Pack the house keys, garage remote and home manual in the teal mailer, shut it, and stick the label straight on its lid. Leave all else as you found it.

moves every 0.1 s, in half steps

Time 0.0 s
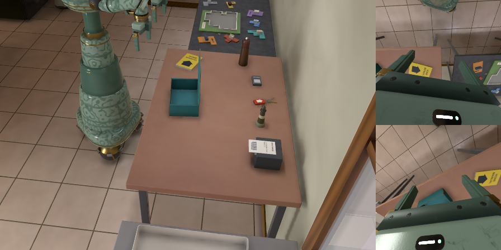C543 R451725640500600500537500593110e394688680 L466730723500600500538500592110e435691787

hold
hold
B502499499
B504498498
B505496496
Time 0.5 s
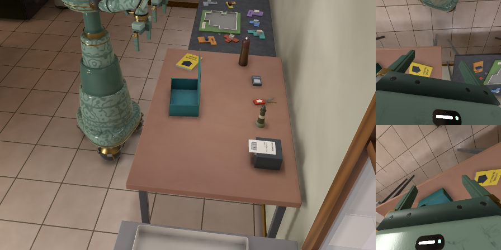C543 R451725639500600500537500593110e395688679 L466730723500600500539500592110e436691786

B506495495
B508494494
B510493494
R500500500 L500500500 B511492493
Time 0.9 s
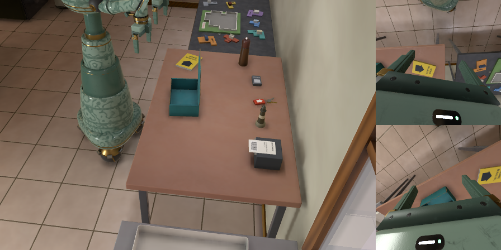C543 R452725634500600500539500592110e396688675 L468730717500600500540500592110e439691781

B512492491
B514491490
B516489489
B517488488
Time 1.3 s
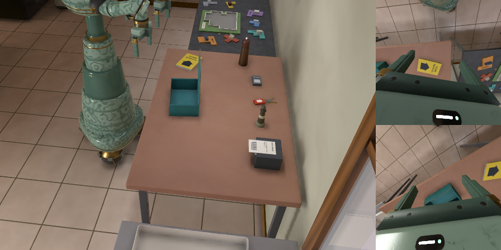C543 R453725625500600500542500591110e398688667 L471730708500600500543500590110e444691772

B518487487
B520486487
B521485486
B522485485
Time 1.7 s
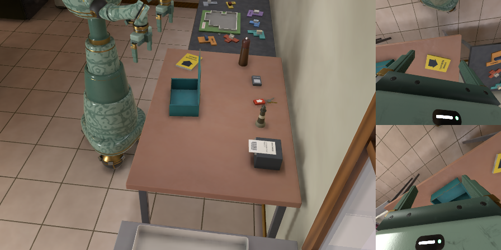C543 R453725612500600500546500589110e400688657 L475730694500600500547500588110e451691760

B523484484
B524483483
B525482483
B526482482
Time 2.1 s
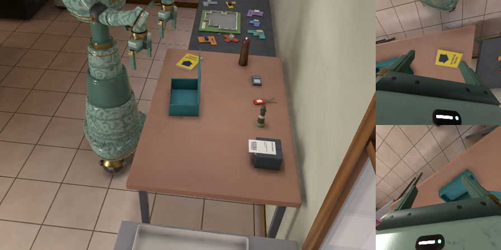C543 R453725597500600500550500587110e403688645 L479730678500600500551500586110e458691745

B526481482
B527480481
B528480480
B529480480
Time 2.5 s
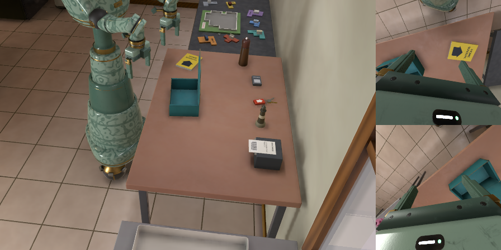C543 R452725580500600500555500583110e404688630 L483730658500600500556500583110e466691727

B529480480
B529479480
B530478479
B530479479
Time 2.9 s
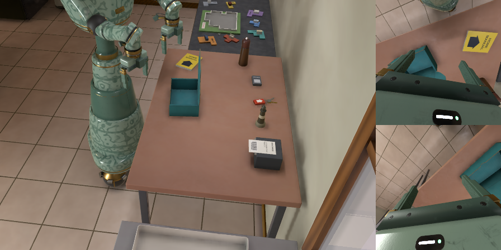C543 R450725561500600500560500580110e406688614 L486730638500600500561500579110e473691707

B530479479
B530478479
B530479479
B530479480
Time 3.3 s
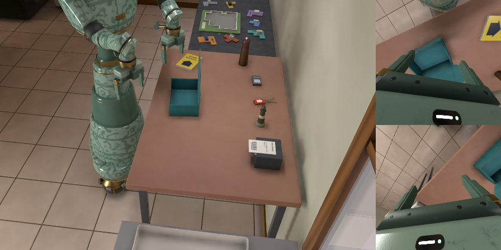C543 R447725542500600501565500576110e406688598 L487730616500600500566500575110e479691686

B530479480
B529479479
B528480480
B529479480
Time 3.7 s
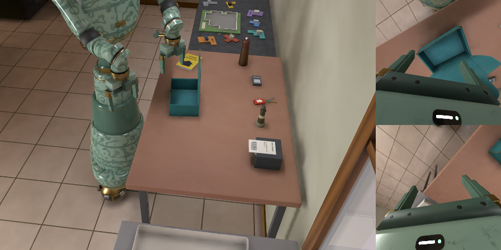C543 R442725523500600501570500571110e405688582 L488730595500600500571500571110e483691665

B529479480
B528480481
B527481482
B526482482
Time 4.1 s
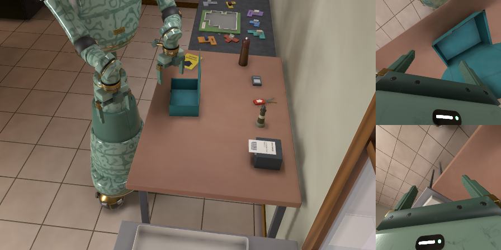C543 R437725506500600501574500567110e403688567 L486730575500600500575500566110e487691645

B525483482
B524483483
B523483484
B522484484
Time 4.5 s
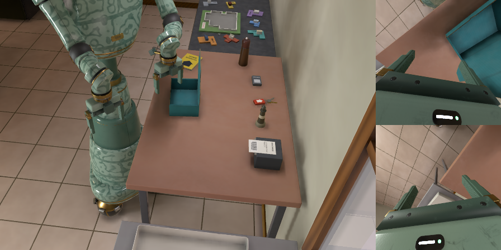C543 R431725491500600501578500563110e401688554 L484730557500600500578500562110e488691628

B521485485
B520486487
B519487488
B517488488
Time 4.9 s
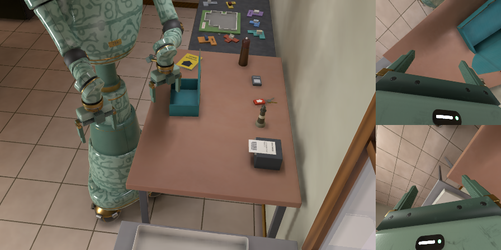C543 R426725480500600501580500560110e398688543 L482730543500600500581500559110e489691613

B516489489
B514490490
B513491491
B512492492
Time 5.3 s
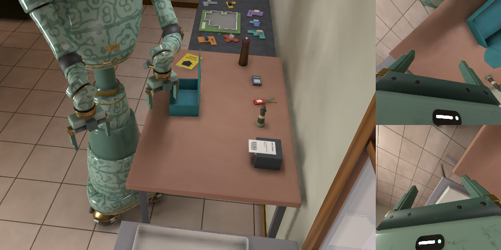C543 R422725471500600501582500557110e396688536 L480730533500600500583500556110e489691603

B510493493
B508494494
B507495495
B505497496
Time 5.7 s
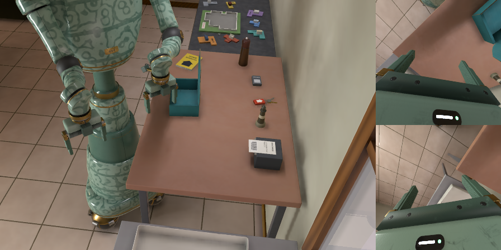C543 R420725466500600501583500556110e395688531 L478730527500600500584500555110e489691597

B504498497
hold
hold
hold
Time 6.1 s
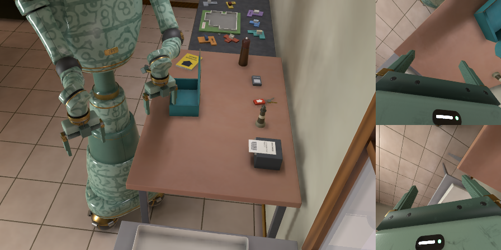C543 R419725465500600501583500555110e395688530 L478730525500600500584500554110e489691595

hold
R500508500e500508500 L500508500e511504500
R500524500e500524500 L500522500e525512498
R500538500e500538500 L500538500e533520497
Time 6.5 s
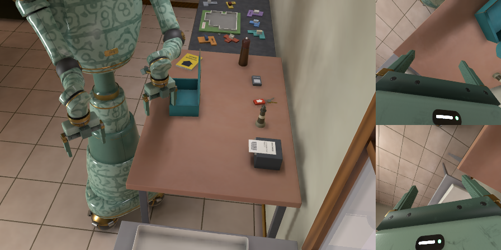C543 R419728465500600501583500555110e395691530 L478733525500600500584500554110e492692595

R500546500e501542502 L500546500e535522496
R500548500e502542504 L500548500e537520496
R499544503e501542502 L500544500e539516495
R500530500e499540498 L500530500e542510491
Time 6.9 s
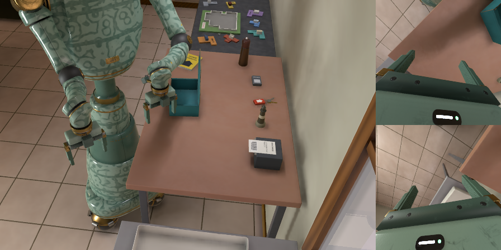C543 R419738465500600501583500555110e395700531 L478743525500600500584500554110e500696594

R500512500e500530494 L501512502e543496489
L501500502e526490494
Le506494498
hold
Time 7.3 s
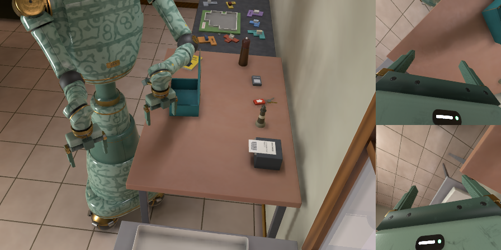C543 R419740465500600501583500555110e395704530 L478745525500600500584500554110e505695592

hold
L530496509502510499460
L562492520506522498460
L588488531509532496460
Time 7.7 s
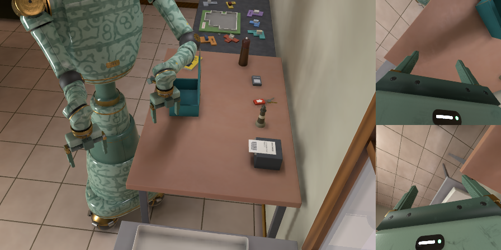C543 R419740465500600501583500555110e395704530 L485744527501600502588498547077e509694595

L607486538511540495483
L612486540511542495500
L611488543511542495500
L612488545511544495500e533482538
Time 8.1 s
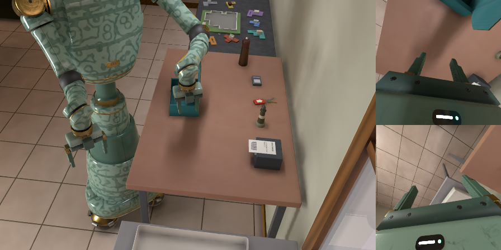C543 R419740465500600501583500555110e395704530 L509741536506599509598492517060e519688602

L610488546511544495500e526484537
L611490549513544495500e527482539
L610492552512544493500e525482539
L605494556510546494500
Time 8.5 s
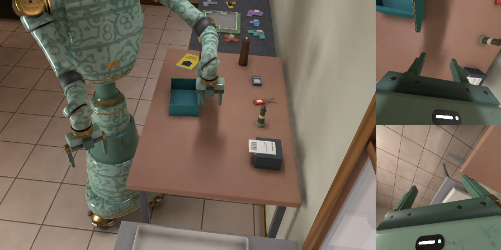C543 R419740465500600501583500555110e395704530 L534739546514598515598489482060e525684611

L607494560510548494500
L601500562513546495500
L599504567513546495500
L594508570512548493500
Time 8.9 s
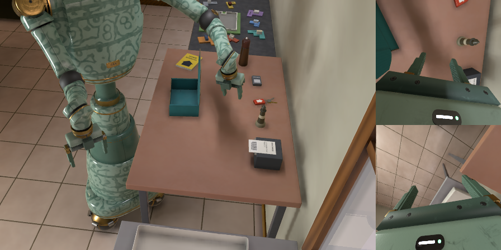C543 R419740465500600501583500555110e395704530 L557739560523596517585489449060e529680621

L593510574512548493500
L586516577512548493500
L580524579513548495500
L575532582513550495500
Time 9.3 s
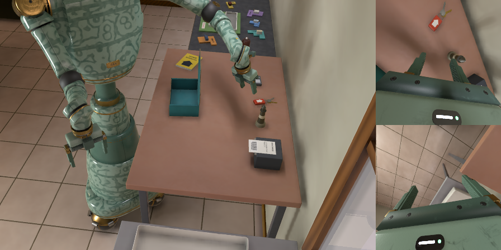C543 R419740465500600501583500555110e395704530 L577744577533593516560492420060e531677633

L569542584512552493500
L561558579512552493500
L550568570511548495500
L535566548507530497500
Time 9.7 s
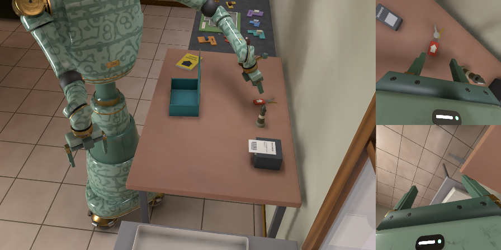C543 R419740465500600501583500555110e395704530 L591756594541591510526499403060e530675642

L518554523503512497500
L505532507
hold
L498500501
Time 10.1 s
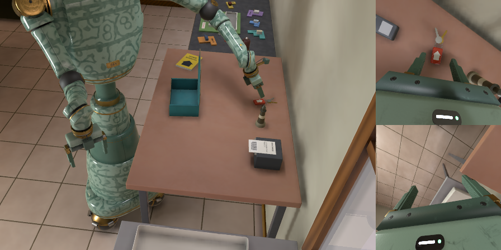C543 R419740465500600501583500555110e395704530 L594763597543590509520500402060e529678641

hold
L500504500
L506524504
L511544506500498500500
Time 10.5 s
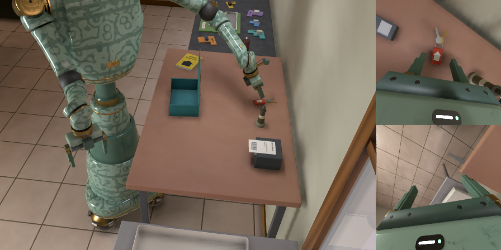C543 R419740465500600501583500555110e395704530 L594766598543590509520500402060e528680639

R500500500 L511552506
L510550504500498500500
L508538503
L505522502500500500460
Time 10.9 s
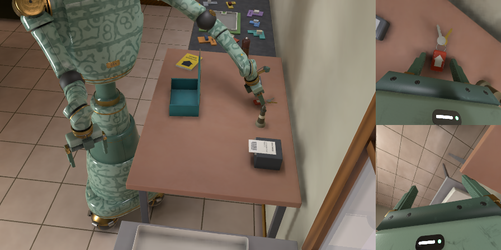C543 R419740465500600501583500555110e395704530 L597776599543590510522500402060e526686630

L501512502500500500460
L500506500499500498460
L498504501500500500490
L498504501500500500490
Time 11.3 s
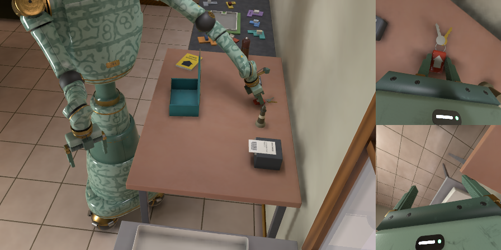C543 R419740465500600501583500555110e395704530 L597777599543590510522500402033e525686628

L500504500498500501490
hold
hold
L498504501500500500500
hold
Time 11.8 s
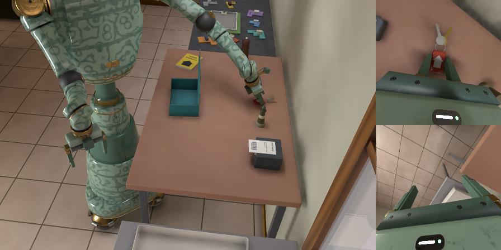C543 R419740465500600501583500555110e395704530 L597777599543590510522500402033e525686628

hold
L485478491503496503500
L470452480508494508500
L451436464510492513500
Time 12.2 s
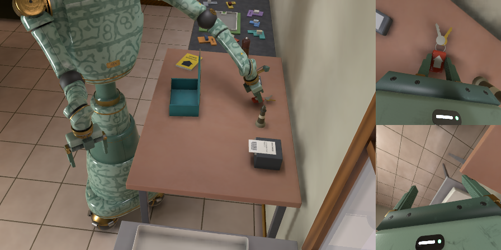C543 R419740465500600501583500555110e395704530 L593771596539591514525505403033e527684631

L430432446507492517500
L419434436503494518500
L413440432501494517500
L411446431497496519500
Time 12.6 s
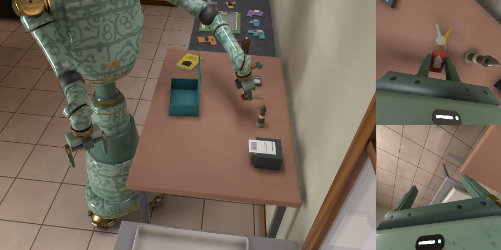C543 R419740465500600501583500555110e395704530 L575758582527595517528509404033e529681633

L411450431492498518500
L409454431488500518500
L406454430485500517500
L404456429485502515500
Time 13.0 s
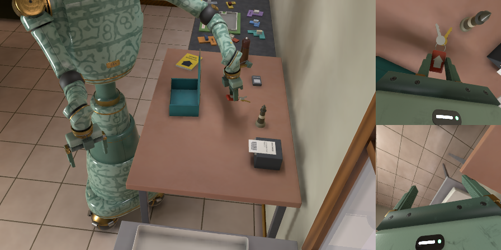C543 R419740465500600501583500555110e395704530 L555748567515599508528504404033e529680632

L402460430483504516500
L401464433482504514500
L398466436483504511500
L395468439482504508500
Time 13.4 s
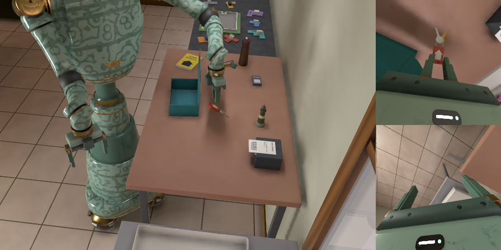C543 R419740465500600501583500555110e395704530 L533740553506600495525493403023e528682628

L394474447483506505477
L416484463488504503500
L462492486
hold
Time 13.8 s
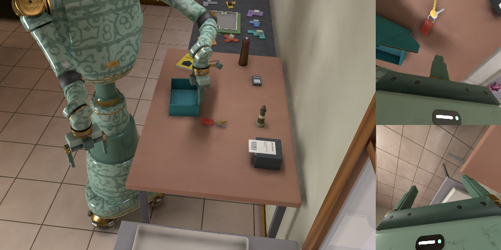C543 R419740465500600501583500555110e395704530 L520737546505599488523487404000e527684625

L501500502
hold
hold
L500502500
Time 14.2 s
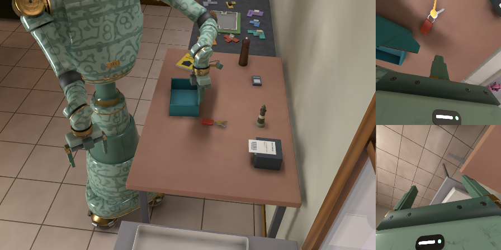C543 R419740465500600501583500555110e395704530 L520737546505599488523487404000e527684625

L503510503506506504500
L505524507512512508500
L508536508514516514500e503494481
L511542511517522519500e507488475
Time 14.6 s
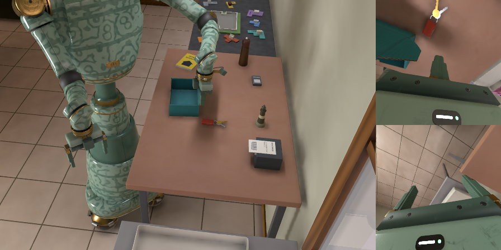C543 R419740465500600501583500555110e395704530 L521744548496600497514497401000e527684622

L517544515519526525500e505488470
L519544516516526528500e503490466
L523538514511522528500e503488466
L529532512505520528500e503484466
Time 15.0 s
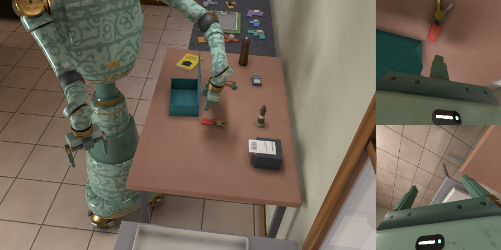C543 R419740465500600501583500555110e395704530 L526753551475596511494510401000e528682615

L532522509500518526500e503484466
L535514507496514521500e502484469
L536508504492510516500e504484472
L536502503490508513500e502486478
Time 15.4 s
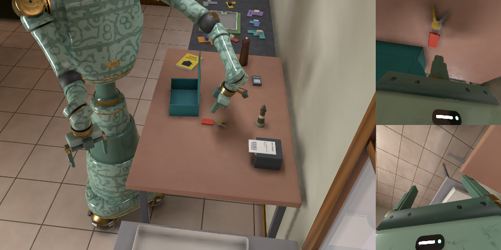C543 R419740465500600501583500555110e395704530 L534756552461592511483504402000e528678608

L528500499490506508500e501490482
L517498499493504505500
L509498501
hold
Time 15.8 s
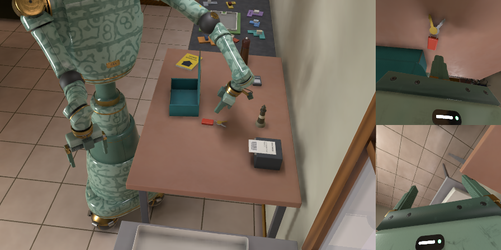C543 R419740465500600501583500555110e395704530 L537756552458590508480500402000e528677605

hold
L497502503500500500540
L490522513500498500540
L481544523499498498540
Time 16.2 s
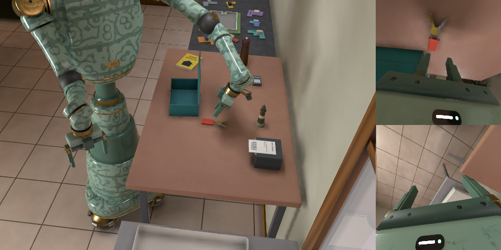C543 R419740465500600501583500555110e395704530 L536760554458591508481500402049e528678606

L475560530499498498522
L474566530
L478562520500498500500
L484552509
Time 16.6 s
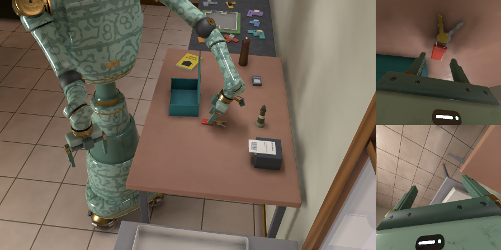C543 R419740465500600501583500555110e395704530 L531773559458591507482500402061e524684609

L488538503
L494522500499500498460
L499512503499500498460
L500506500500500500460
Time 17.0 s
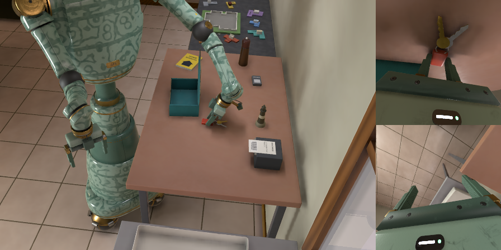C543 R419740465500600501583500555110e395704530 L530778559459591507482500402033e521687607

L500502500500500500490
L498502501500500500490
L498502501500500500490
hold
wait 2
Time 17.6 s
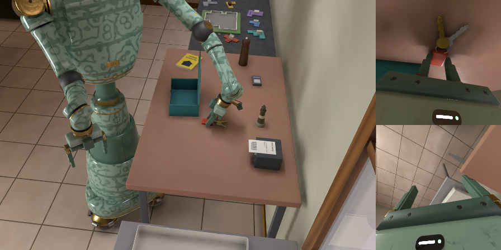C543 R419740465500600501583500555110e395704530 L530778559459591507482500402033e521687606

hold
hold
L498474496500490500500
L495442487500476500500e536466550
L489416474498456501500
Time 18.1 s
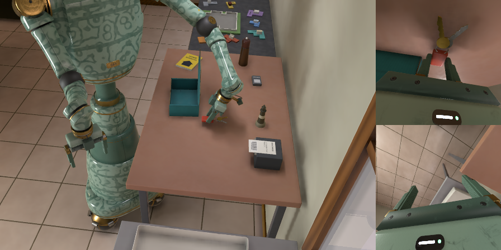C543 R419740465500600501583500555110e395704530 L529770557459591501495500400033e525684612

L480404461496440502500
L473402446494432502500
L469408439494430502500
L466416434496430502500
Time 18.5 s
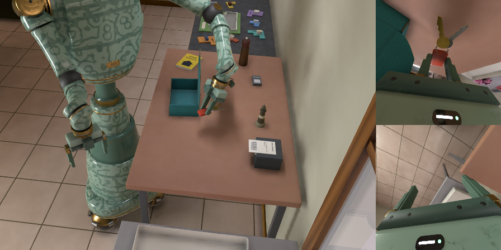C543 R419740465500600501583500555110e395704530 L523750545465591478545496411033e532675623

L463418431496430502500
L459424432496430502500
L454430437496430502500
L441438451496432502500
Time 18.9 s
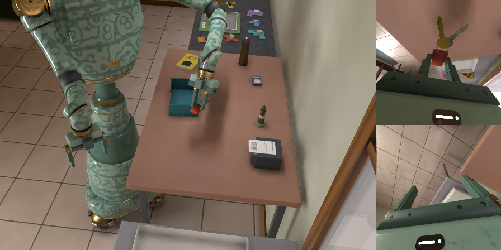C543 R419740465500600501583500555110e395704530 L513734530482590461584494446033e535670623

L432450472496430500500
L444484521496428500500
L466518570496428500500
L487536594496430500500
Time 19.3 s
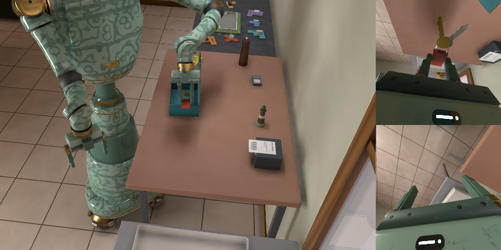C543 R419740465500600501583500555110e395704530 L503732538506589454600492498033e534672625

L498542600496428500500
L506546599496428500500
L510550598496430500500
L513552599496430500500
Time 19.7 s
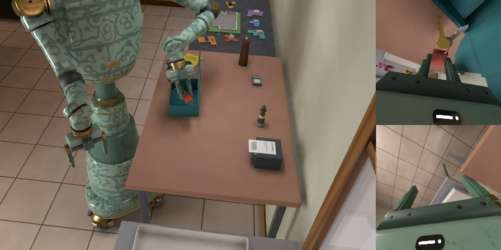C543 R419740465500600501583500555110e395704530 L504742560529587460587493549033e530678638

L515552600497430499500
L516554597497430499500e478522535
L514556592497434499500
L511550569498458501500
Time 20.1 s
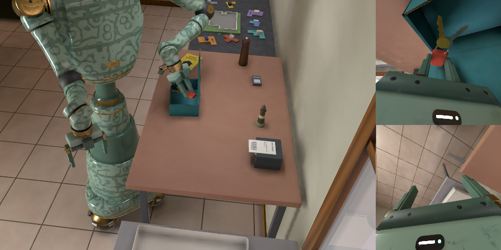C543 R419740465500600501583500555110e395704530 L508754580545586477553495584033e525683647

L505540543500484500500
L504522520
L500508506
hold
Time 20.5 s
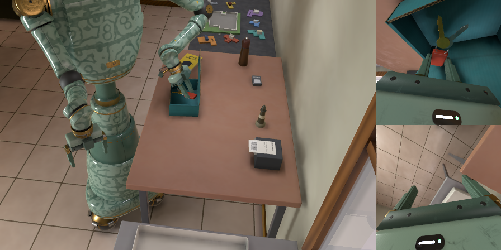C543 R419740465500600501583500555110e395704530 L508758584546586478551494586033e523683649

hold
L499526503
L498556505
L499568503
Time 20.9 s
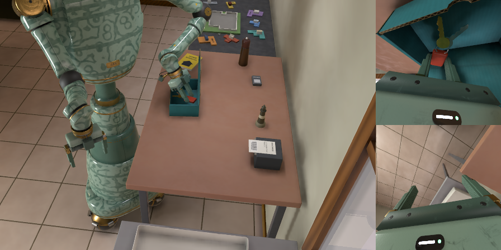C543 R419740465500600501583500555110e395704530 L508766584546586479551494586033e522686649

L498566501e487524484
L498548501
L500530500498500501513
L499516503
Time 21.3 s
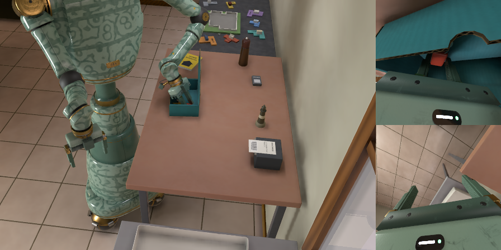C543 R419740465500600501583500555110e395704530 L508776584546586478551495586046e519690646

L499506503
hold
hold
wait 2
L500472500
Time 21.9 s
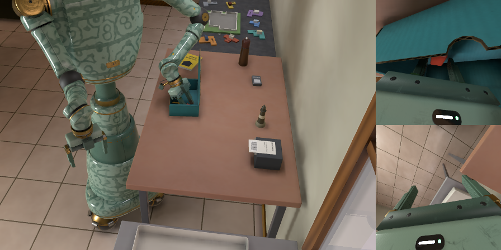C543 R419740465500600501583500555110e395704530 L508777584546586478551495586046e519690646

L500442500
L498426501
R500500500498496501500 L496420506502500499540e521466515
R503504492496480506500 L484428535504506498540
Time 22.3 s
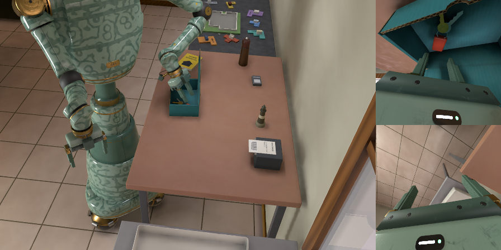C543 R419740465499600500583500556110e395704530 L508762585546586478551495586060e523684650

R508510484493462514460 L471446571508512499540
R512514478489446520460 L462466598514520497519
R513516473488436522461 L464482612517530495500
R512518467488432524500e495496487 L471490618519534494500
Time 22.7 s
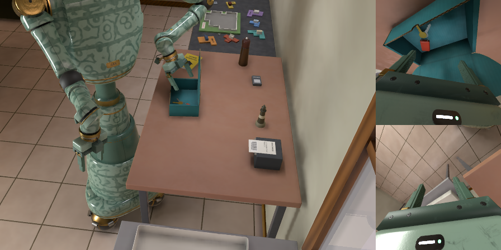C543 R421743460487599491555515583060e396702528 L501753604544587479563486576105e524673661

R513520462487430525500e493498488 L481494616519534494500
R510522461487430527500e494498492 L495498619522538495500
R508520462488432529500e494500492 L512500618524540495500
R507518460488432529500e492500492 L534500614526544494500
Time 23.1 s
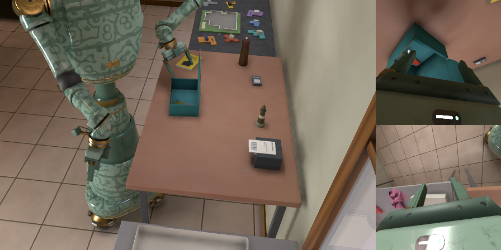C543 R423748452477593473502528596060e394702525 L500752630542588480581473552105e526658669

R507520458488432529500e490500491 L556500605527546493500
R503520455489432531500e488500492 L578502585529548492500
R501522454490430534500e485504491 L595504567530550494500
R499522455490432534500e483504490 L609502548532552493500
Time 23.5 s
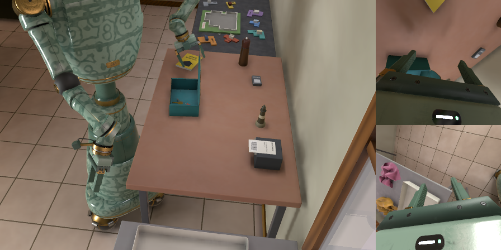C543 R424753442474585454447528580060e392701523 L516753649540590484592461511105e527640670

R500520457490434534500e481504491 L614502531531554492500
R495520457491434536500e476504490 L616502515533558491500
R493520457492434538500e474506489 L618502503536560492500
R494518459489436537500e472506490 L617504495537560491500
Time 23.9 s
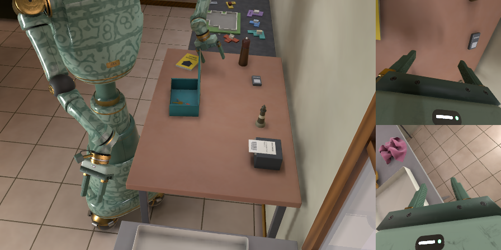C543 R423758432480575437410511542060e388702520 L543754654540591489583459461105e528632669

R492518460489438537500 L614504488537562491500
R491516463490438539500 L608504484536564492500
R490514465488438539500 L604506479535564490500
R490512472488446535500 L589506479533558491500
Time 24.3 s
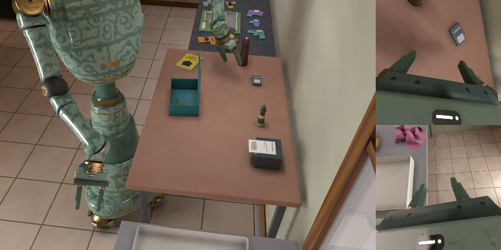C543 R421761424492565425401484496060e381702518 L567756650542591493550471419105e530636666

R491510478490456528500 L572506481529550492500
R491506482491460525500 L564506482526544494500
R489504485491462525500 L561508481525542492500
R492504486489462526500 L560510482525544492500
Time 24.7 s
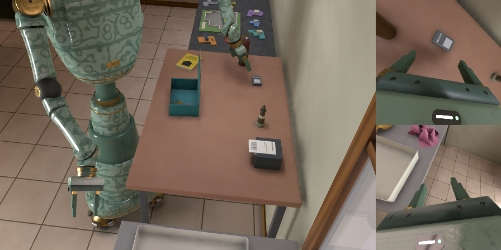C543 R419763420504559420413462468060e376703516 L583758646545589496518487402105e530644666

R492504486489462526500 L558510483526542494500
R493502488490464524500 L554516484517530495500
R494500492489466522500 L550526484507516497500e491570489
R496500495492476516500 L533522486502506499500e496552484
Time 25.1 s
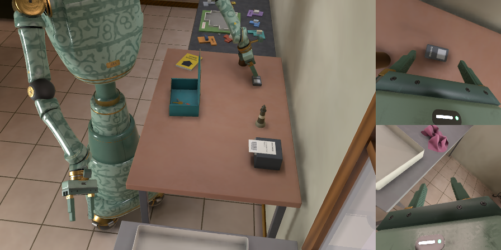C543 R418764417516555418434444450060e370703515 L595762643547588497495499400105e527658667

hold
L502502499
R498498501
hold
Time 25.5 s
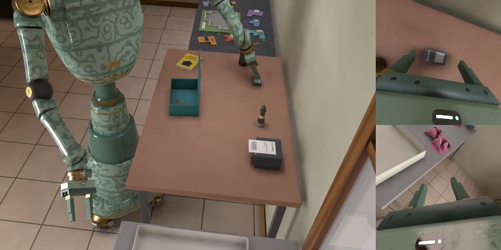C543 R418764417518554418438441448060e369703514 L597763641547588497494500400105e527662666

L501516502
L505540507
L508554510
L512558508
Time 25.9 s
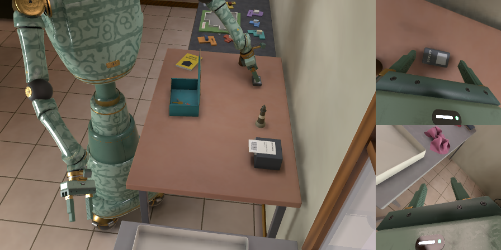C543 R418764417518554418438441448060e369703514 L598771643547588497494500400105e525670663

L512546502
L506530500502500499460
L503518501502500499460
L501510502500500500460
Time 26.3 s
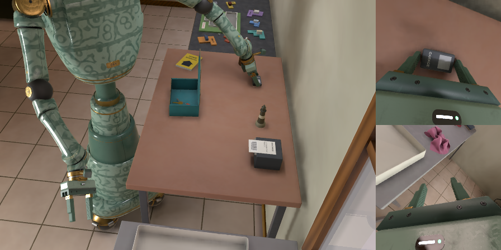C543 R418764417518554418438442448060e369703514 L599778643547588497494500400077e523679657

L500504500500500500460
L500504500500500500490
L500504500500500500490
L501504502500500500490
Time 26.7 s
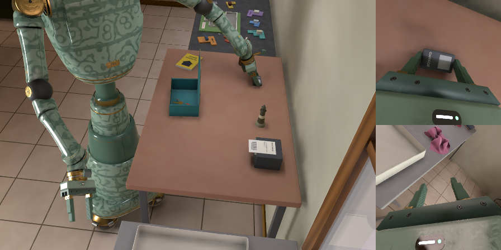C543 R418764417518554418438442448060e369703514 L599778643547588497494500400076e523679656

hold
hold
R500500500499496503500 L498500501
R496504502494484511500 L490476506500498500500
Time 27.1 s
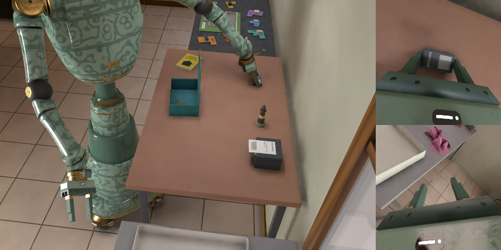C543 R418764417518554418439441448060e369703514 L600778643547588497494500400076e523679657

R490506502489470522500 L477448514500496500500
R483506505482458531500 L452434524500494500500
R481504506478450535500 L427436532500490500500
R483498507477452533500 L417450530500490500500
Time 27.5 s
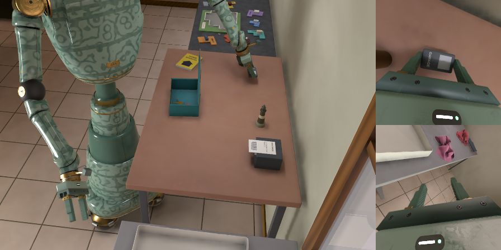C543 R415765418531549419471424442060e361703513 L590766649548588500500501400076e526659668

R488492507479460528500 L422468526498492501500
R490490506478460526500 L421478524499492503500
R489482509471456529500 L407480527499490503500
R486472512465452532500 L393478533501486502500
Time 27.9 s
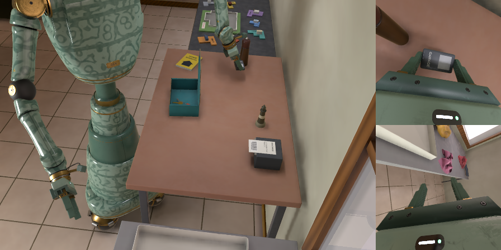C543 R412763419547543423507411454060e352703514 L572760655547588503506500400076e531641664

R483466518461450531500 L386478534500486500500
R483458518458452530500 L385482530500486500500
R487454521456454531500 L384488522500484500500
R490450524454452530500 L383490516501484502500
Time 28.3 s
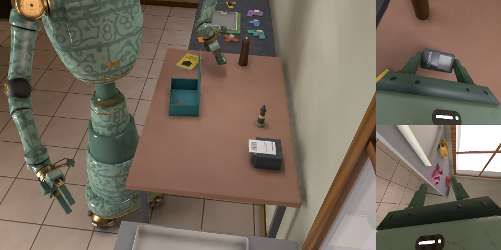C543 R409754423565535432540409492060e346706520 L547756661547588508518500402076e532636662

R490448528453452528500 L380492504501484502500
R491444530451454527500 L380492493500484500500
R492442534450454525500 L385492478500484500500
R492440538448454526500 L393494460500484500500
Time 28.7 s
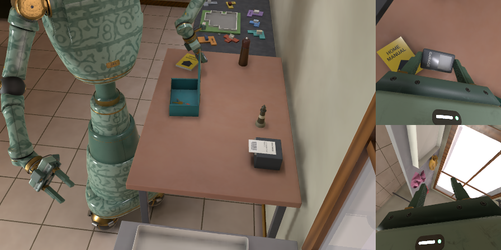C543 R407742430580528447553425541060e339705524 L521754659545588514530500404076e529642667

R492442538448456526500 L405494437500484500500
R493442540448456526500 L422494420500484500500
R492444544449456523500 L441496405500484500500
R493446546447456524500 L459496396498484501500
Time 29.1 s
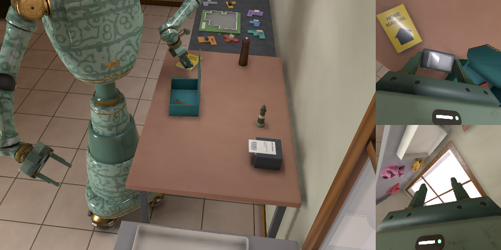C543 R405730439590528465544461581060e330702525 L504753642543588520542500409076e521662674

R492448549445456525500 L478498390498484501500
R490450550446456522500 L493502388500484500500
R490452550446456522500 L504508388500482500500
R489456548449456523500 L514514397499484498500e460596434
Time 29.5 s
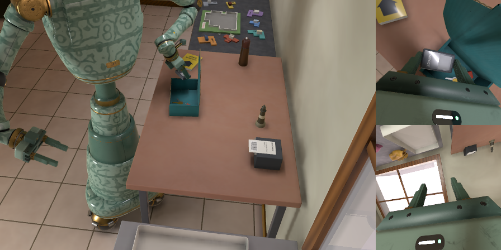C543 R403719450592534483516506599060e322698525 L501753618539588525553501415076e510687667

R489460548449456523500 L514524425e478562442
R489464546451458522500 L510528457500498500500
R489470541458464519500 L504516483
R491478532469472515500 L501504497
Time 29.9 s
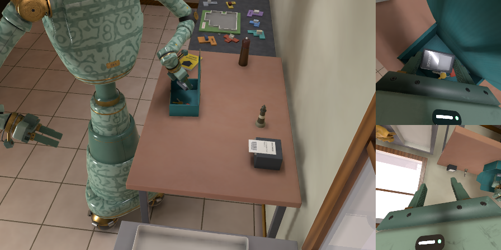C543 R400712458589545495485539591060e315692524 L503758606539588527557501418076e506697658

R495488515483486507500
hold
hold
hold
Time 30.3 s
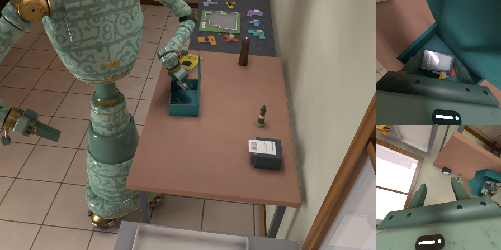C543 R399710461587549498475547585060e314691524 L503758606539588527556500417076e506697658

R501498502
L499500503
hold
hold
hold
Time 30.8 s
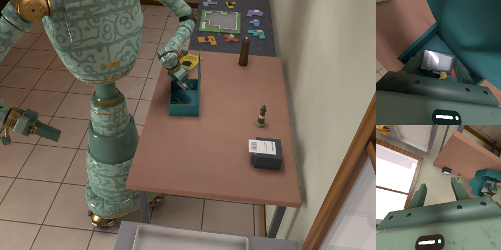C543 R400710462587549498475547585060e314691524 L503758606539588527556500417076e506697658

L499526503
L500556504
L501566502
L500562500
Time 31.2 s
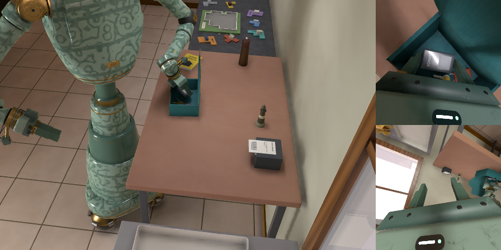C543 R400710462587549498475547585060e314691524 L503770607539588527557501418076e505698657

L500548500
L500532500497500499513
L500516500
L500504500
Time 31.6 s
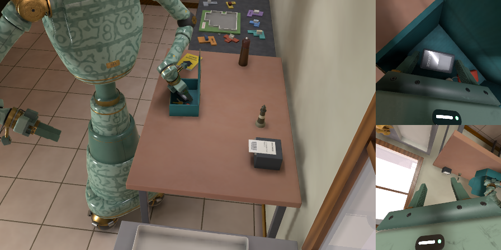C543 R400710462587549498475547585060e314691524 L503777607539588526556499417089e504700655

hold
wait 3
L500470500
L497440499498500501500
L492424490487500501500
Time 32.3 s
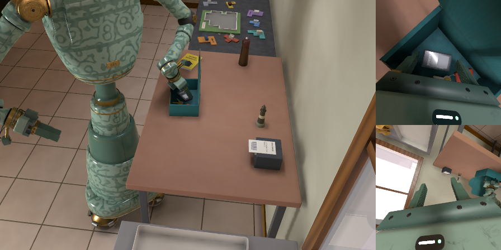C543 R400710462587549498475547585060e314691524 L503770606539589526556499417089e505698657

L487418484478500500500
L484426483474500500500
L485440485476500499500
L491466489485500500500
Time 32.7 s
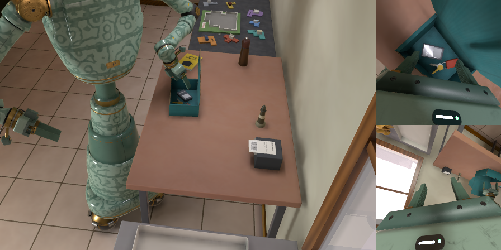C543 R400710462587549498475547585060e314691524 L500754603539592509557485419089e509692663

hold
L500498500
hold
hold
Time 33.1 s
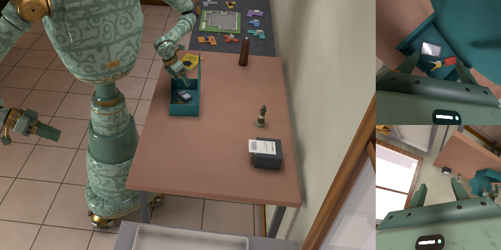C543 R400710462587549498475547585060e314691524 L500753602538592507557483419089e509691663

B500500504
B500499512
B500498520
B500498528
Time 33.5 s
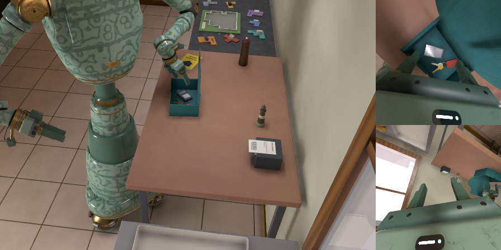C543 R405710461587549502471547583060e316691520 L499753606538592509560483422089e506691666

B500498535
L500500500 B500497542
B500496549
B500496556
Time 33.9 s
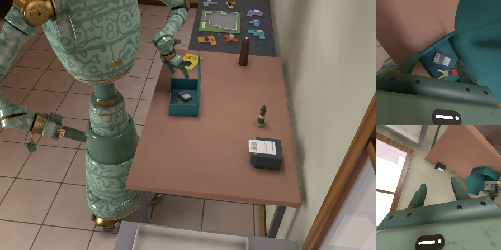C543 R423710461586549514460547579060e326691508 L496753618536592514570483431089e496691677

B500495561
B500495566
B500495571
B500494575
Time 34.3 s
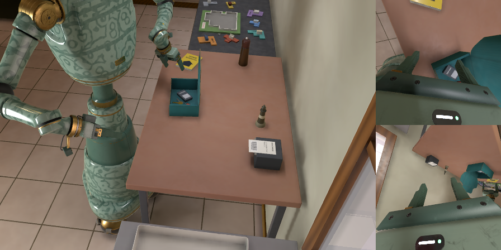C543 R450710466581549532444547568060e344691492 L488753635533592522583483447089e476691692

B500494577
B501494579
B501494581
B500494582
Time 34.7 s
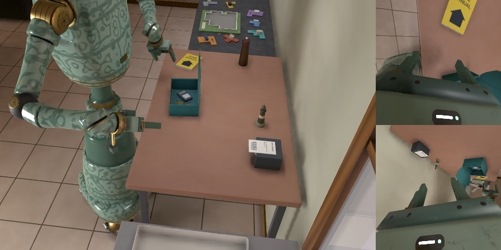C543 R480710479570549551429547553060e370691478 L475753651526592529594483469089e450691705

B500494580
B500494580
B500494577
B500494575
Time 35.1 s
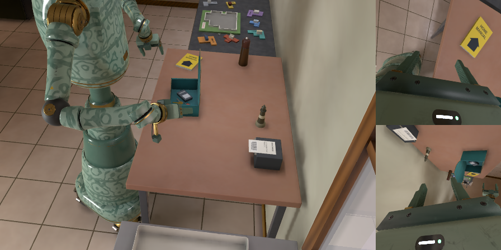C543 R504710498556549567418547534060e399691471 L458753665519592534598483493089e420691710

B501495570
B501495565
B500495560
B500496556
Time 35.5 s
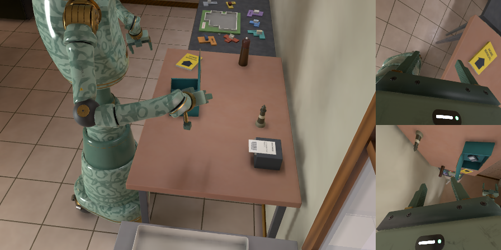C543 R521710518542549576413547517060e424691470 L443753672511592537598483513089e396691709

B500497550
B500497543
B500497534
B500498527
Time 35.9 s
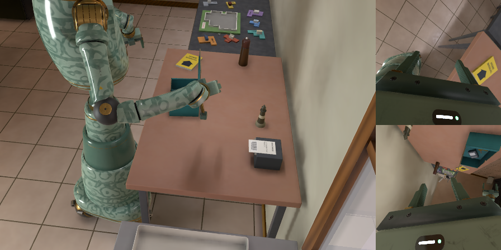C543 R529710532532549581412547506060e440691473 L433753675507592539595483525089e380691705

B500499520
B500499512
hold
hold
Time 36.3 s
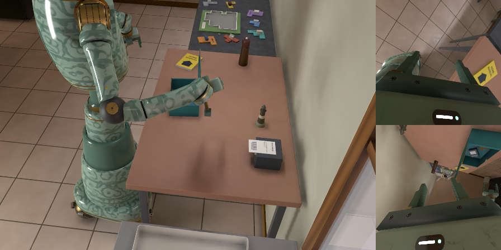C543 R531710535530549582412547504060e445691474 L430753676505592539595483528089e375691704

hold
R500504500 L500504500
R500516500e502510495 L500516500e497518497
R500530500e502520490 L500530500e493536494
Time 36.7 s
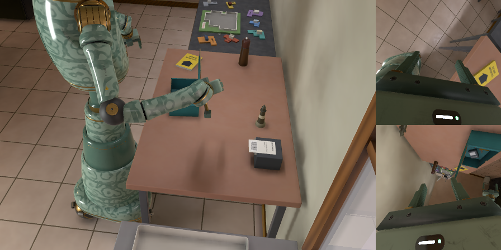C543 R531712535530549582412547504060e444691474 L430756675505592539595483528089e375693704

R500542500e501532491 L498542501e493544494
R500550500e501538497 L500548500e495544493
R498550501e499538498 L500548500e498544494
R498542501e501536497 L498542501e497542497
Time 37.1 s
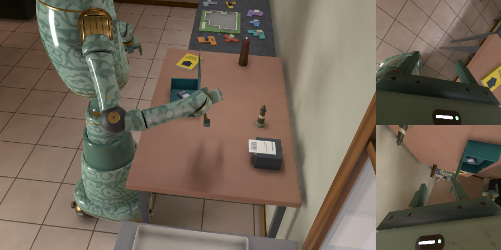C543 R531723535530549582412547504060e444699473 L430766675505592539595483528089e374703702

R500536500e503536497 L498538501e497540497
R500538500e503536497 L500538500e497542497
R500540500e501536497 L500540500e498542496
R500538500e501536497 L499540498e498542496
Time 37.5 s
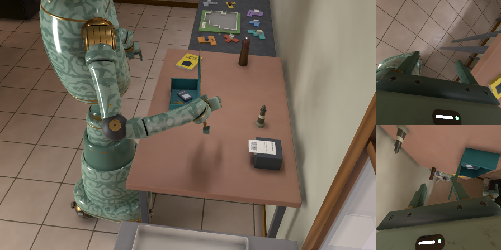C543 R531732535530549582412547504060e445708472 L430775675505592539595483527089e373712702

R500536500e501536497 L500538500e497542497
R498540501e501538497 L500540500e496544495
R498538501e501538497 L500538500e495544493
R500530500e502534495 L500530500e492542492
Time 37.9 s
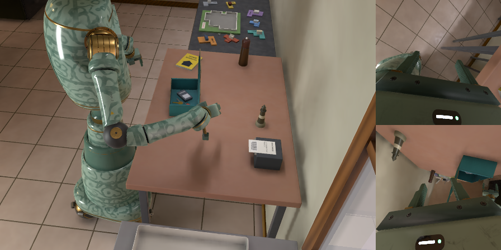C543 R531741535530549582412547504060e445716471 L430784675505592539595483528089e373722701

R500518500e503522492 L500518500e490534491
R500504500 Le492516492
hold
hold
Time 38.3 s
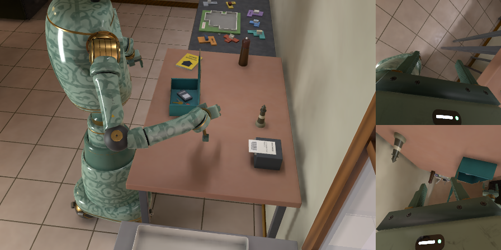C543 R531742535530549582412547504060e445718470 L430785675505592539595483528089e371726699

hold
hold
hold
L506500498497502499500
L517498495496506500500e521498513
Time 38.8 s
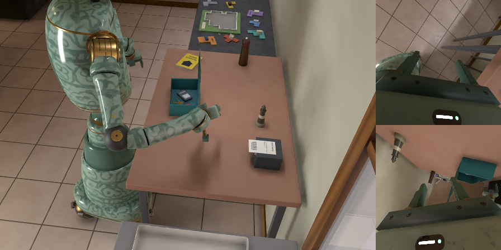C543 R531742535530549582412547504060e445718470 L431785675506592538595483527089e371726700

L530496494495508498500e538496523
L541494494493510499500e550490533
L543490495491514499500e557480539
L543486500491514499500e561470544
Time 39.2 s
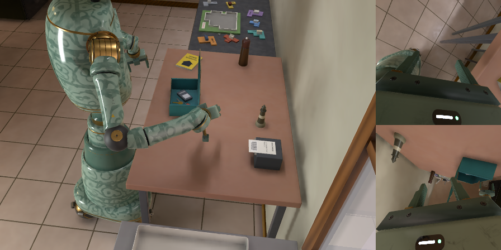C543 R531742535530549582412547504060e445718470 L440783674510594532597483519089e382724706

L538482508492510501500e561462544
L533480517495508504500e557456544
L525480520496506506500e548454537
L520480522498502505500e539454532
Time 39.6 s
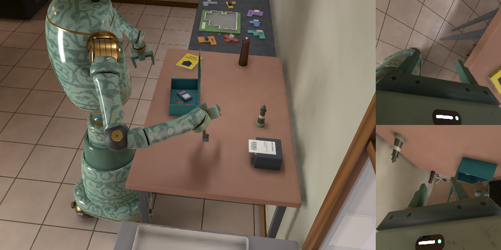C543 R531742535530549582412547504060e445718470 L447779677509596528598487514089e394715715

L511482521498500505500e528460525
L508484518e517468519
L505490511499498503500e509480511
hold
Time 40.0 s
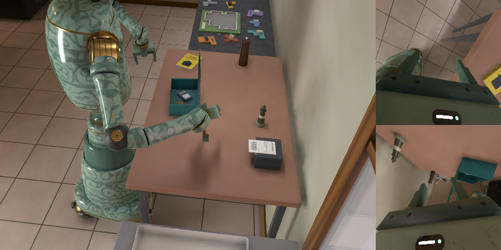C543 R531742535530549582412547504060e445718470 L448777681506596528598490515089e399708719

hold
L498500501
hold
L507494501498502501520
L532476504492510501500
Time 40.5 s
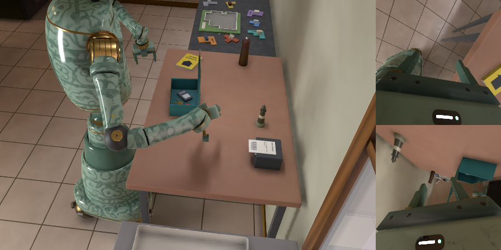C543 R531742535530549582412547504060e445718470 L449776681506596527598490514104e399707719

L560460510486520503500
L589454515480528508500
L606456517476532510500
L615458517473532509500
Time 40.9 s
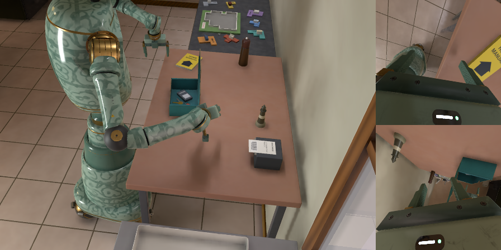C543 R531742535530549582412547504060e445718470 L467767684504599512600497496109e407704720

L615464517473534509500
L617470517475536508500
L616478515475534508500
L619486516473536509500
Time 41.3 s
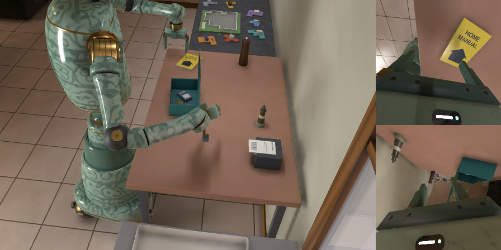C543 R531742535530549582412547504060e445718470 L493761687496600492595501470109e426706715

L612498514475534508500
L581518508483524505500
L549528504492514501500
L519520503
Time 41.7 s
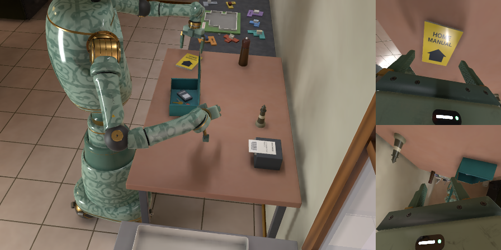C543 R531742535530549582412547504060e445718470 L512763689488597478588500452109e446707702

hold
hold
L498502501
L498502501500500500500
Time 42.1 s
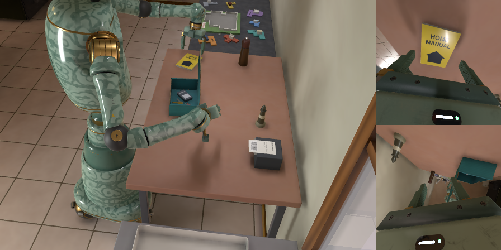C543 R531742535530549582412547504060e445718470 L512764689489597479588500452109e446707702

L497502499
L493516494
L486538486
L485552485500498500500
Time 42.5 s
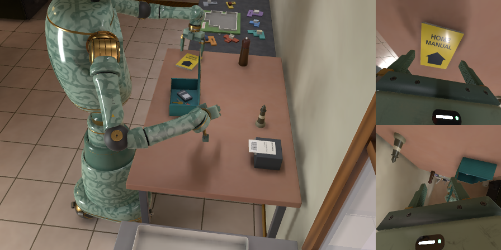C543 R531742535530549582412547504060e445718470 L511768688489597479588500452109e445709701

L489556489
L493544494
L497530497500500500460
L499518498500500500460
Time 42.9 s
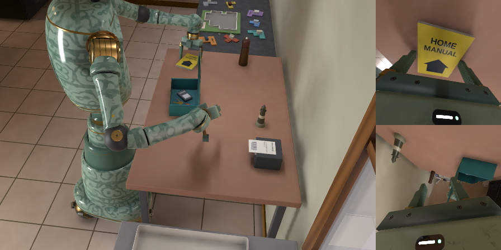C543 R531742535530549582412547504060e445718470 L509778686489597478588500453099e444714699

L499510498502500499490
L499512498502500499490
L499512498500500500490
hold
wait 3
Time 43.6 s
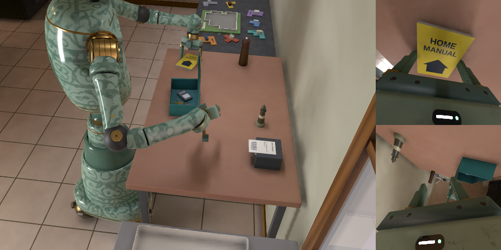C543 R530742535530549582412547504060e445718471 L509778686489597479588500453099e444714699

L499512498500500500510
L499512498500500500505
hold
hold
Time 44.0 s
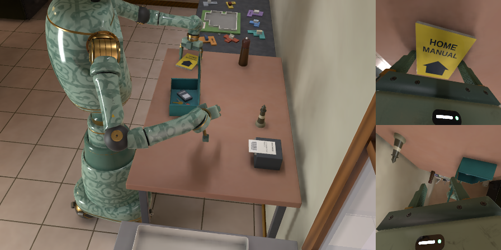C543 R531742535530549582412547504060e445718470 L509779686488597479588500453104e444714698

L500498500499500498460
L500498500499500498460
L501500502499500498490
L500500500500500500490
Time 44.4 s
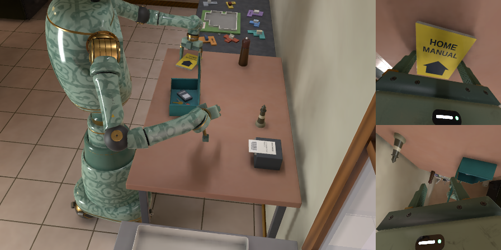C543 R531742535530549582412547504060e445718470 L509779686489597479588500453099e444714698

L500500500500500500490
hold
hold
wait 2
L491474489500498500500
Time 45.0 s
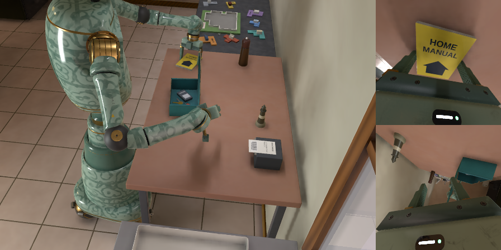C543 R531742535530549582412547504060e445718470 L509779686488597479588500453099e444714698

L480448473500494500500
L469436450500488500500
L461434425500484500500
L458440409500482500500
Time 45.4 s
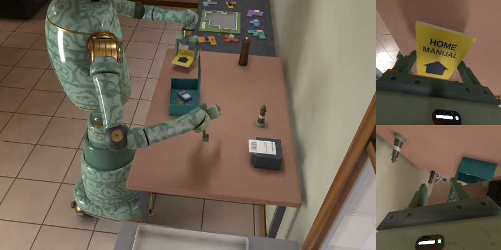C543 R531742535530549582412547504060e445718471 L503767676492597479592500461099e438712705

L464450402499482503500
L470458396499482503500
L477462391498482501500
L485468389498484501500e534504473
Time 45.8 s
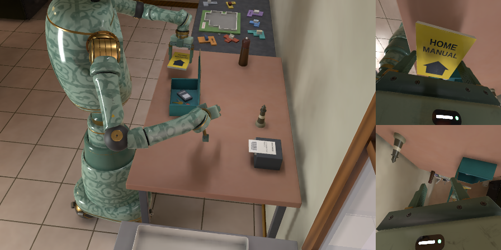C543 R531742535530549582412547504060e445718471 L496756650495597478597500476099e439710705

L492472386498484501500e546506459
L498478384500484500500e553504450
L504484384500484500500e557504440
L513492384500484500500
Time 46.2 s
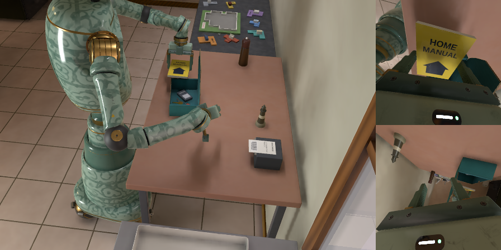C543 R531742535530549582412547504060e445718470 L496752625497597478599500488099e450711694

L519500388500486500500
L525512392500486500500
L528524400499486498500
L521532431499492498500
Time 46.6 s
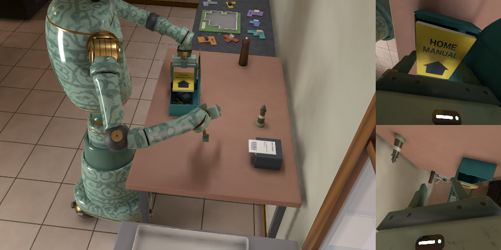C543 R531742535530549582412547504060e445718470 L502756602499598478600500498099e461712676

L513532464e498526460
L505520487e494520481
L501508497
hold
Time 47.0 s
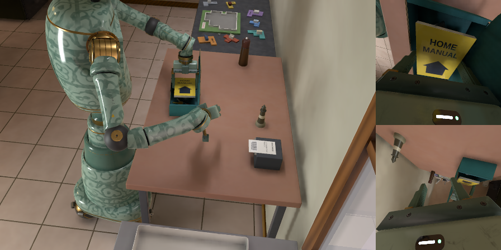C543 R531742535530549582412547504060e445718470 L503760599500598478600500499099e461716670

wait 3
L501498502500498500500
hold
L501498502
hold
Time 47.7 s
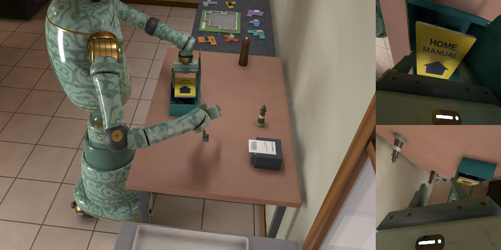C543 R531742535530549582412547504060e445718470 L503760600500598478600500499099e461716670

hold
hold
L497522499
L497544499
L497550499
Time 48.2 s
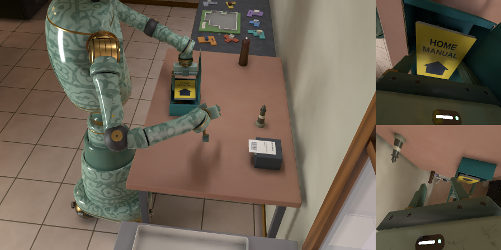C543 R531742535530549582412547504060e445719470 L503765599500598478600500499099e460718669

L498546501
L498538501
L500524500500500500510
L500512500500500500507
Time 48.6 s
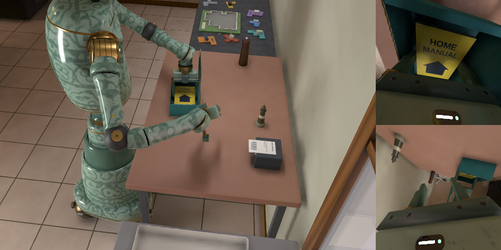C543 R531742535530549582412547504060e445718470 L503773599500597478600500499107e457722668

hold
L498504501
hold
hold
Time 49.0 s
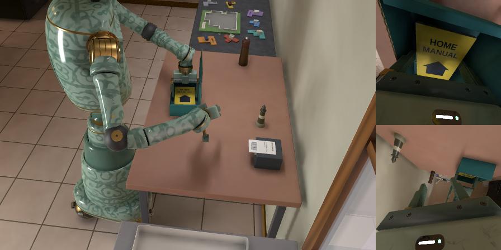C543 R531742535530549582412547504060e445719470 L503774599500598478600500499105e457722668

hold
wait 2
R505498524500498504500 L498472501
R512496551499498509500 L498444501
R517494577498498512500 L501424502
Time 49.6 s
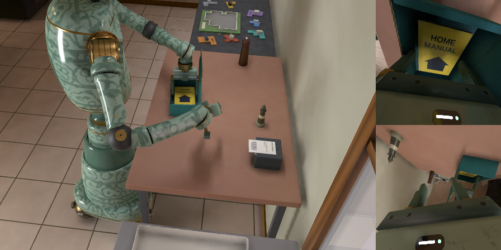C543 R532742541527550582410544503060e449718472 L503768599500597478600500499106e459720669

R514494592497498514500 L498416505497500499460
R507494579499498513500 L483408522485502500460
R499496555499498509500 L470406543472502501460e474486578
R494498528 L464410560466500501466
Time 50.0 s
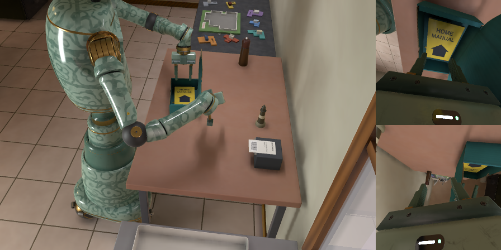C543 R534741556521553582407536501060e460720477 L501751603500596470600499499054e459713680

R496498510 L466414570464500502500
L481418575466502501500
L500422578465502499500
L529432575465500499500
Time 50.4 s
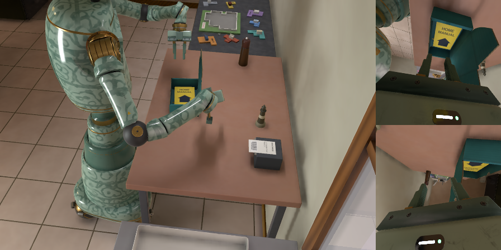C543 R534741558521554582406535500060e460720478 L496730620500583444600499499031e447710699

L558444567466500501500e487496516
L587470538466500501500
L602494506468500500500
L581510482476500499500
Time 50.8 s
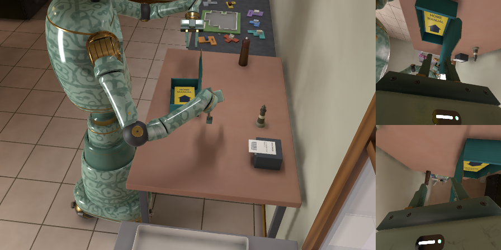C543 R534741559521554582406535501060e460720478 L513723629499566425600500499031e450710696

L546520470487500499500
L519516479
hold
hold
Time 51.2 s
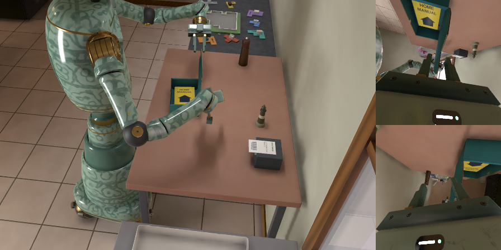C543 R534741558521554582406535500060e460720478 L519726625499561421600499498031e454712690

hold
R496500502500500504500 L507520475500498500500
R494500502499500509500 L511540454499498503500
R495502504501500508500 L508542451
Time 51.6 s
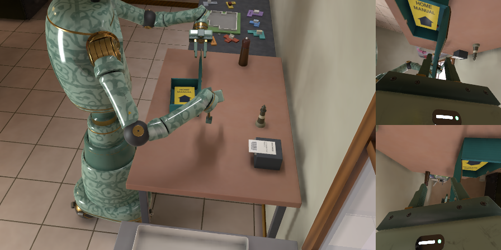C543 R533741559519555582405531501060e461719478 L521731619499561421600501499031e455714686

R495502504500498506500 L503532460501498502468
R495500504500500506500 L499520477
R493498505500500506500
R484500509500500511500 L499502498
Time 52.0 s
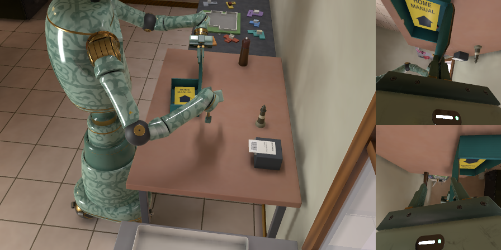C543 R532741560515555582404526500060e462719478 L521735614499561421600501500002e455716682

R477500512499500518500 L500502500
R469500513501500523500
R463498515500500526500
R461498525500498526500
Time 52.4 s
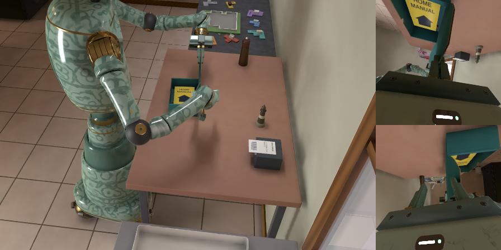C543 R526742562507557582401512501060e463717477 L521735614498561421600501498002e456716682

R464496534501500523500
R476496540502500516500
R483496544502500510500
R491496547
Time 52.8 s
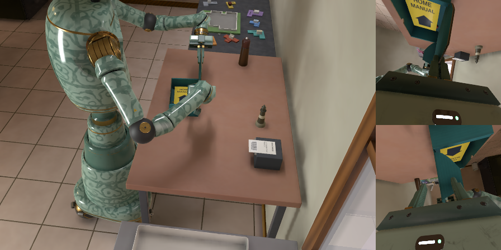C543 R520741572499558582400499500060e466718479 L521735614498561421600502499002e455716682

R496496547
R499498539
R500498526500500500460
R500500515500500500460
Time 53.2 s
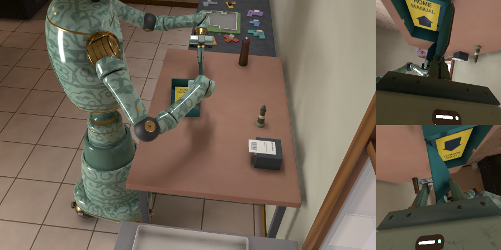C543 R520741579499558582400498500034e469720484 L521735614500561421600501500002e455716682

R500500506502500499460
R501502502500502500480
hold
hold
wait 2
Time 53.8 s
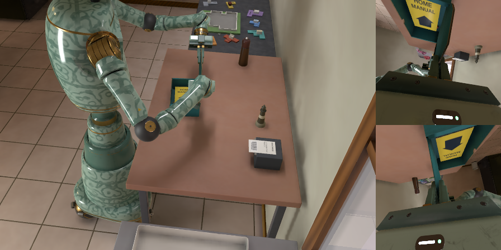C543 R520741579499557582400498500006e470720485 L521735614499561421600501499002e455716682

L500502500500498500516
hold
hold
R500502500500500500500
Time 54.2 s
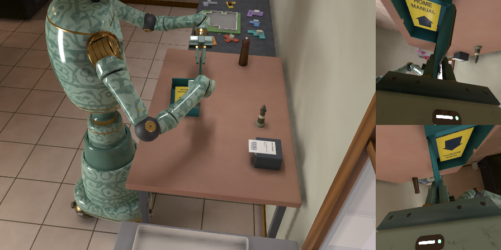C543 R520741580499557582400498500006e470720485 L521735614499561421600501500018e455717682

L500490511
L501476528503500501500
L499462546504500500500
L499452561
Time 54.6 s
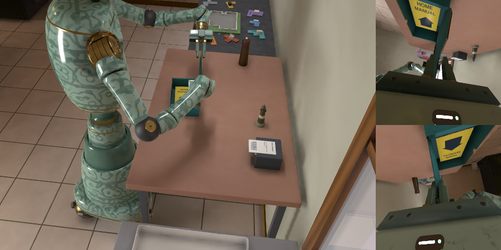C543 R520741580499557582400498500006e470720485 L521729622499563422600501500018e455713686

L511462565508500499500
L534488555517500499500
L541522537523500499482
L527558513527500497500
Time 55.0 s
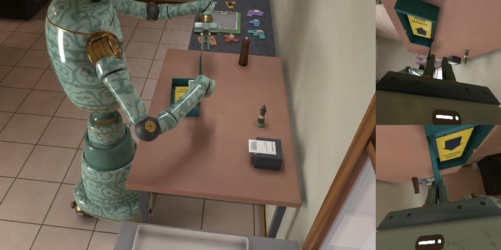C543 R520741580499557582400498500006e470720485 L528730632500573431600500500018e459705688

L504572498527500497500
R498502501499500498500 L484568492522500500500
R496502500500500494500 L466548492515500500500
R494500500500502489500 L454524498
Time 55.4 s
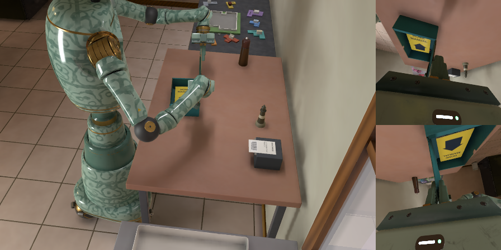C543 R520741580500557582400500500006e469721484 L524742631500582442600500500000e457710687

R491502499499502487500e481510497 L447508498
R491502499499502487500 L445506492
R490502498500502485500 L447508483
R490502498501504482500 L452510472e476522505
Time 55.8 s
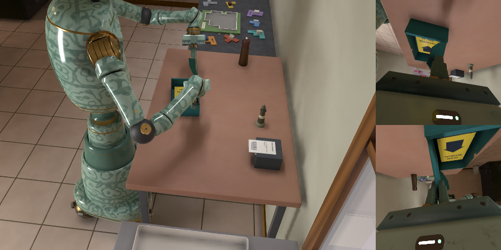C543 R517741580505557582401512498006e465722483 L512743629501582442600499501000e450713693

R486504497502504478500 L457514468
R481506497500506470500 L460518467
R476510499501506461500 L463524474
R470514500501504454500 L468530485
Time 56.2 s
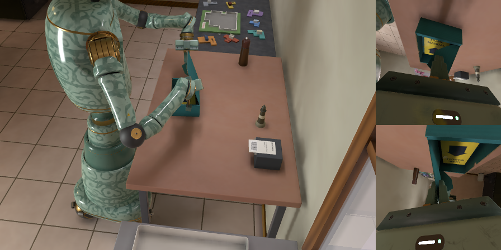C543 R513742579518555582406533499006e456725480 L505747623501582443600499500000e445718693

R468518500501502450500 L474532494
R466522501501500450500e409534505 L478532498
R468524500502500452500e409530509 L480524504501500497500
R472524501502500454500e415520509 L480508515500500489500
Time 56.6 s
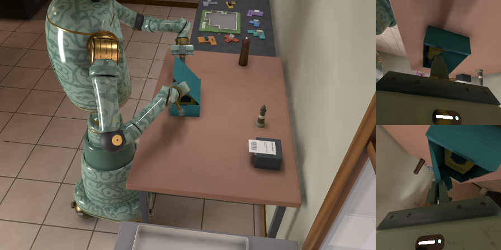C543 R505747579540541582428569500006e437731481 L499754623502582443600497500000e440722694

R478520500502500462500e438510506 L481476523501500480500
R485516500500500474500 L483440522500500474500
R489510500499500483500 L486418502500500470500
R496506500502500490500 L488414466501502471500e507490506
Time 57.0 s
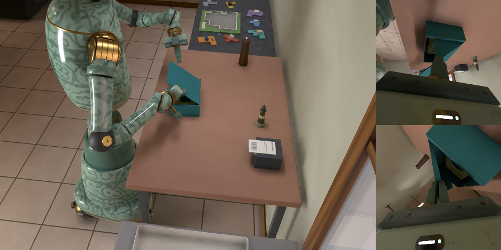C543 R502751580547534581442581499006e427733482 L495740625519580443597477500000e433721701

R497504499502500495500 L487432432501502476500e529502477
L489464405499500483500e541516453
L490486396499500487500e543524437
L490492398500500489500e541524431
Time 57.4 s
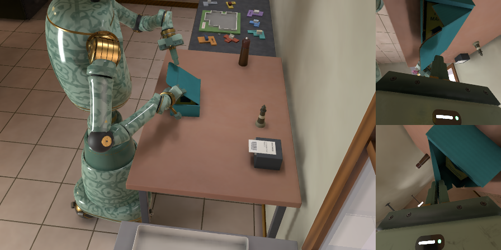C543 R502751580548533582443582500006e427733482 L493733605529577443594465500000e441723692

L490494402500500489500e538522428
L489498409500500489500e530520431
L483510427499500492500e511522443
L473528451e487530462
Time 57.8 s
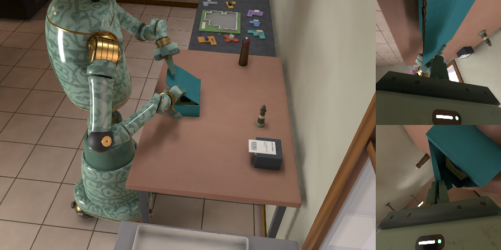C543 R502751580547533582443582500006e427733482 L489734587534574443591458500000e447728678

L466542475499500498500
L469548493
R501498502502500499500 L478554498
R503496501 L489562500
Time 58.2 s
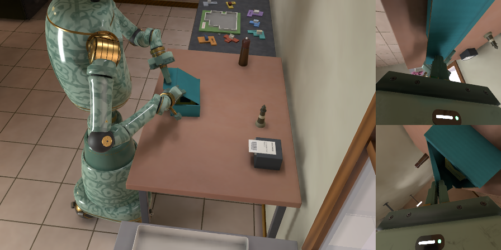C543 R501752579547534582444583498006e427732481 L485744585536574442590457501000e439735676

R503494501504502498500 L500560500501502502500
R503494501505504496500 L507554501
R501492502 L510542502
R501490502
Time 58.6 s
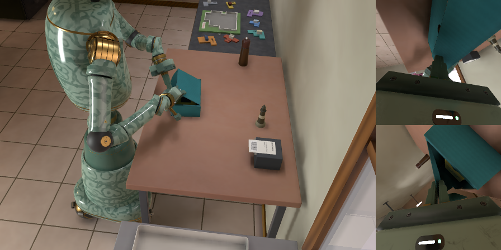C543 R502752579549532581446584499006e426733482 L486752585535573442590457500000e434737676

L503514503
hold
hold
hold
R496498502503498497500 L515510505
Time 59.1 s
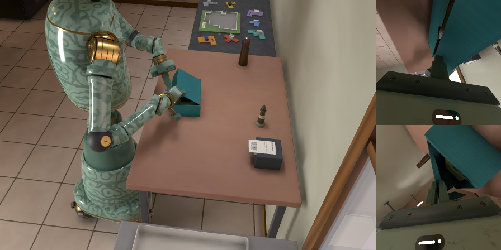C543 R502752579549532581446584499006e426733482 L486753585535574442590457500000e434737676

R496500500503498492500 L526518506
R492506501502498488500 L525526507
R489512500501498480500 L512530508502500499500
R487518501502498473500 L496522506502502499500
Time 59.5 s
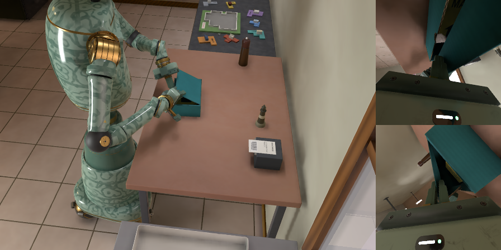C543 R501754580552527581455589499006e424732482 L489758585534574442590457499000e434737677

R487520501501498471500 L485508506
R488518498499498481500 L480474510500502500500
L485444517e509488518
L508436529500502500500e524478521
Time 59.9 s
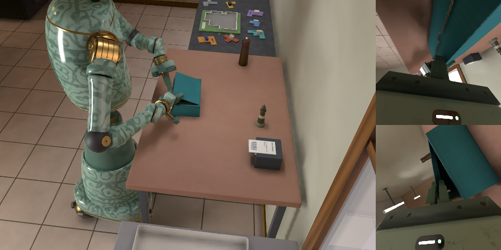C543 R499756580555520581468595499006e425731480 L486753587533574442590457498000e434736679

L532448536
L553474539500502500500
L562504535500502500500
L547522524500502500500
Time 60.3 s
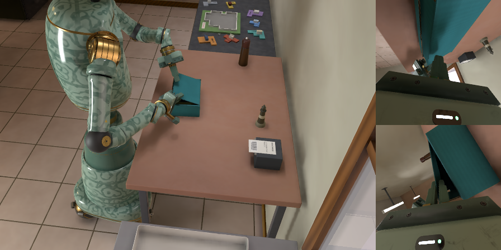C543 R499756580555520581468595498006e425731479 L496748595532574441591458496000e439731684

L525532513
L511522506
hold
hold
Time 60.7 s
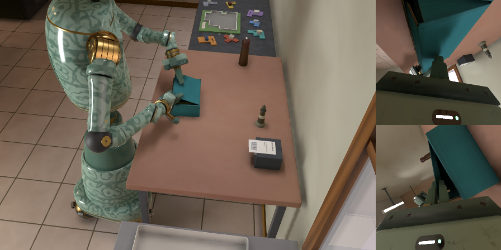C543 R499757580555520581468595498006e425731479 L499752597532574441591458496000e438731684

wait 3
L499498498
hold
L499500498
L499500498500502500500
hold
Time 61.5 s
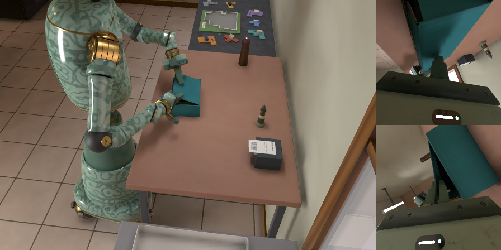C543 R499757580555520581468595499006e425731479 L499752597531574441591458495000e438731684

R500500500502500499511
hold
hold
hold
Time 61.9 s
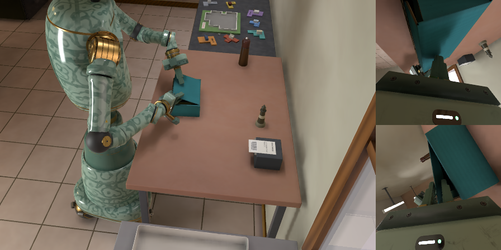C543 R499757580555519582468595499017e426731479 L499752596531574441590458495000e439731684

R502498484
R502496458500504500500
R504488431502506499500
R508478414502508499500
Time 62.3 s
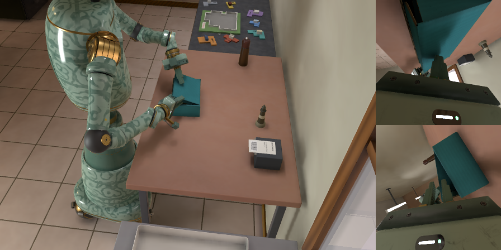C543 R500755568557519580468595500017e427723472 L499752596532574441590458495000e439731684

R527472413502508499513 L496508500
R555466423500508496500e544426456 L492520501
R576470428500508494500 L490532502
R584482424499510492500 L490536502
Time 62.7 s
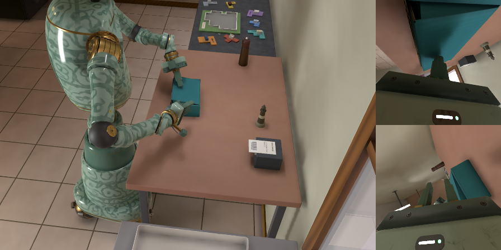C543 R513749551562517576471596502030e436706461 L498757597532574441590458495000e436733684

R583492423497510493500 L492534501
R583498418497510493500 L494528500
R583502418497510493500 L496520500
R583504418498510494500
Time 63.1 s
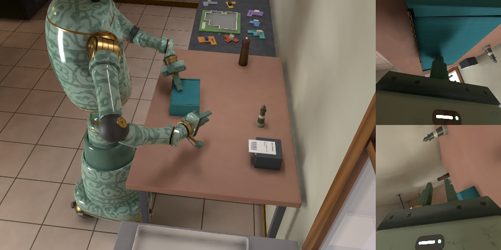C543 R531748533568515571477597502030e446697459 L497761597532574440590457495000e433735683

R583506418500510494500 L501492502503498503500
R581508419499510492500 L504470505508498508500
R582512421497512493500 L519454514518496517500
R584518424498512494500 L538458530530494531500
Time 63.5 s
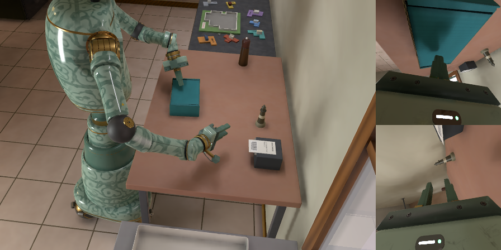C543 R549750515574512566482598502030e452700462 L500755599526582449594467494000e440730683

R576522438498508494500 L555466538538492539500e608418473
R560524462498506496500 L561474544538492540500
R538520482 L556482542533494534500
R516508496 L543488532525494524500
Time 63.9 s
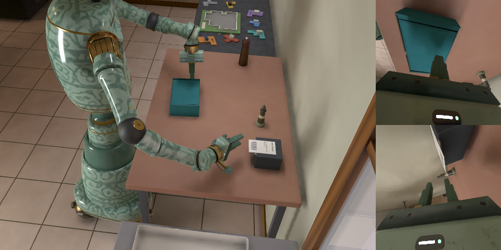C543 R561755507576510564485599502030e459707468 L513751608503597474600495494000e461712676

R502500499 L528492521517496515500
hold
hold
hold
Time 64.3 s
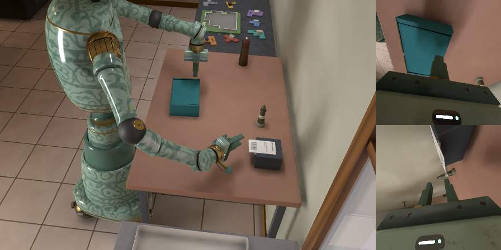C543 R561755507577511563484599502030e459708469 L515750610499598479600500495000e466707673

hold
L500498500
hold
R499498503
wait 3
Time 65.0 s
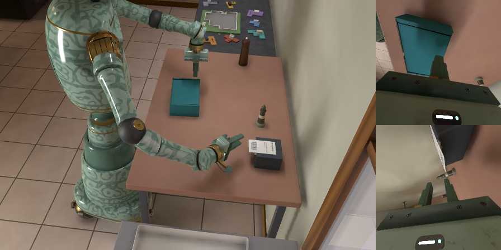C543 R561755507577511563484599502030e459708468 L515750610499598479600500495000e466707673

R510520498
R520540496
R533534495
R539518495498500501500
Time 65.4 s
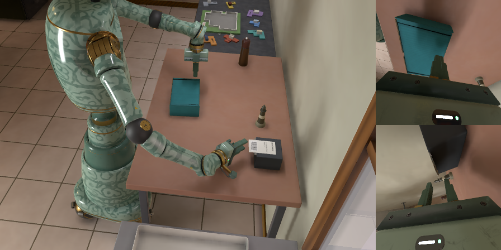C543 R566761506576510564485599502030e464713474 L515750610499598479600500495000e466707673

R533506497
R523500497500500500470
R512498497
R504500498
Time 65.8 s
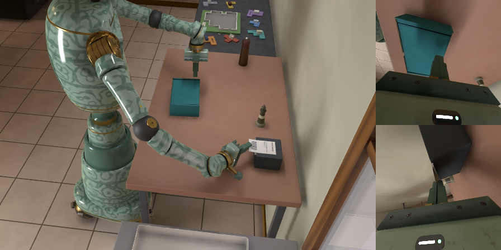C543 R570761506576510564485599502000e469714479 L515750610499598479600500495000e466707673

hold
hold
hold
hold
R500484500
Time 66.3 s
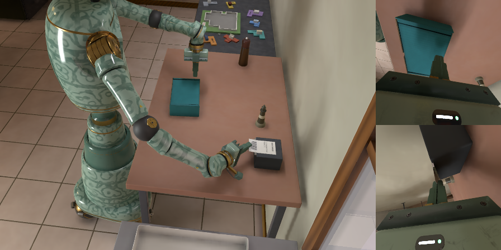C543 R570761506576511564485599502000e469715479 L515750610499598479600500495000e466707673

R501464502
R495430509
R481422521
R456442546
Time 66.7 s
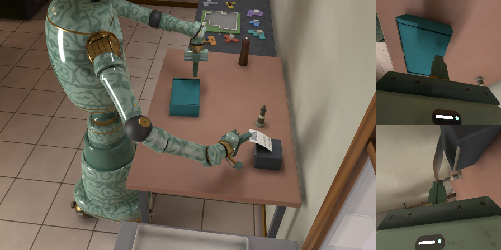C543 R568747509577511563485599502000e464707471 L515750610499598479600500495000e466707673

R434472575500498500500
R424490588e453494476
R422496588500496500500
R422500588
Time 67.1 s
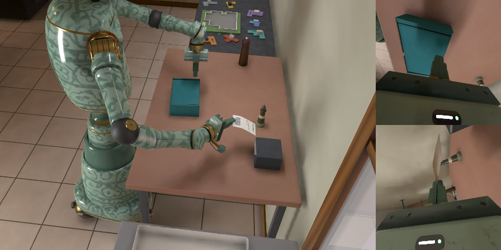C543 R552746528575512565484599501000e454705465 L515750610499598479600500495000e465707673

R423500590501496497500
R422500588
R424498588
R424498588500498500500
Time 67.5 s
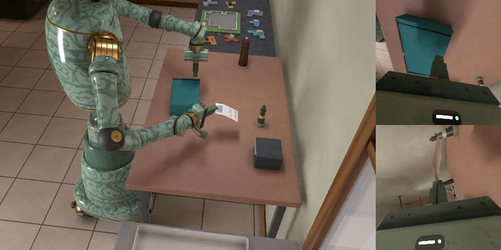C543 R535746548575511566484599501000e440718469 L515750610499598479600500495000e465707673

R422500588500496500500
R426500587
R426500587
R424500588500496500500
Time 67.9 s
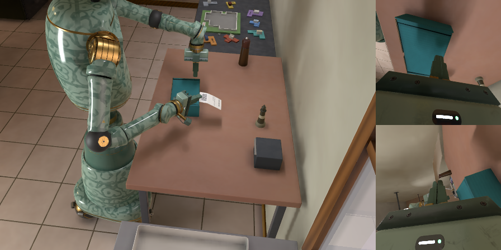C543 R518746568574511567484599501000e424733482 L515750610499598479600500495000e466707673

R423500590
R424500590
R424502588502498499500
R427506584500496500500
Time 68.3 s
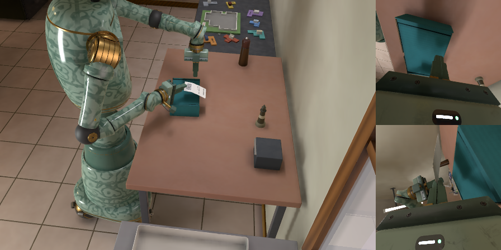C543 R501746588572511568484599501000e409741500 L515750610499598479600500495000e466707673

R434512575500496500500
R453534550
R473554524
R488550507
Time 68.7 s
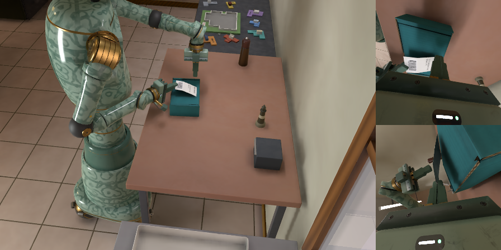C543 R493755597572511569485599500000e401742510 L515750610499598479600500495000e466707673

R496534502
R500516500
hold
R499500498
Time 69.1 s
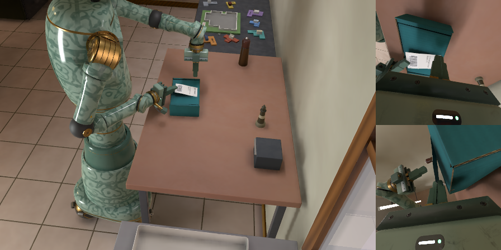C543 R492758597571511569485599500000e401742509 L515750610499598479600500495000e465707673

hold
L498502496
L497510477
L495518457
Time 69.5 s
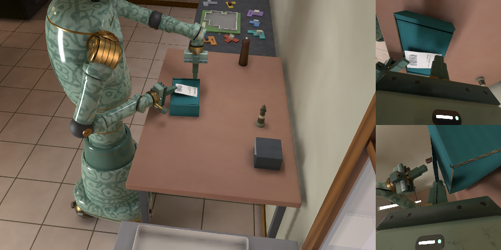C543 R492758597571511569484599500000e401742509 L515752606499598479600500495000e466708671

L494524444500498500500
L493530440
L495534457500498500500
L499536477
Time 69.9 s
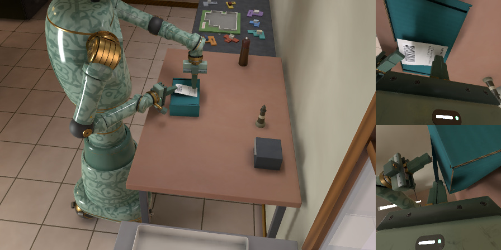C543 R492758597571511569484599500000e401742509 L514759596499598479600500496000e466711662

L498532490
R498500501500500500510 L498522496
L498512501
L500510500
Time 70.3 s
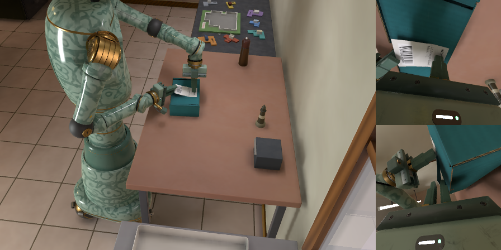C543 R492758597571511569484599500010e401742509 L513762595500598479600500496000e465713660

R493498494 L500512500
R487496484 L500514500
R480494472
R478488463
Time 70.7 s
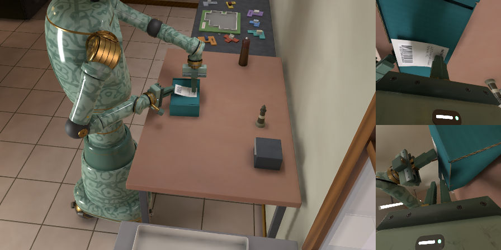C543 R488757593571511569484599500010e399740506 L513762595500598479600499496000e465713660

R493474451
R509458438
R520446429
R524440423
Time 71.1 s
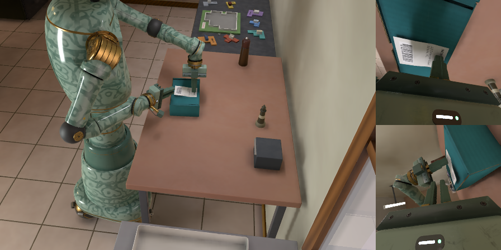C543 R490747578571511569484599500010e399733493 L513762595500598479600499496000e466713660

R522446433
R517458447
R512476471
hold
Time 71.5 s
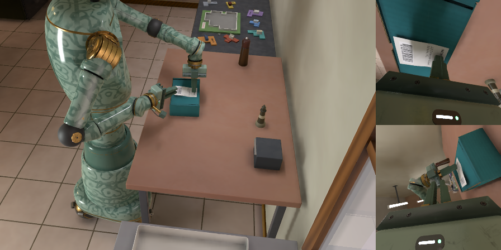C543 R493739569571511569484599500010e401726482 L513762595500598479600499496000e466713660

hold
hold
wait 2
R504502498
R505502496
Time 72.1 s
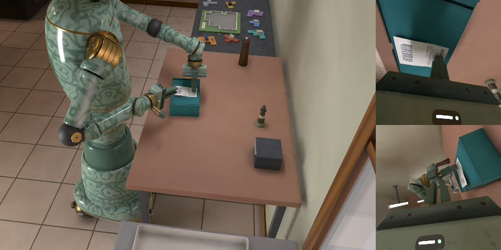C543 R493740569572511569484599500010e401726482 L513762595500598479600499496000e466713660

hold
hold
hold
L496494502
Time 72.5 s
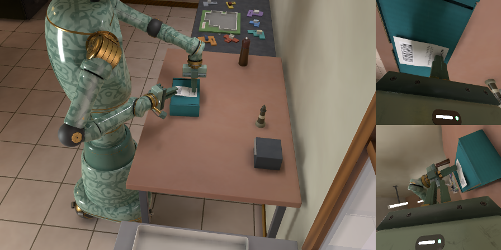C543 R493740568572511569484599500010e402726482 L513762595500598479600500496000e466713660

L490478502
L466476501
L442492502
L456516503e481524517
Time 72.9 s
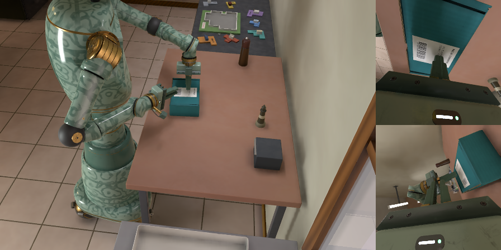C543 R494740568571511569484599500010e402726482 L505760595500598479600499496000e464713665

L481532501
L497524499
L499506498
L496492500
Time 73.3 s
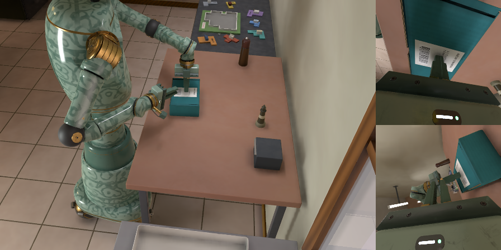C543 R494740568572511569484599500010e401726482 L504762595500598479600500496000e462716665

L489476500
L468476500
R498500501 L446494501
L458518502
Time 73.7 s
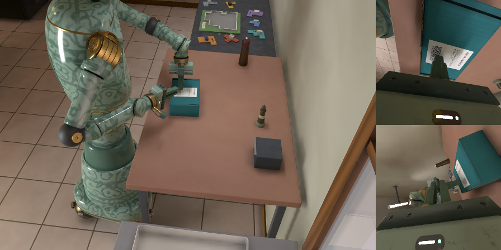C543 R494740568571511569484599500010e401726482 L496760595500598479600499496000e462716669

L481532501
L496524500
L500510500
hold
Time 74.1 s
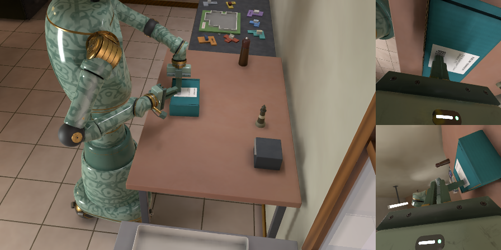C543 R493740568572511569484599500010e401726482 L495763596500598479600499496000e460718670

hold
L500500500
R500500500500500500540 L500486500501500502540
R500498500500500500540 L500466500500500500540
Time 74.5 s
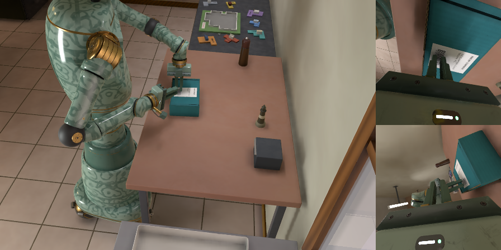C543 R494740568572511569484599500028e401726482 L495761596499598479600500496024e460717670

R498498501500500500540 L499450503500500500540
R498500501500500500517 L500442522500500500521e511470521
R500500500 L501440539e506468536
L501446549e501468545
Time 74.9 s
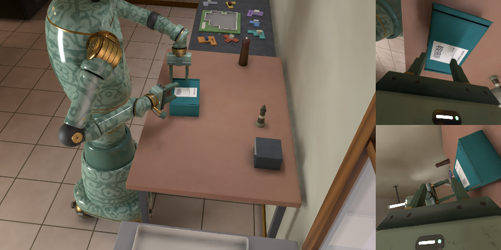C543 R494740568572511569484599501060e401726482 L495748602500598479600500496060e463710675

L500456548
L499476529
L499494509
hold
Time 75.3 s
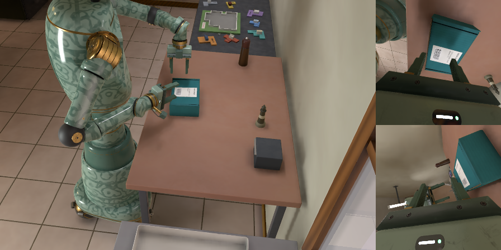C543 R494740568572511569484599500060e401726482 L496744607499598479600500496060e463706681

hold
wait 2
R498498501
R496498502
hold
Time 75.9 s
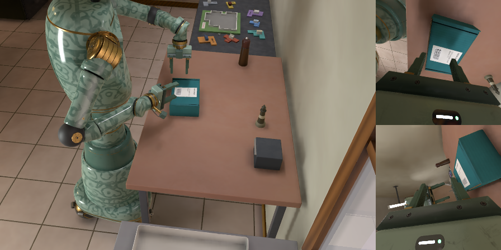C543 R493740569572511569484599500060e401726482 L496744607499598479600500496060e463706681

hold
hold
hold
hold
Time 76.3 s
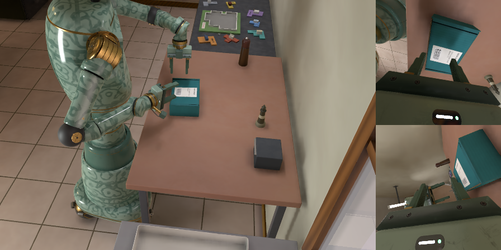C543 R493740569572511569484599500060e401726482 L496744607499598479600500496060e463706681

hold
hold
hold
hold
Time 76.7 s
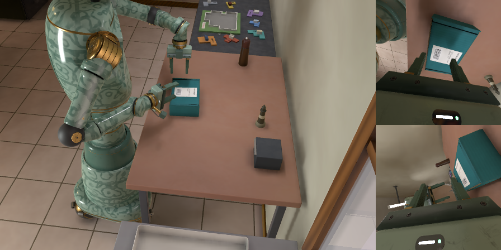C543 R493740569572511569484599500060e401726482 L496744607499598479600500496060e463706681

done
